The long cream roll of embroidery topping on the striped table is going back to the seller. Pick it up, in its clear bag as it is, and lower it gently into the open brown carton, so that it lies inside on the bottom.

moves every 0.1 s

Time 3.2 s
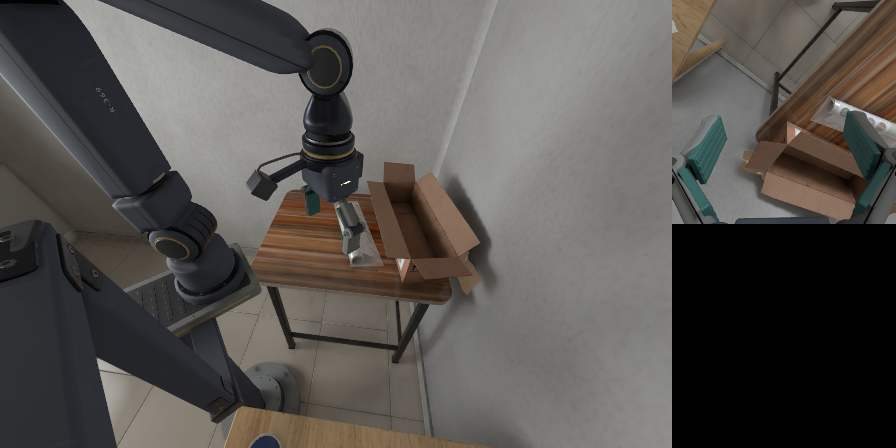C542 R497566319500600500442500581096e425490323

R500500500500500500484
R501502504500502500500
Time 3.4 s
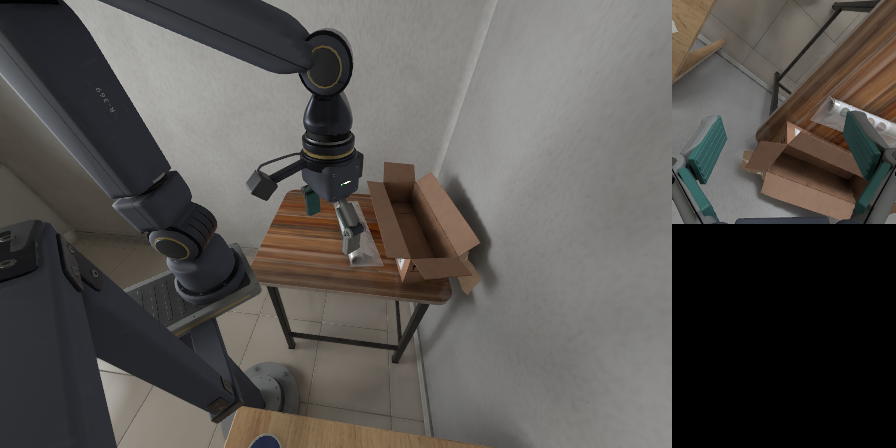C542 R497566319500600500442500582096e425490323

R502505510500504501500
R503511519501508502500
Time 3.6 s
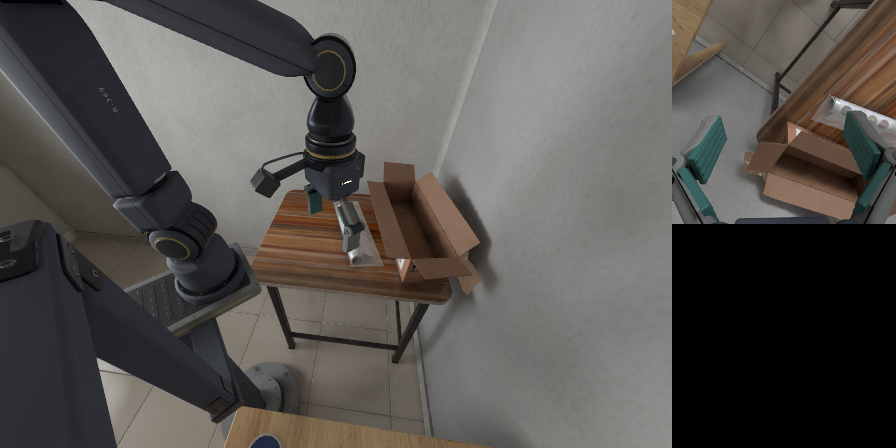C542 R498567322499600500446499584096e426490323

R504517530502514503500
R506521538502519504500
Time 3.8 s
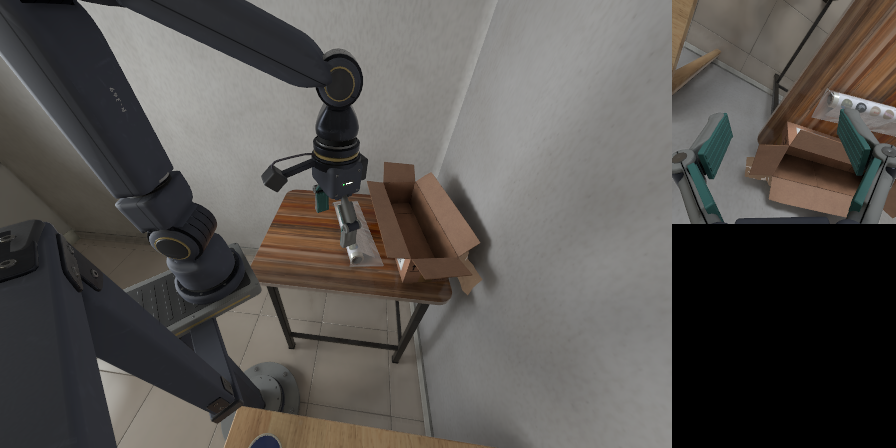C542 R499572329496600502457497590084e429490323

R507524543502523505500
R508525545503525506500
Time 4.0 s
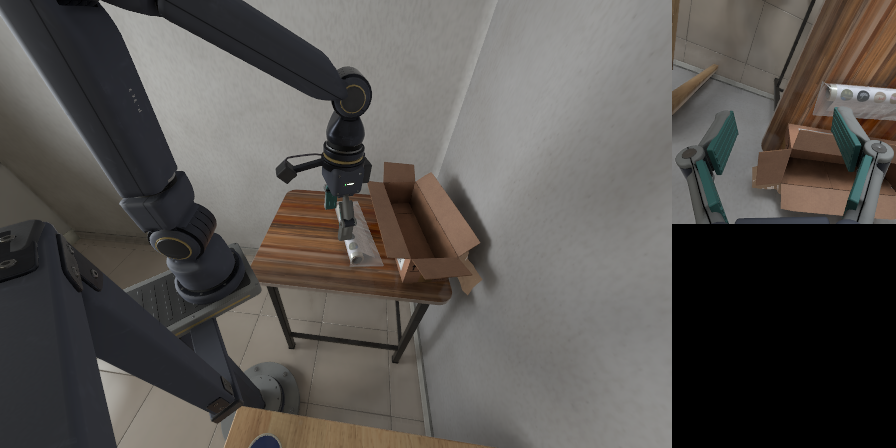C542 R501577339493600504474494596080e436490324

R508525545504526506500
R507524544504526506500
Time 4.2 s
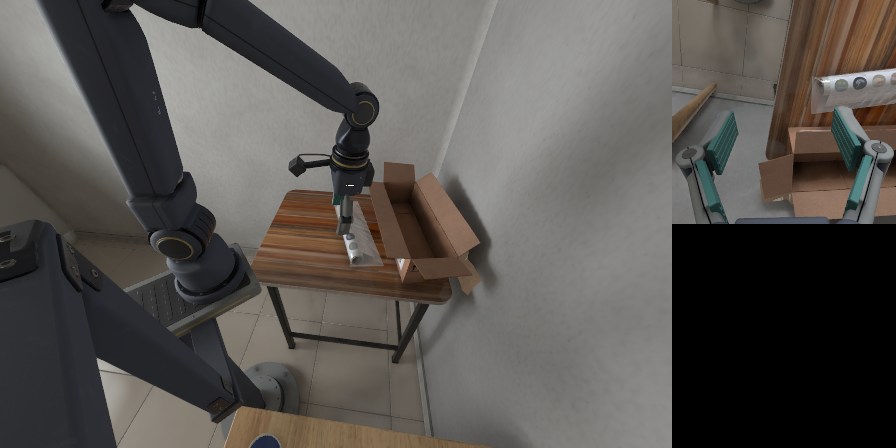C542 R502583349489599508494491599080e444490325

R507523542503527506500
R507522541503527505500
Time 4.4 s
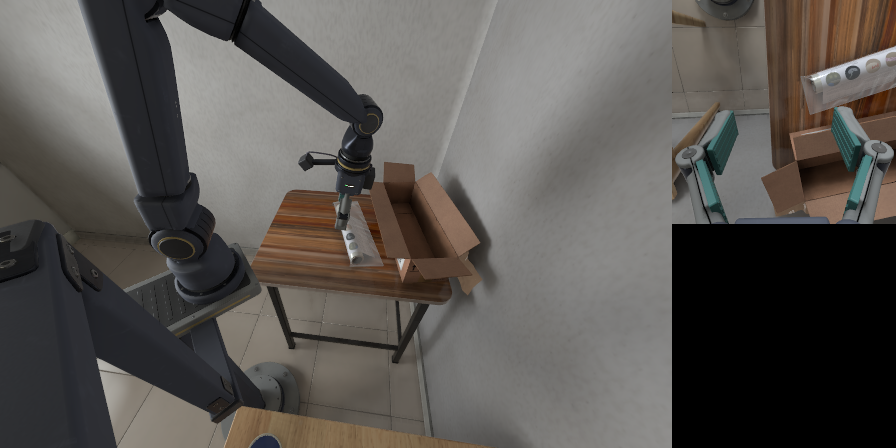C542 R504588358486598512515490598080e451492327

R507522541503526505500
R507522541503526506500
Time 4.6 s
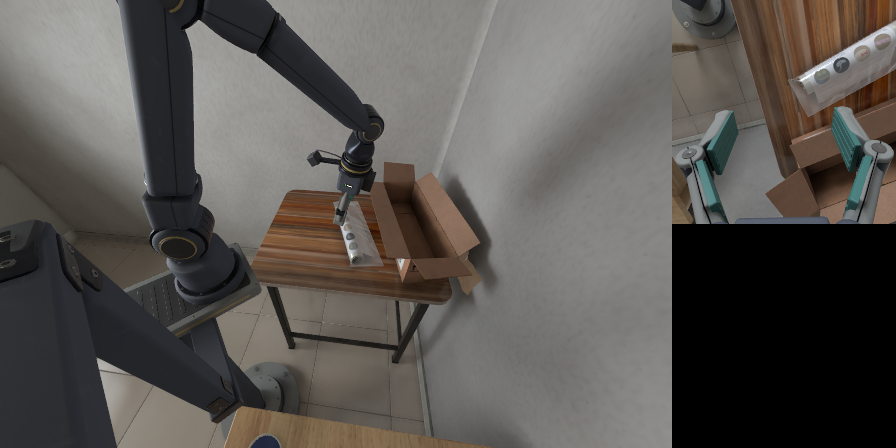C542 R505593367485597517534489593080e457494330

R507521540503527506500
R508522540504527505500
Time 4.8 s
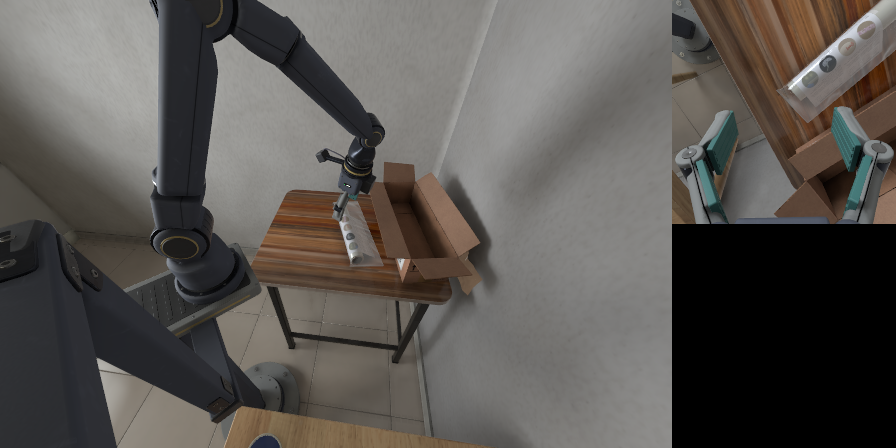C542 R506598376484596522553490584080e463496333

R508523541504527505500
R508524541503527505500
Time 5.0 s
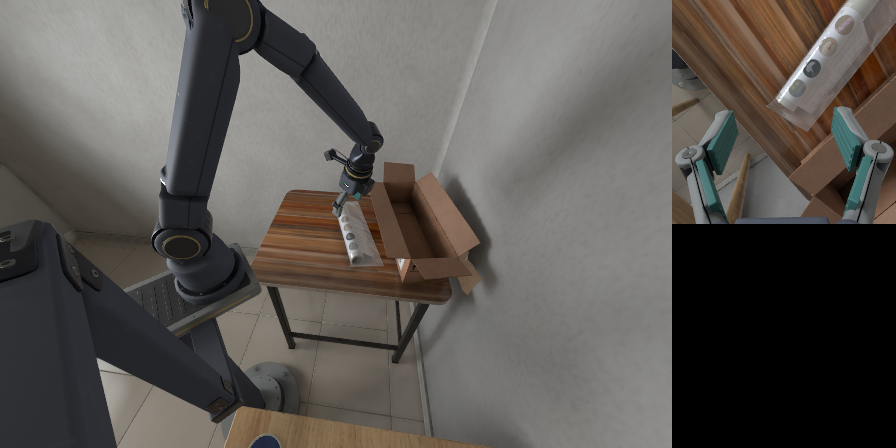C542 R508603385485595527569491571080e468499337

R508527540503527505500
R508531539503526506500
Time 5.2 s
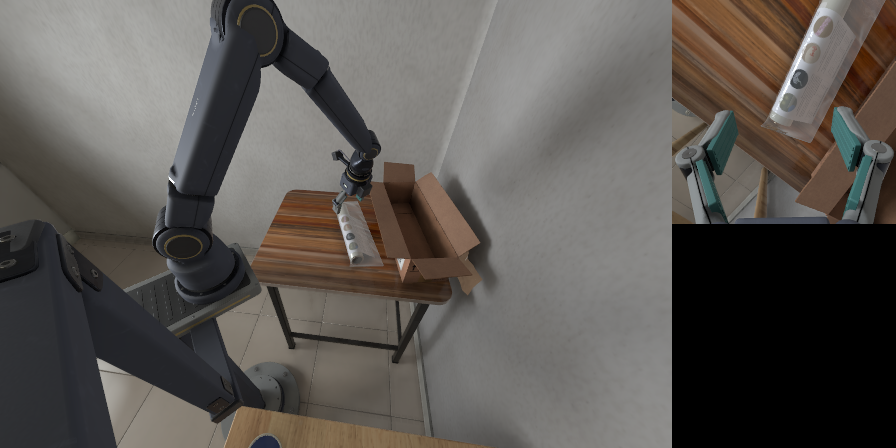C542 R509609394486594531583493556080e473503342

R509534539503526505500
R508538536503525505500
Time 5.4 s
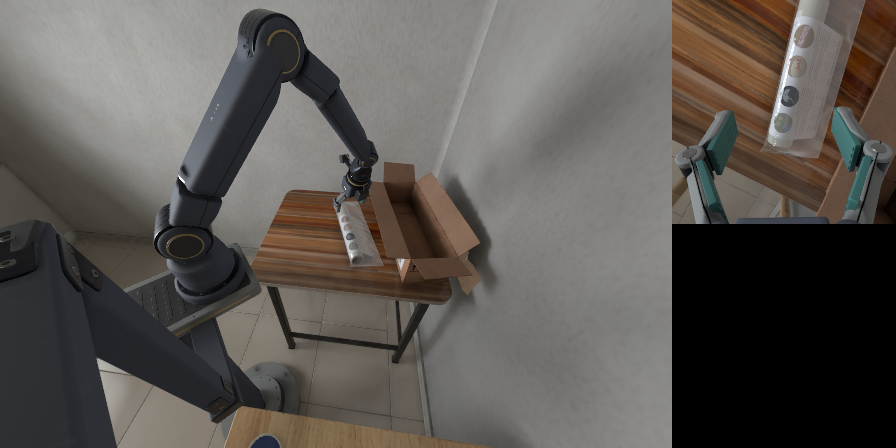C542 R511617402489593535592497539080e478508348

R507541531503523504500
R506540524503518503500
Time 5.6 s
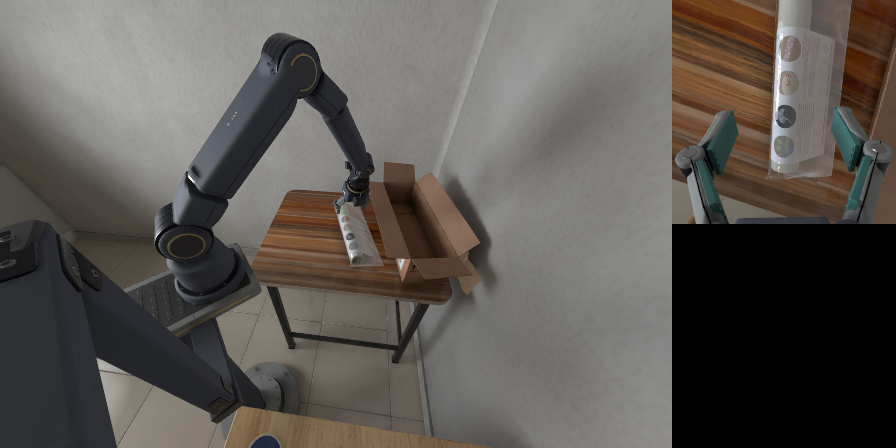C542 R512627409491592538597499523080e483514353

R505537517502510501500
R503529510501504500500
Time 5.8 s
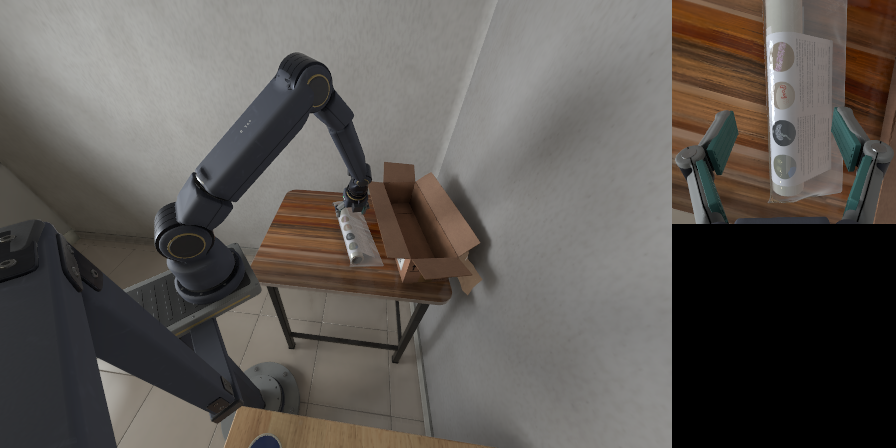C542 R513634412492591540598500518080e487520356

R502519505
R502511502
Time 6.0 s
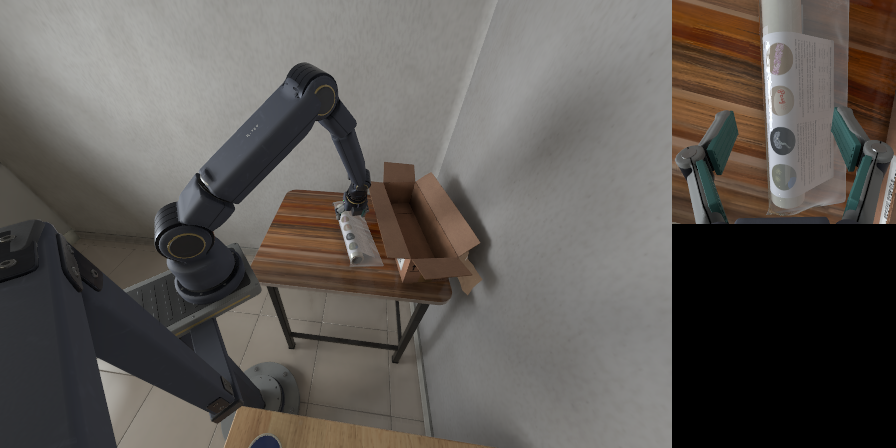C542 R513638413493591540599500517080e489524357

hold
hold
hold
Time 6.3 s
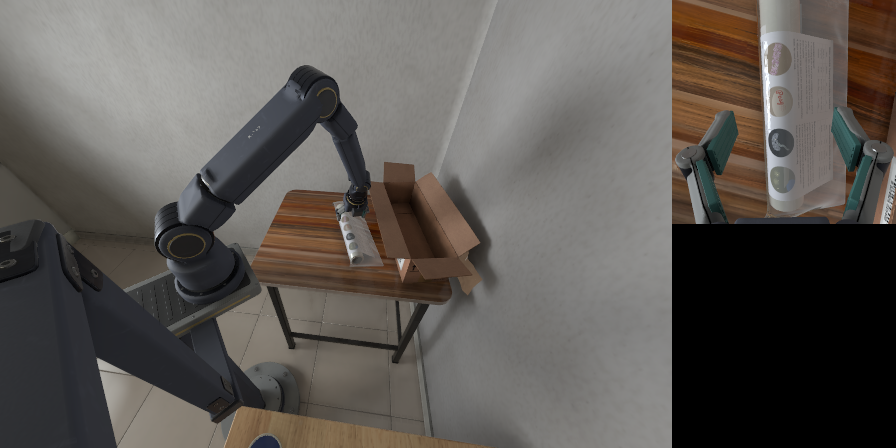C542 R513638413493591540599500517080e490525358

R500501500
R500506500
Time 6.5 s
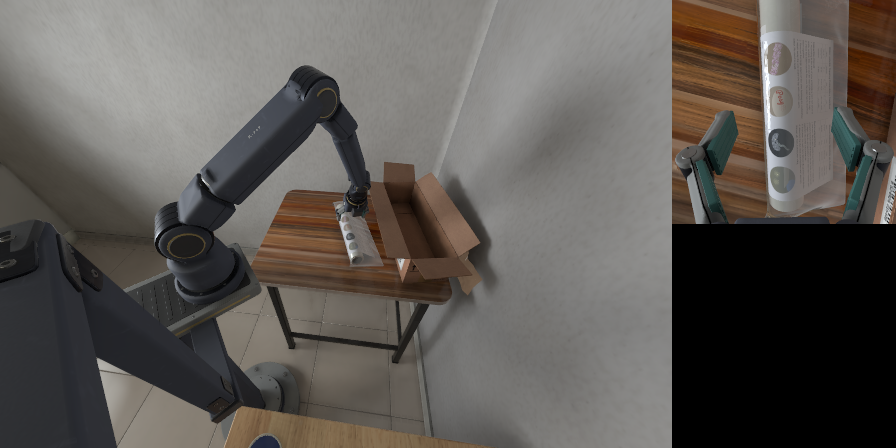C542 R513639413493591540599500517080e490525358

R500514500
R500525500
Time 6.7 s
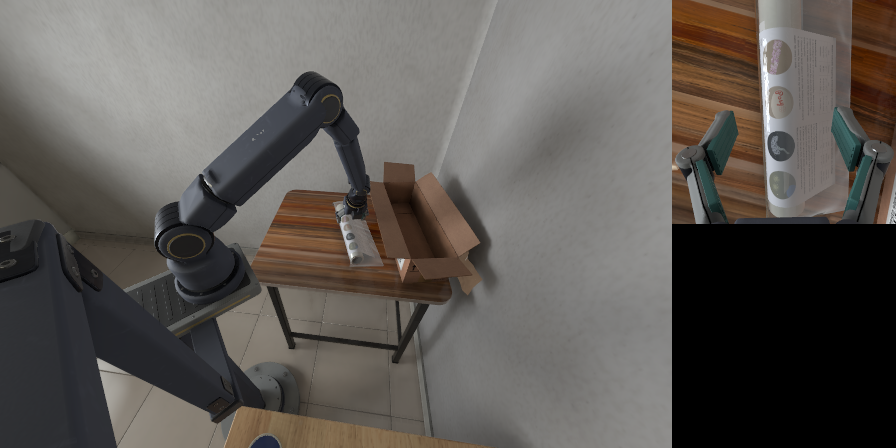C542 R513643413493591540599500517080e491527358

R500533500
R500535499
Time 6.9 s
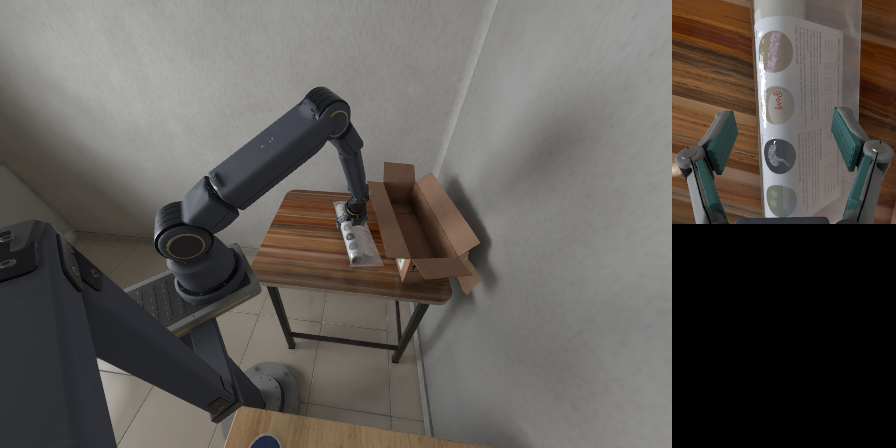C542 R513651413493591540599500517080e495533359

R499533500
R500526500
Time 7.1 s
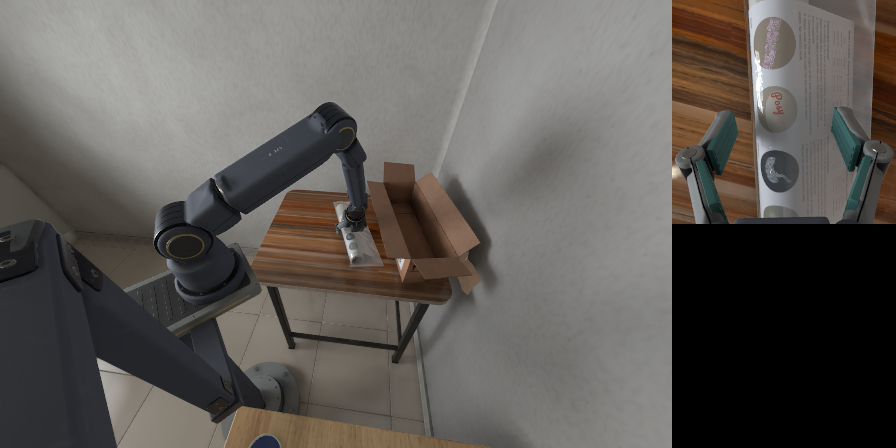C542 R513658413493591540599500517080e498539359

R500519500
R500514500
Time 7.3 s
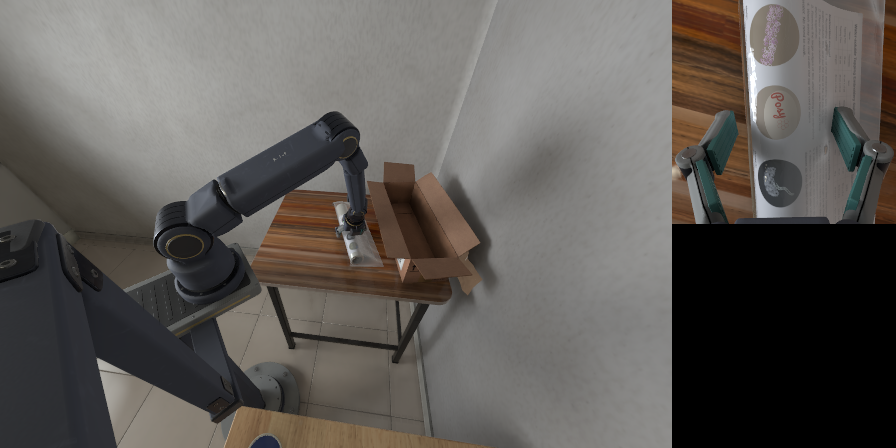C542 R513661413493591540599500517080e500543359

R500510500
R500506499
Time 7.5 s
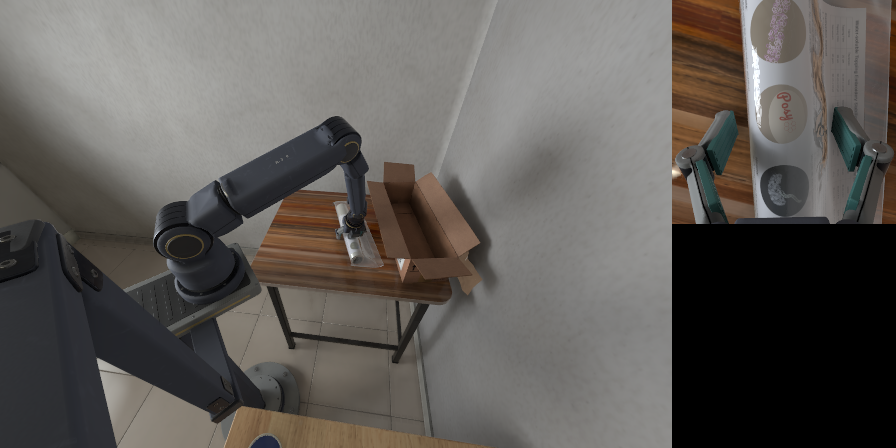C542 R513663413493591540599500517080e501545359

hold
R500500500
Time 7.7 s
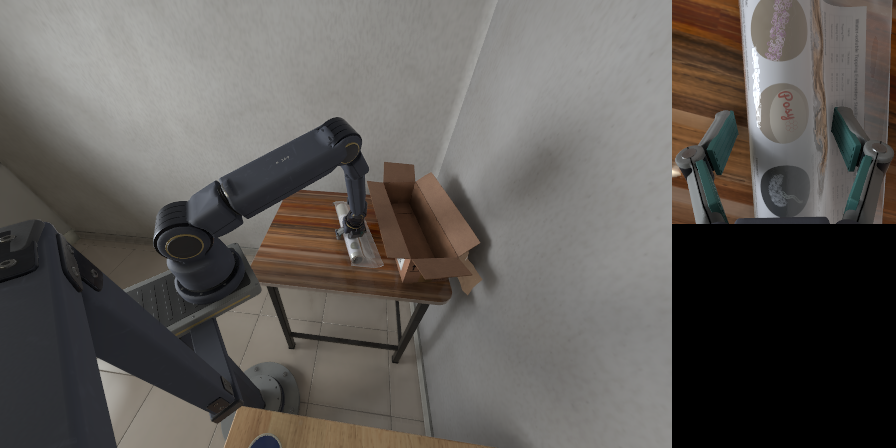C542 R513663413493591540599500517080e501545359

R500500500500500500467
hold
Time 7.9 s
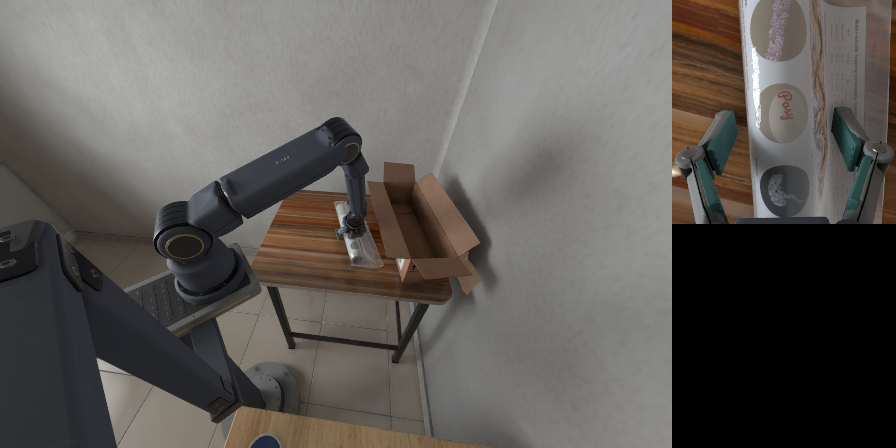C542 R513663413493591540599500517080e501545359

hold
hold
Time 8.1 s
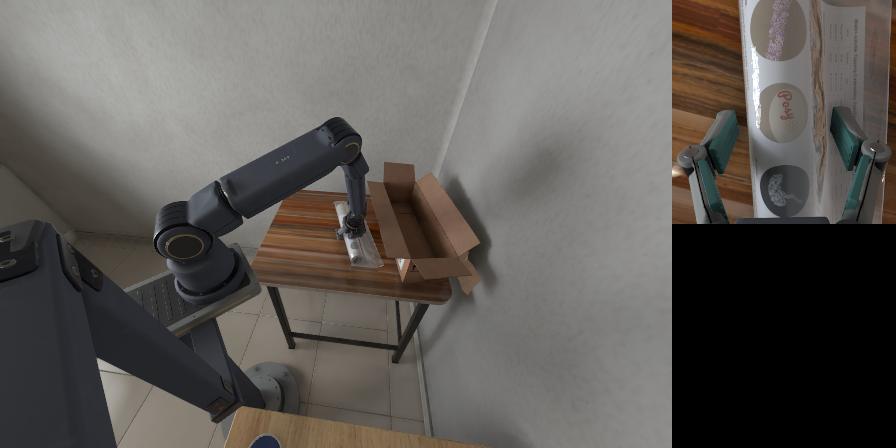C542 R513663413493591540599500517076e501545359

hold
hold
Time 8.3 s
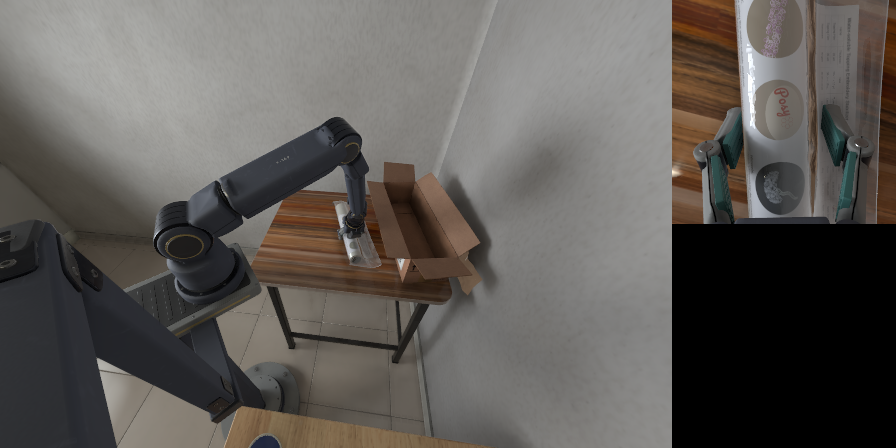C542 R513663413493591540599500517060e501545359

hold
hold
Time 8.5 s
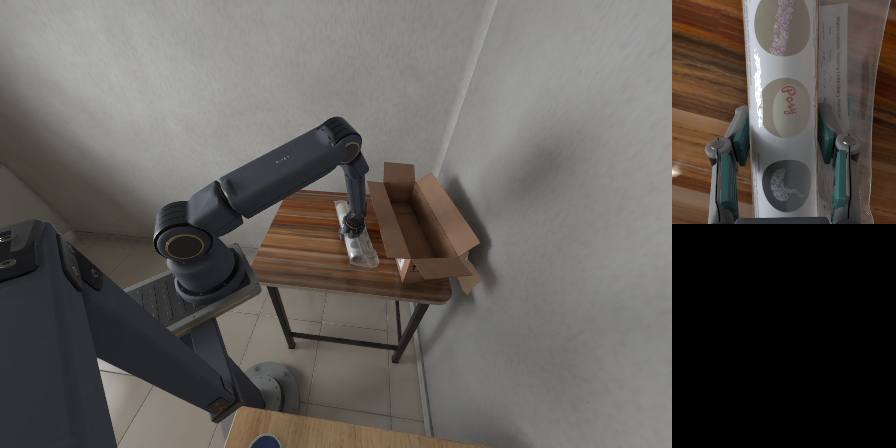C542 R513663413493591540599499517052e501545359

hold
hold
R500501500500500501494
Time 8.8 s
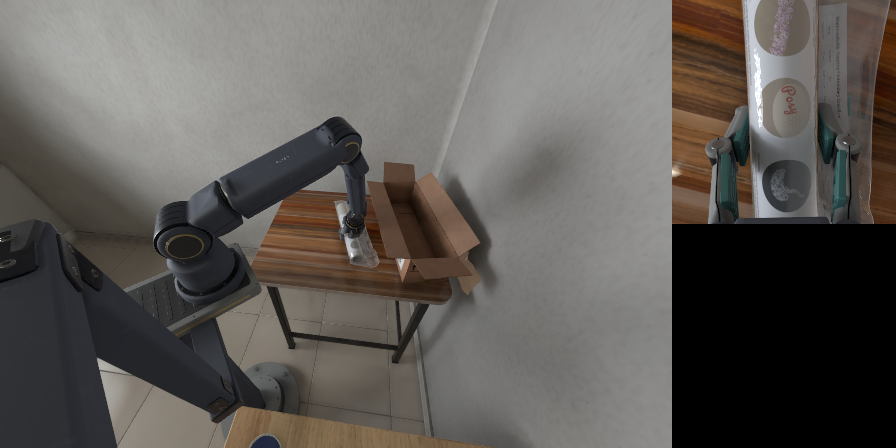C542 R513663413493591540599499517052e501545359

hold
hold
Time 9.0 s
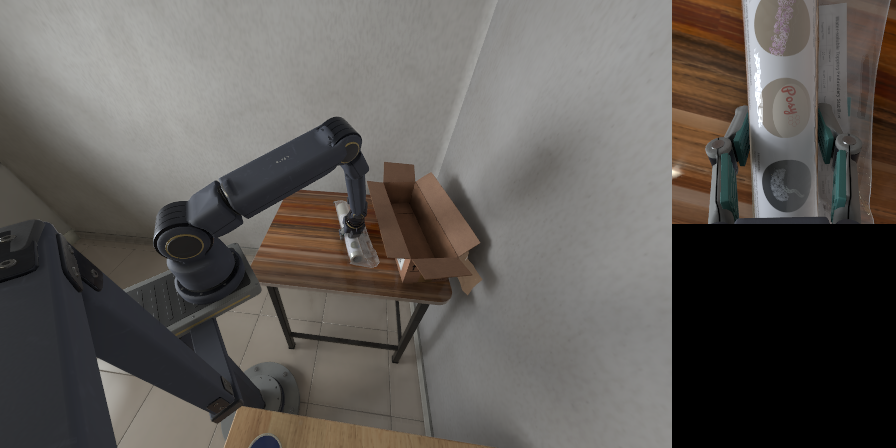C542 R513663413493591540599500517052e501545359

hold
hold
hold
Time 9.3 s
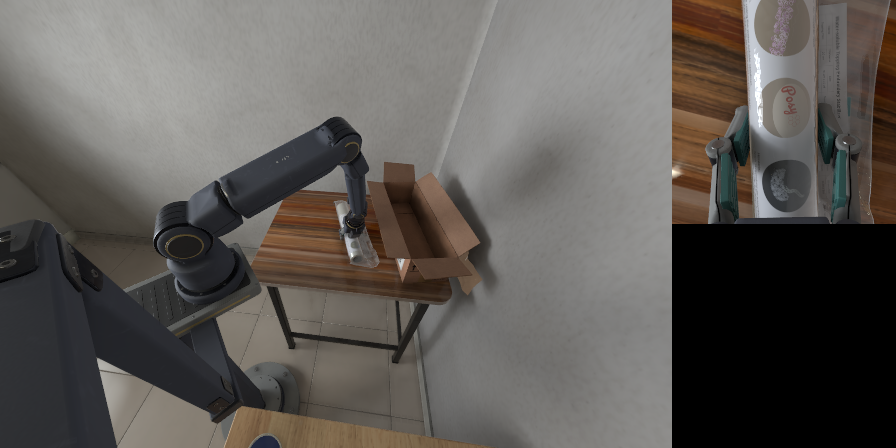C542 R513663413493591540599500517052e501545359

R496497500
R492491500500500500500
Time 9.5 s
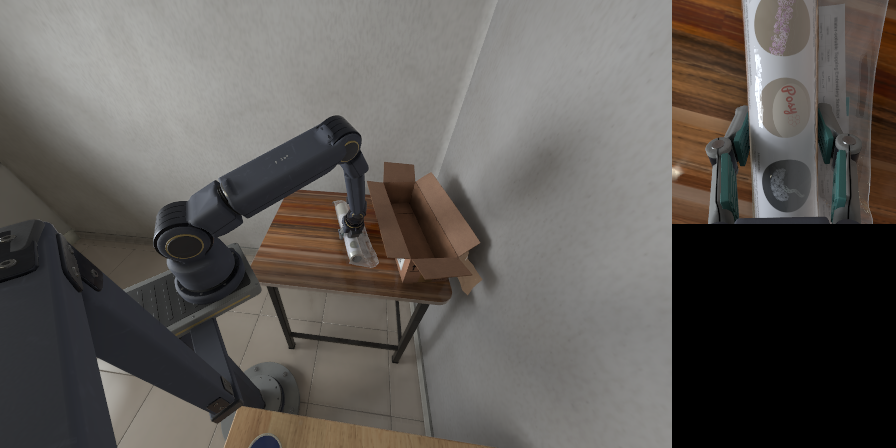C542 R513663413493591540599500517052e501545359

R488480500
R484471500
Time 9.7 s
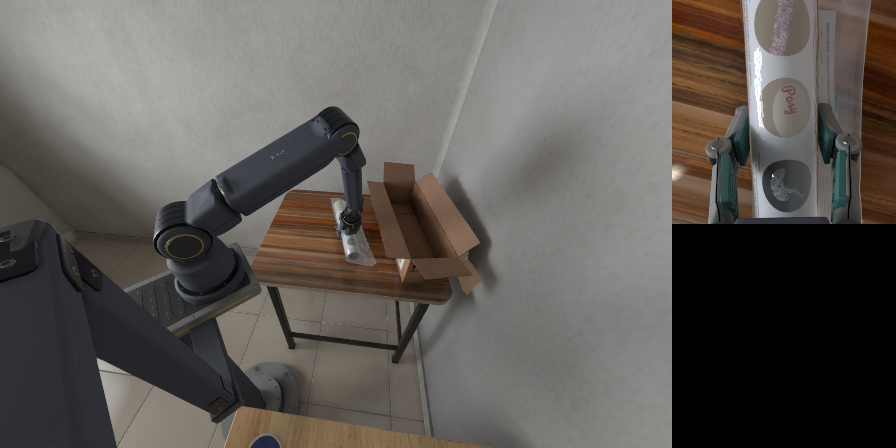C542 R509657413493591540599500517052e499541358

R481461500500501500500
R479455499500502500500
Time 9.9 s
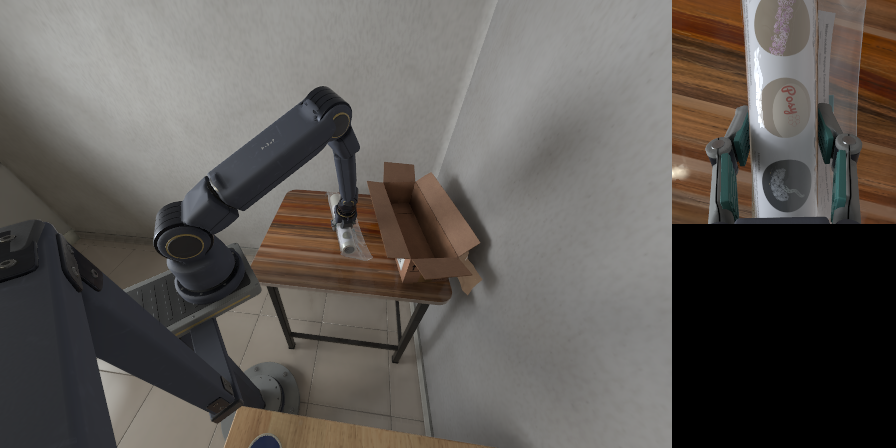C542 R505648412494591540599499516052e495533357

R482451499500502499500
R487449499500502499500
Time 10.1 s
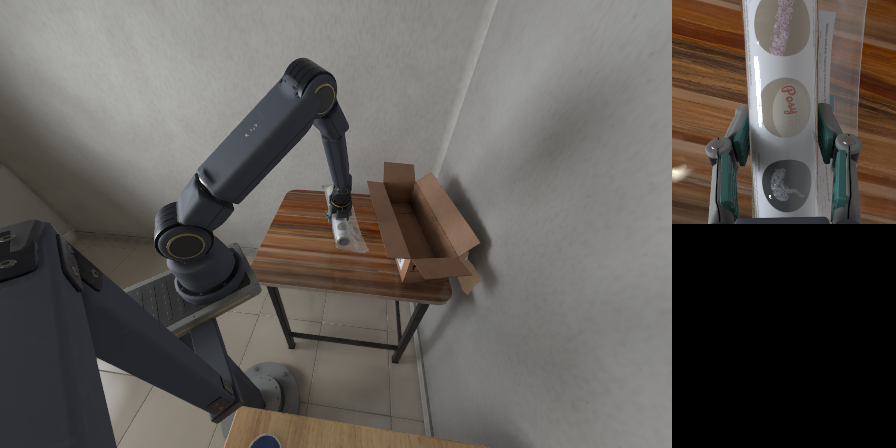C542 R501637412496591541599498514052e489523356

R495448499500503500500e463460494
R506450499500503500500
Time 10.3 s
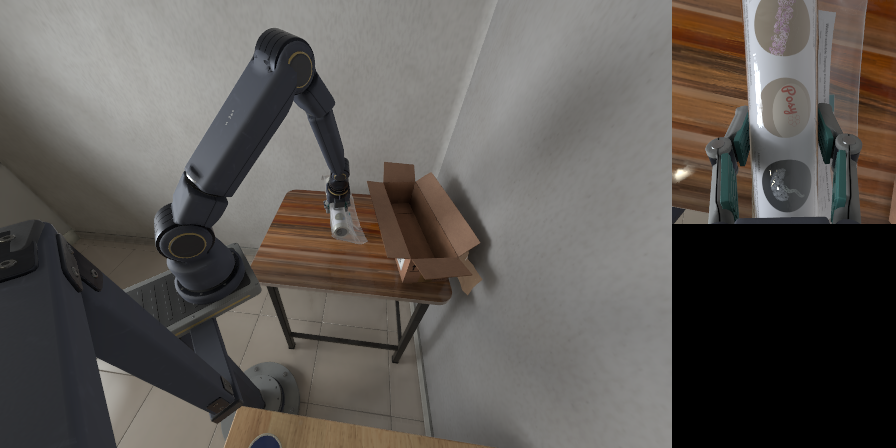C542 R500626412497591541599498512052e480513355

R524459498500502499500
R540471496500502499500
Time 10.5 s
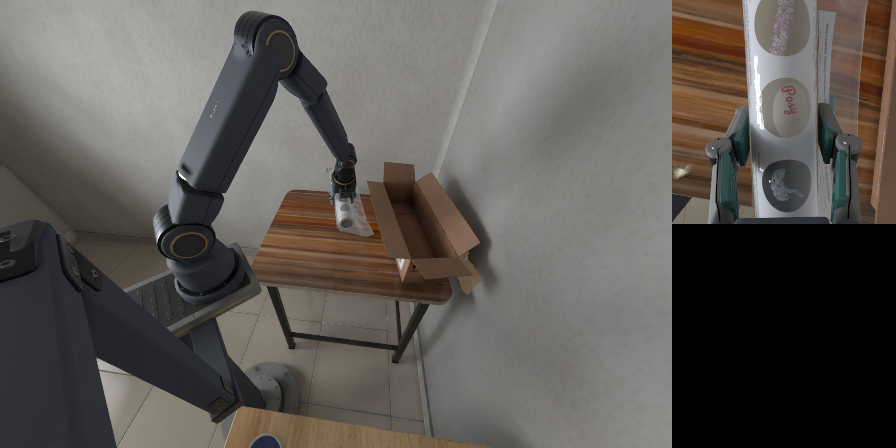C542 R507617411498591540599497511052e475509354

R549484495501503499500
R552494495501503499500
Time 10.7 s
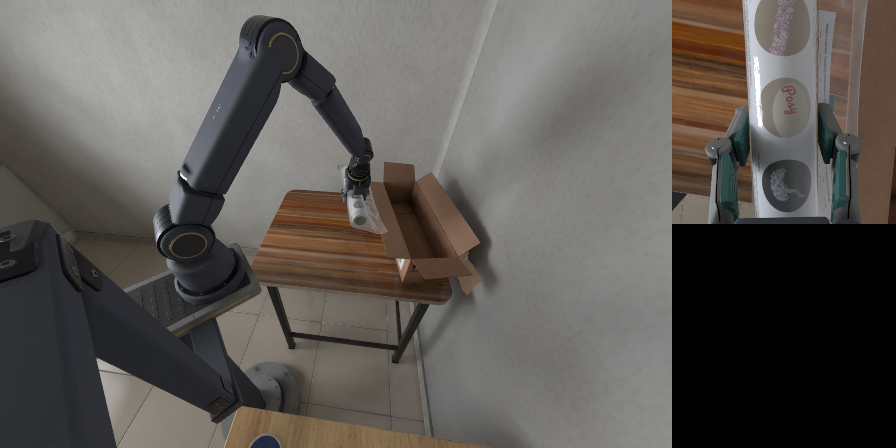C542 R518615410499591541600497508052e476509353

R553499495500503499500
R553501495500502499500
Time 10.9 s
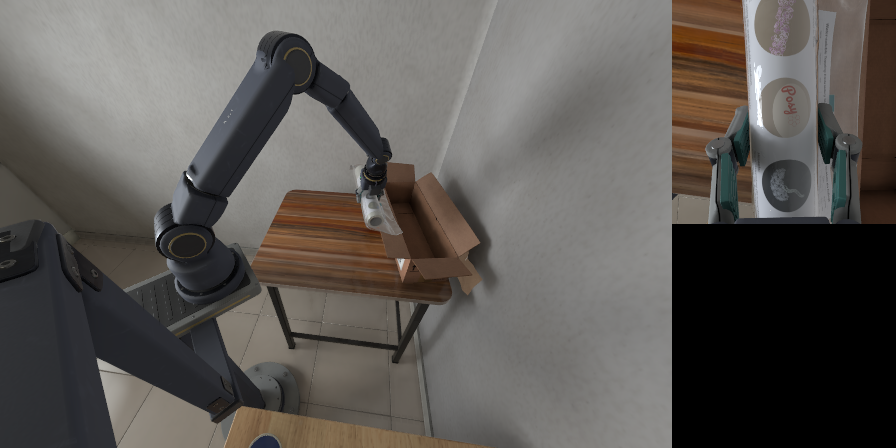C542 R530615409500591541600497507052e481513354

R554502494501502499500
R553502494501502499500
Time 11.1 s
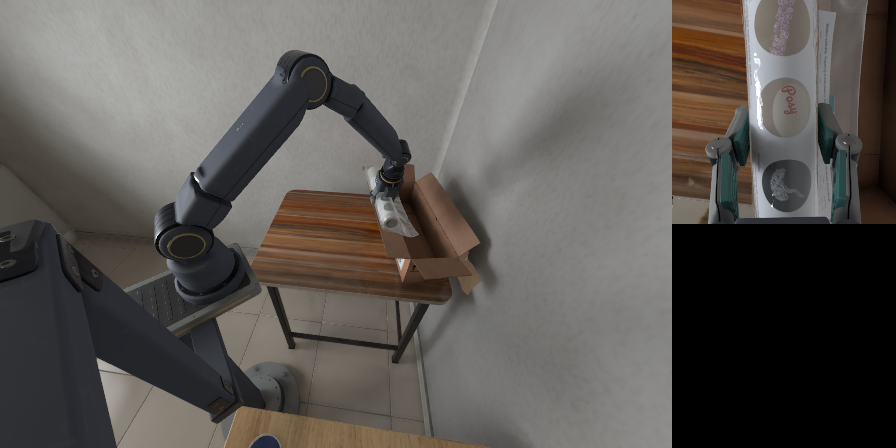C542 R542615408501591541600497506052e487519354

R552502495
R550502496
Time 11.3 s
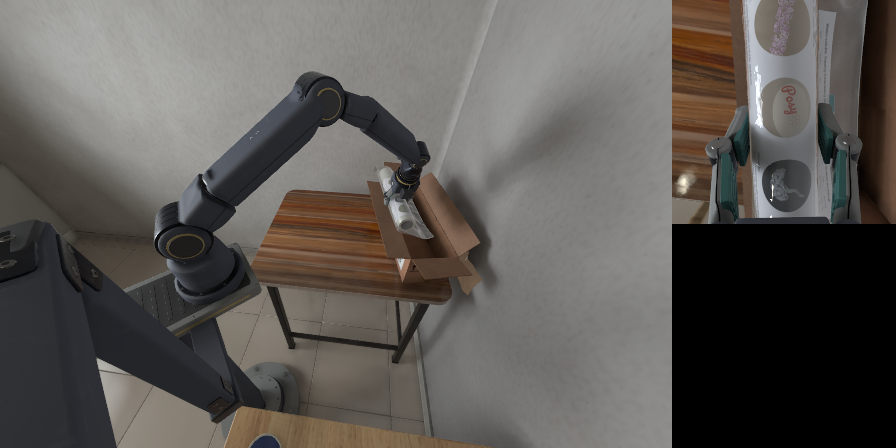C542 R553616406501591541600497505052e492526355

R542503496
R534504497
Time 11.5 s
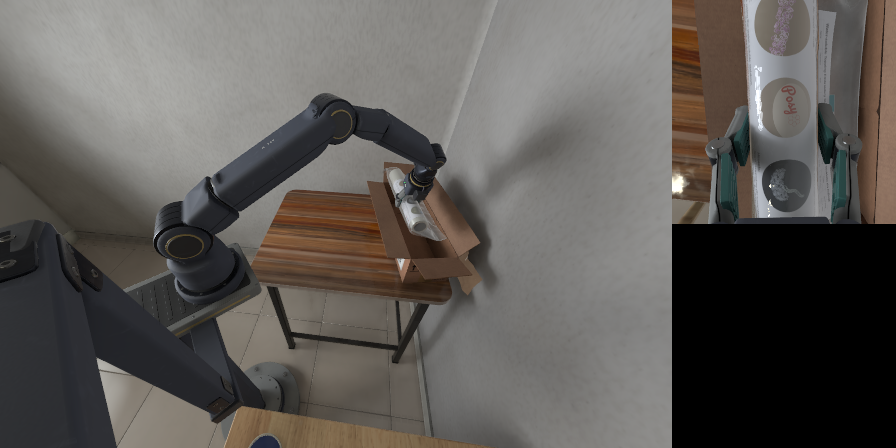C542 R562617406501591541600497505052e497534355

R523504498
R513504499
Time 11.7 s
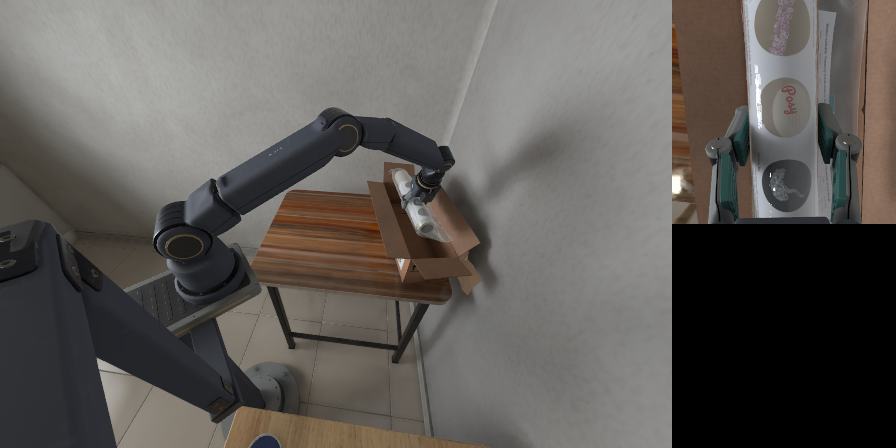C542 R566618405501591541600496505052e500539355

R506503500
R502500500500500499500
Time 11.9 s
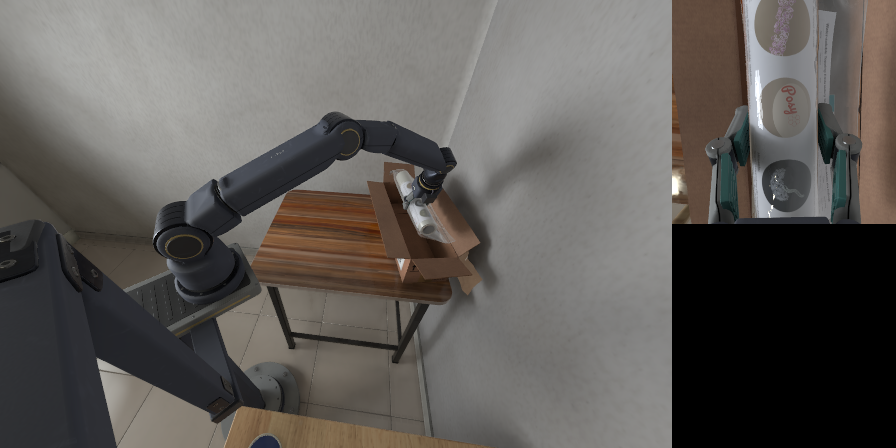C542 R567619405502591541600496505052e501541355

hold
hold
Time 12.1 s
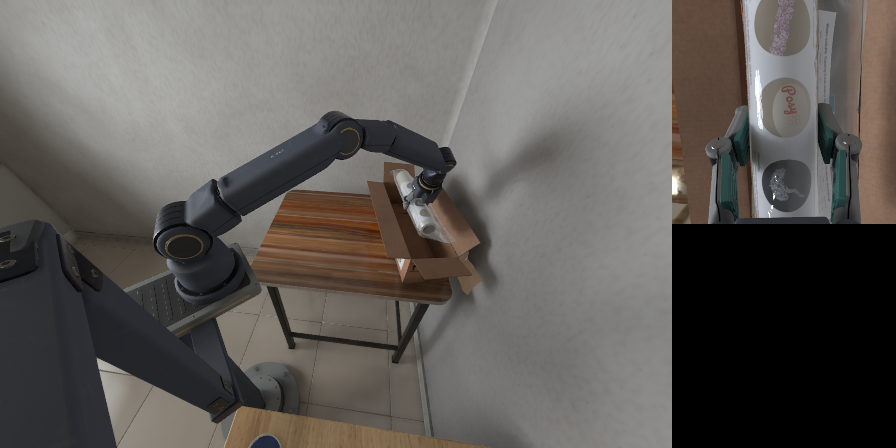C542 R567619405502591541600496505052e501541355

R500506501
R500513501
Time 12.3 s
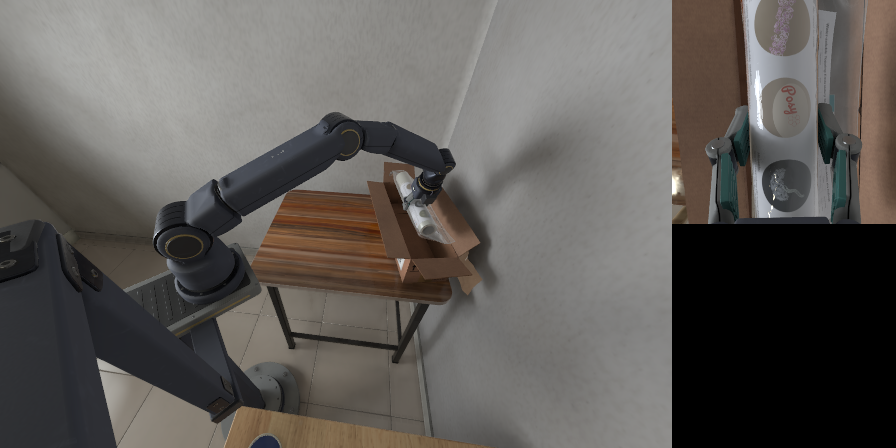C542 R567621405502591541600496505052e501541355

R500523502
R501530502
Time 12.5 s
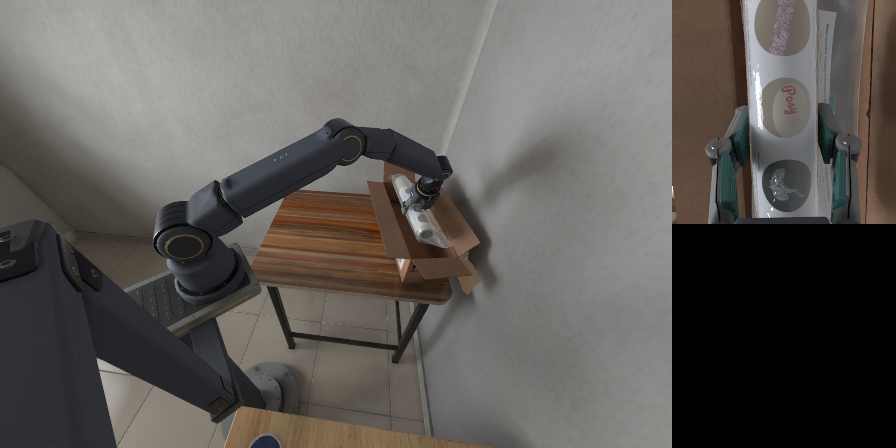C542 R567625406502591541600496505052e502544355

R502534501
R503535501
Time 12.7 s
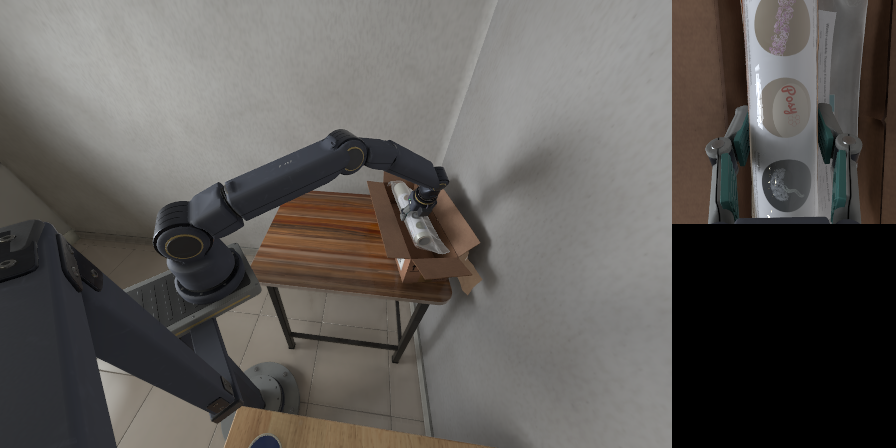C542 R567632406502591541600496505052e504549356

R503536501
R502535500
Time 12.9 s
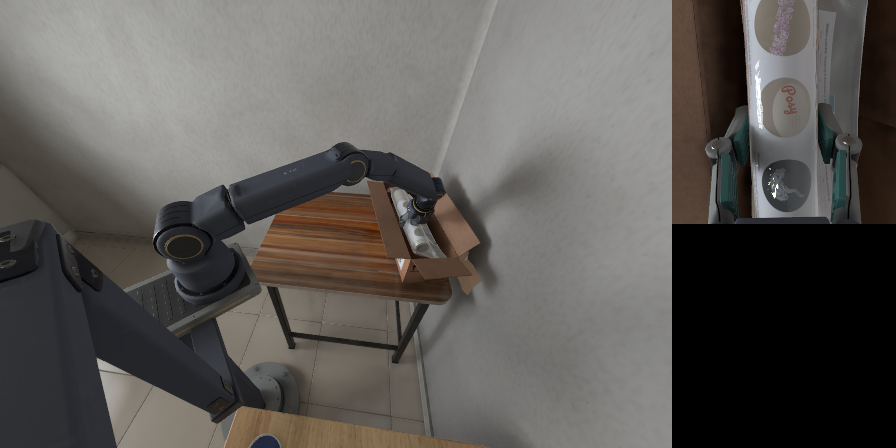C542 R568642406502591541600496505052e505556356

R502533500
R502531500
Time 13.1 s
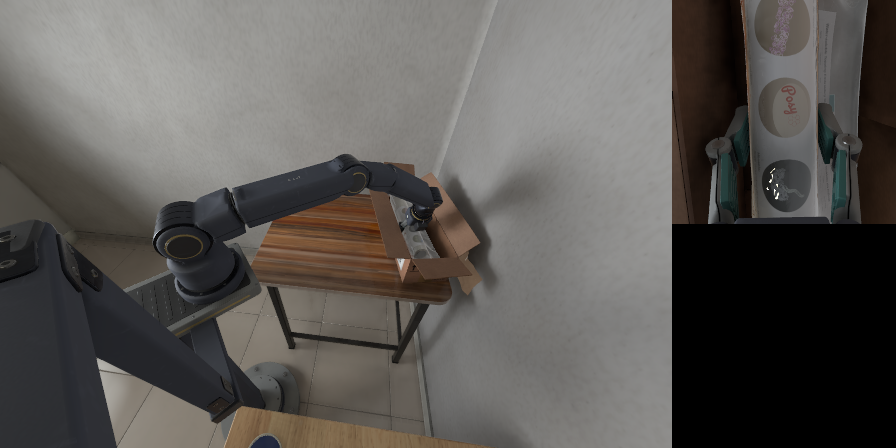C542 R568648406502591541600496505052e506562357

R501527500
R500522500
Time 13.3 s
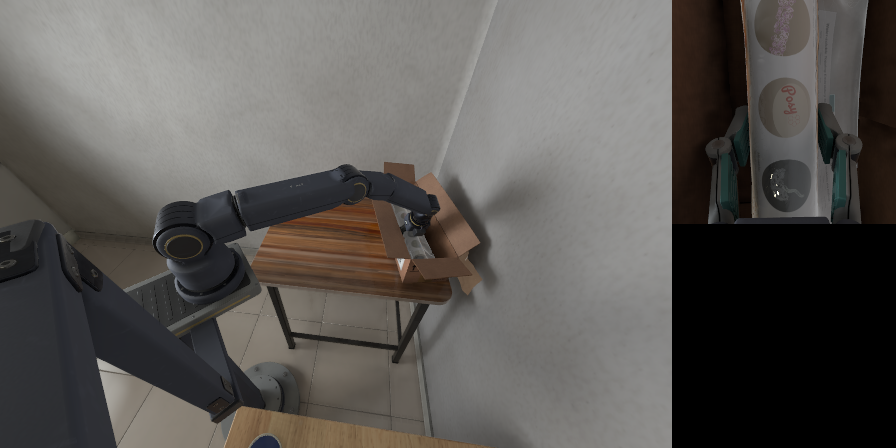C542 R568654406502591541600496505052e506568357

R500515500
R500511500
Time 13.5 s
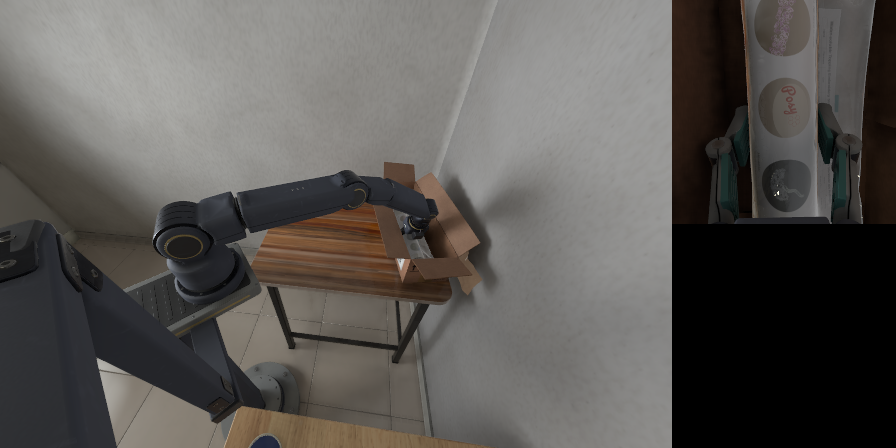C542 R568659406502591541600496505052e506572356

R500508500
R500506500
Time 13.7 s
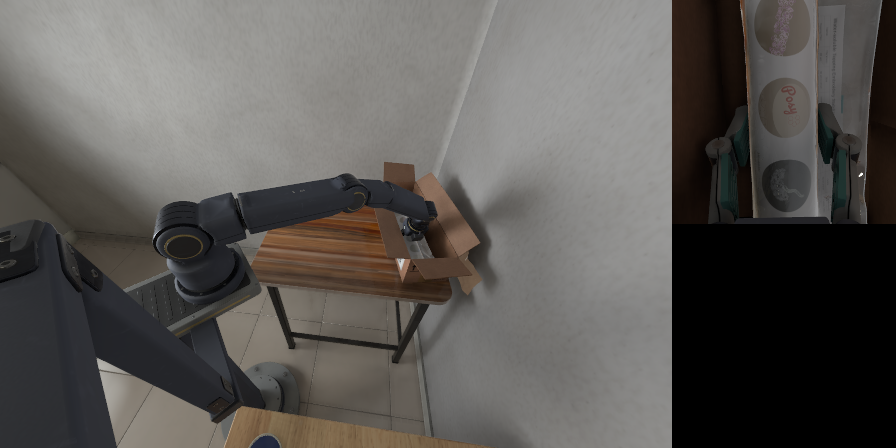C542 R568660406502591541600495505052e506574356

R500505500
R500505499
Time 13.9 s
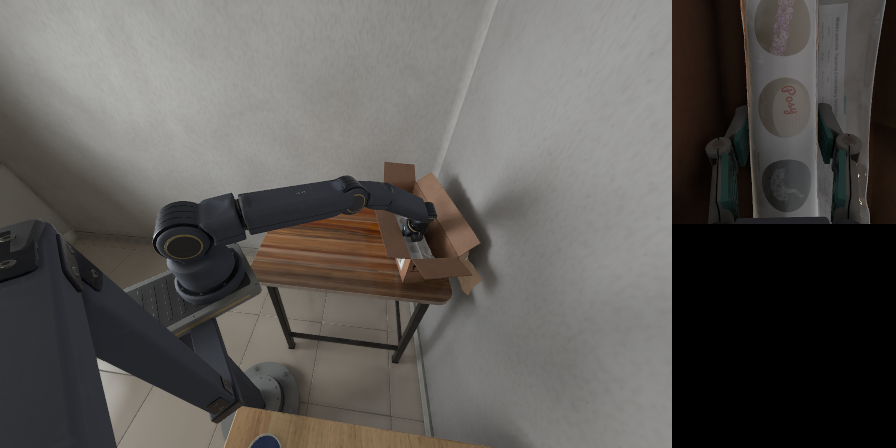C542 R568661406502591541600495505052e506575356

hold
hold
hold
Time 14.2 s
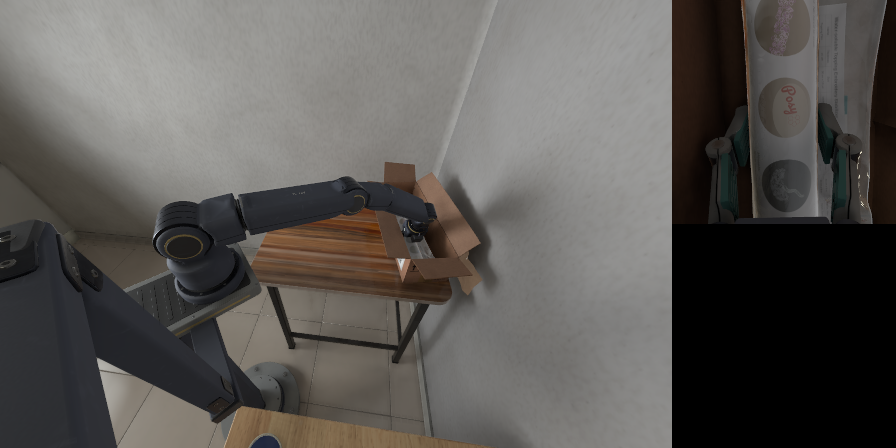C542 R569662406502591541600495505052e506575356

R500502500500500500513
hold
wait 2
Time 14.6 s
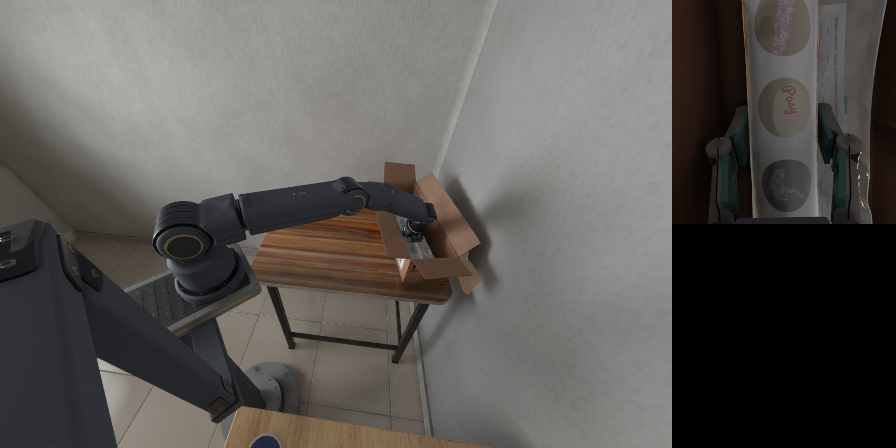C542 R569662406502591541600495505053e506576356

R499501500
hold
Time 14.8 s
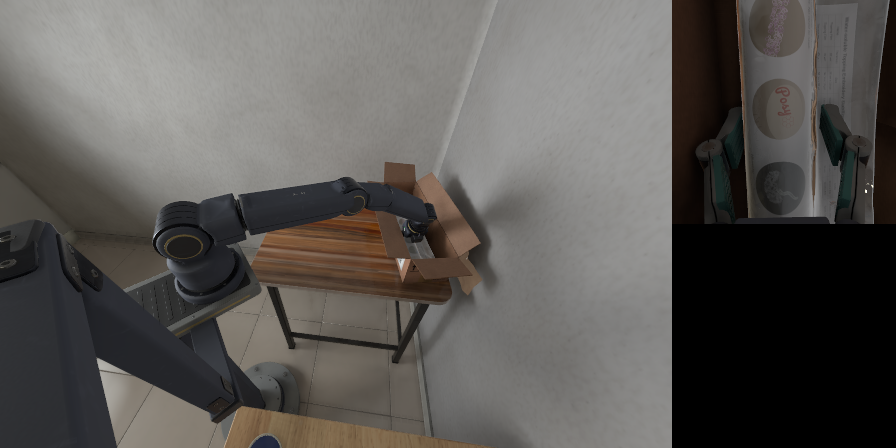C542 R569662406502591541600495505062e506576356

hold
R500497500
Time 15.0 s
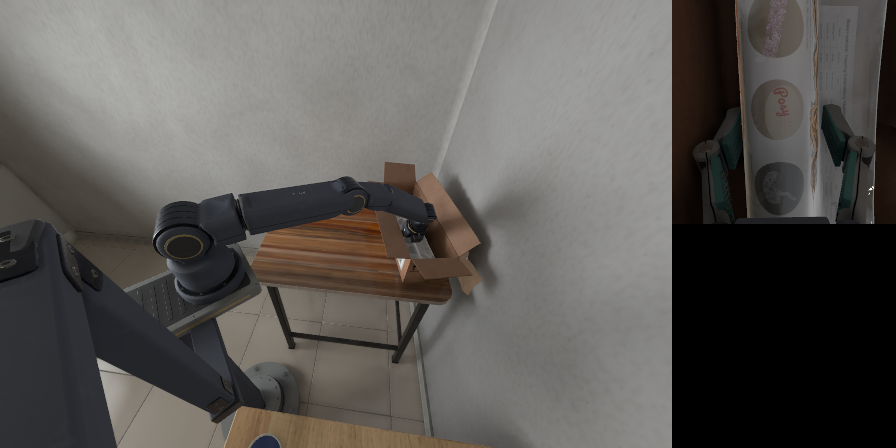C542 R568662406502591541600495505065e506575356

R500493499
R500486499
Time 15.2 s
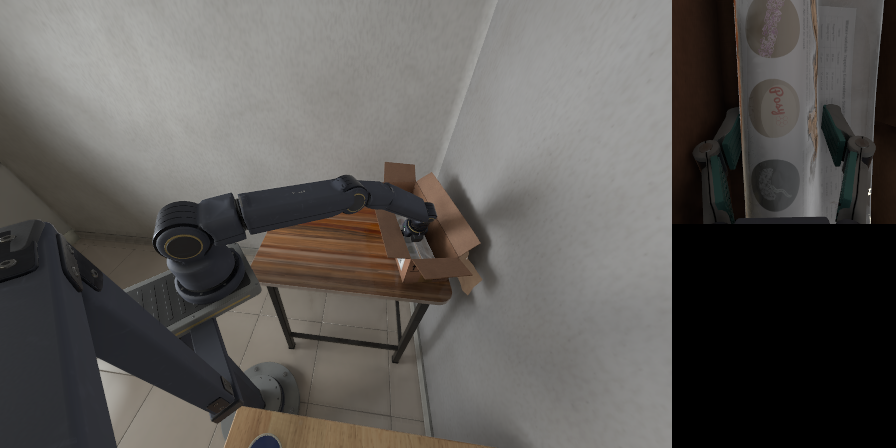C542 R568661406502591541600495505065e506574356

R500478498
R500470497
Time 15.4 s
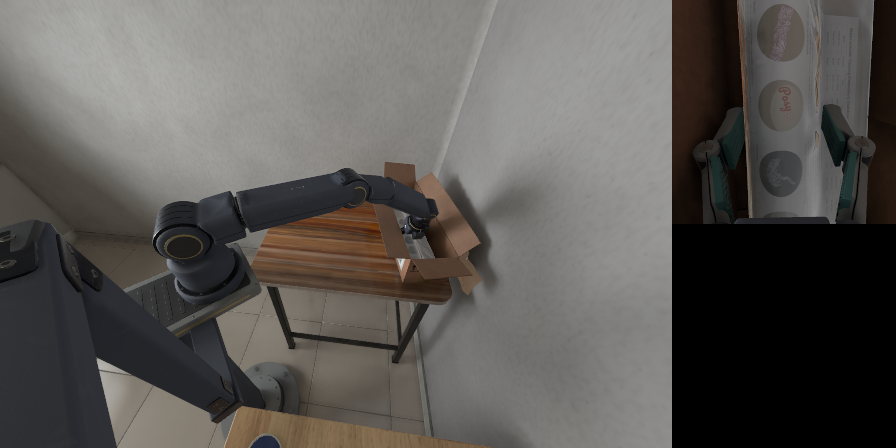C542 R568656406502591541600495505065e507569356

R501463496
R501457495
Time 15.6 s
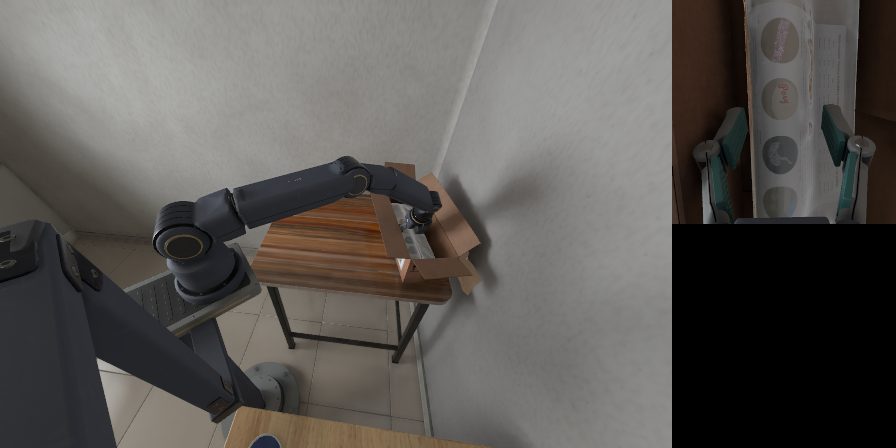C542 R568650405503591541600495505065e506561356

R500453493
R500452491
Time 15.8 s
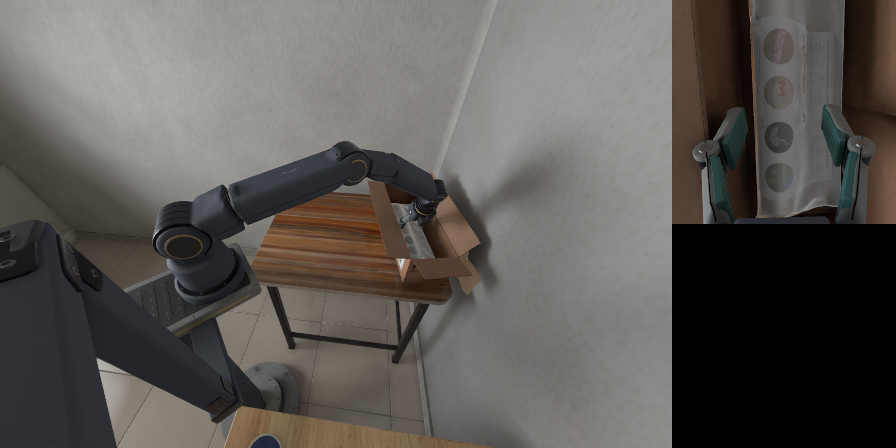C542 R569638403503591541600495505065e505552355

R501452489
R500456488
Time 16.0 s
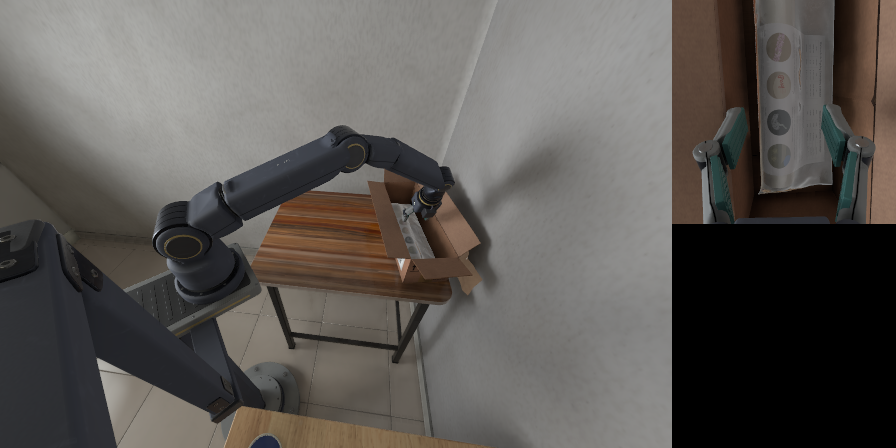C542 R569627401503591541600495505065e503545353

R500462488
R500472490
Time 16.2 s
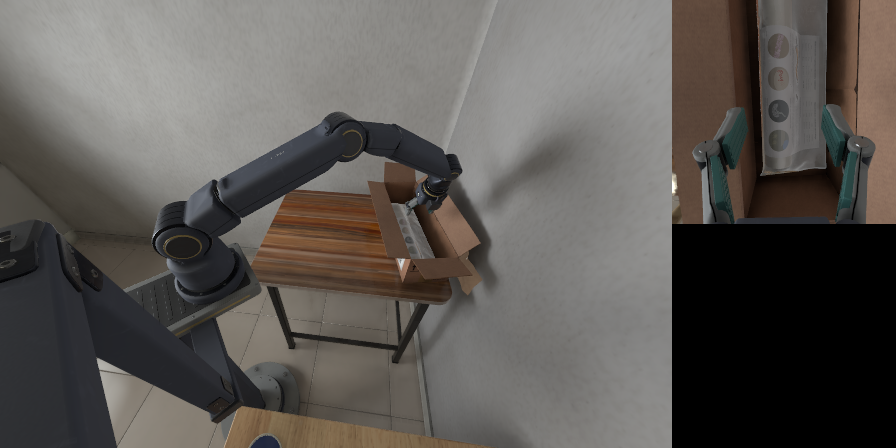C542 R569618398503591541600495505065e502539351

R500482493
R500490496
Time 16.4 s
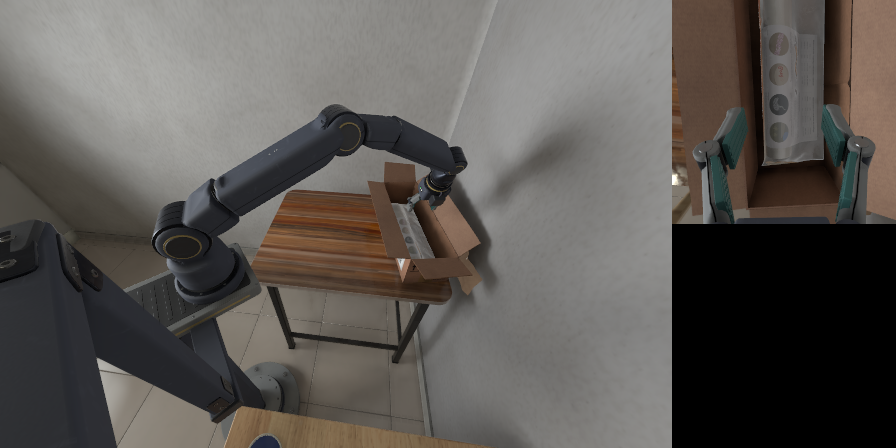C542 R569615397503591541600495505065e501536350

hold
hold
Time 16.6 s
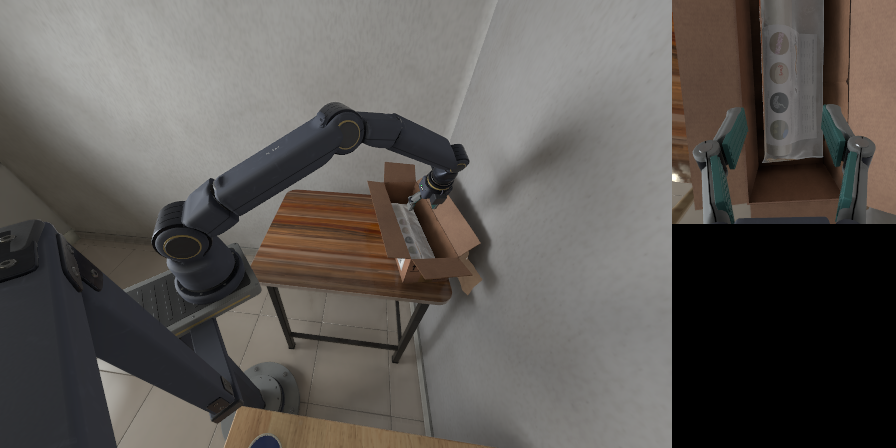C542 R569613396502591541600495505065e501536350

hold
hold
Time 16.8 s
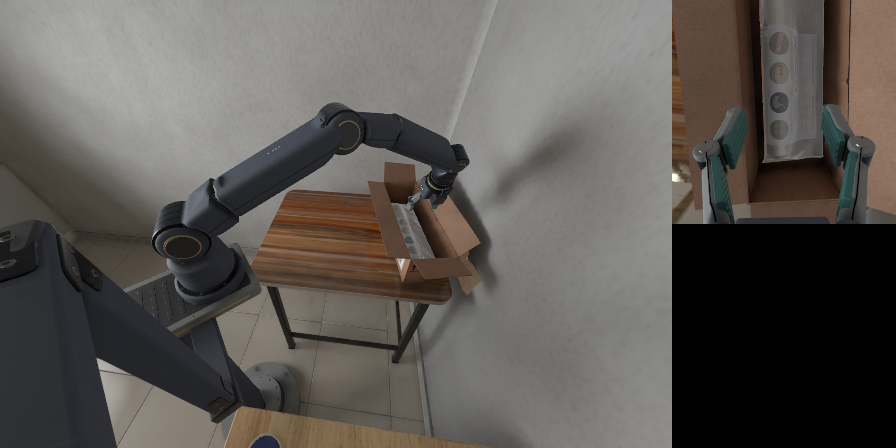C542 R569613396502591541600495505065e501536350

hold
hold
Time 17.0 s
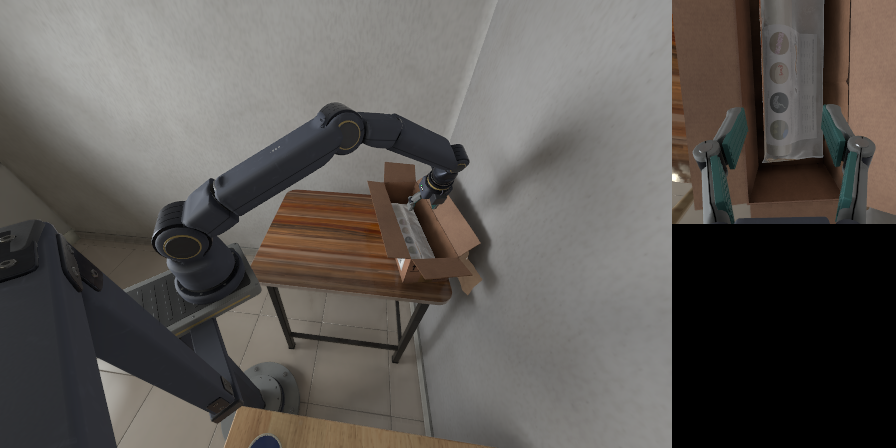C542 R569613396502591541600495505065e501536350

hold
hold
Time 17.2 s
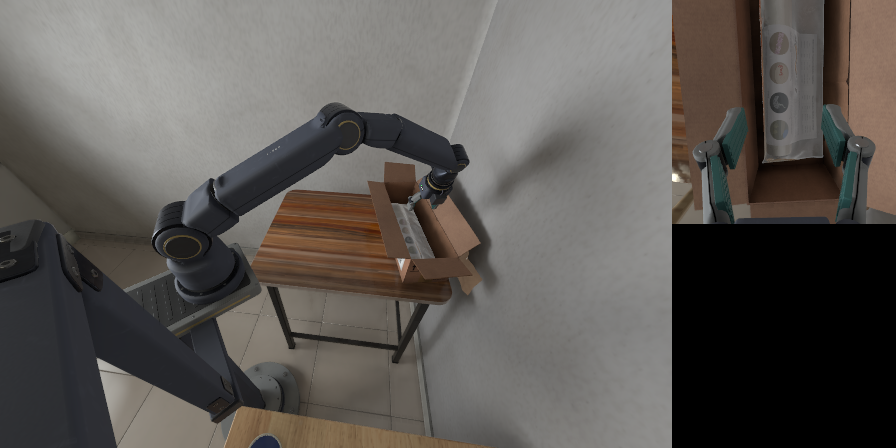C542 R569613396502591541600495505065e501536350

done
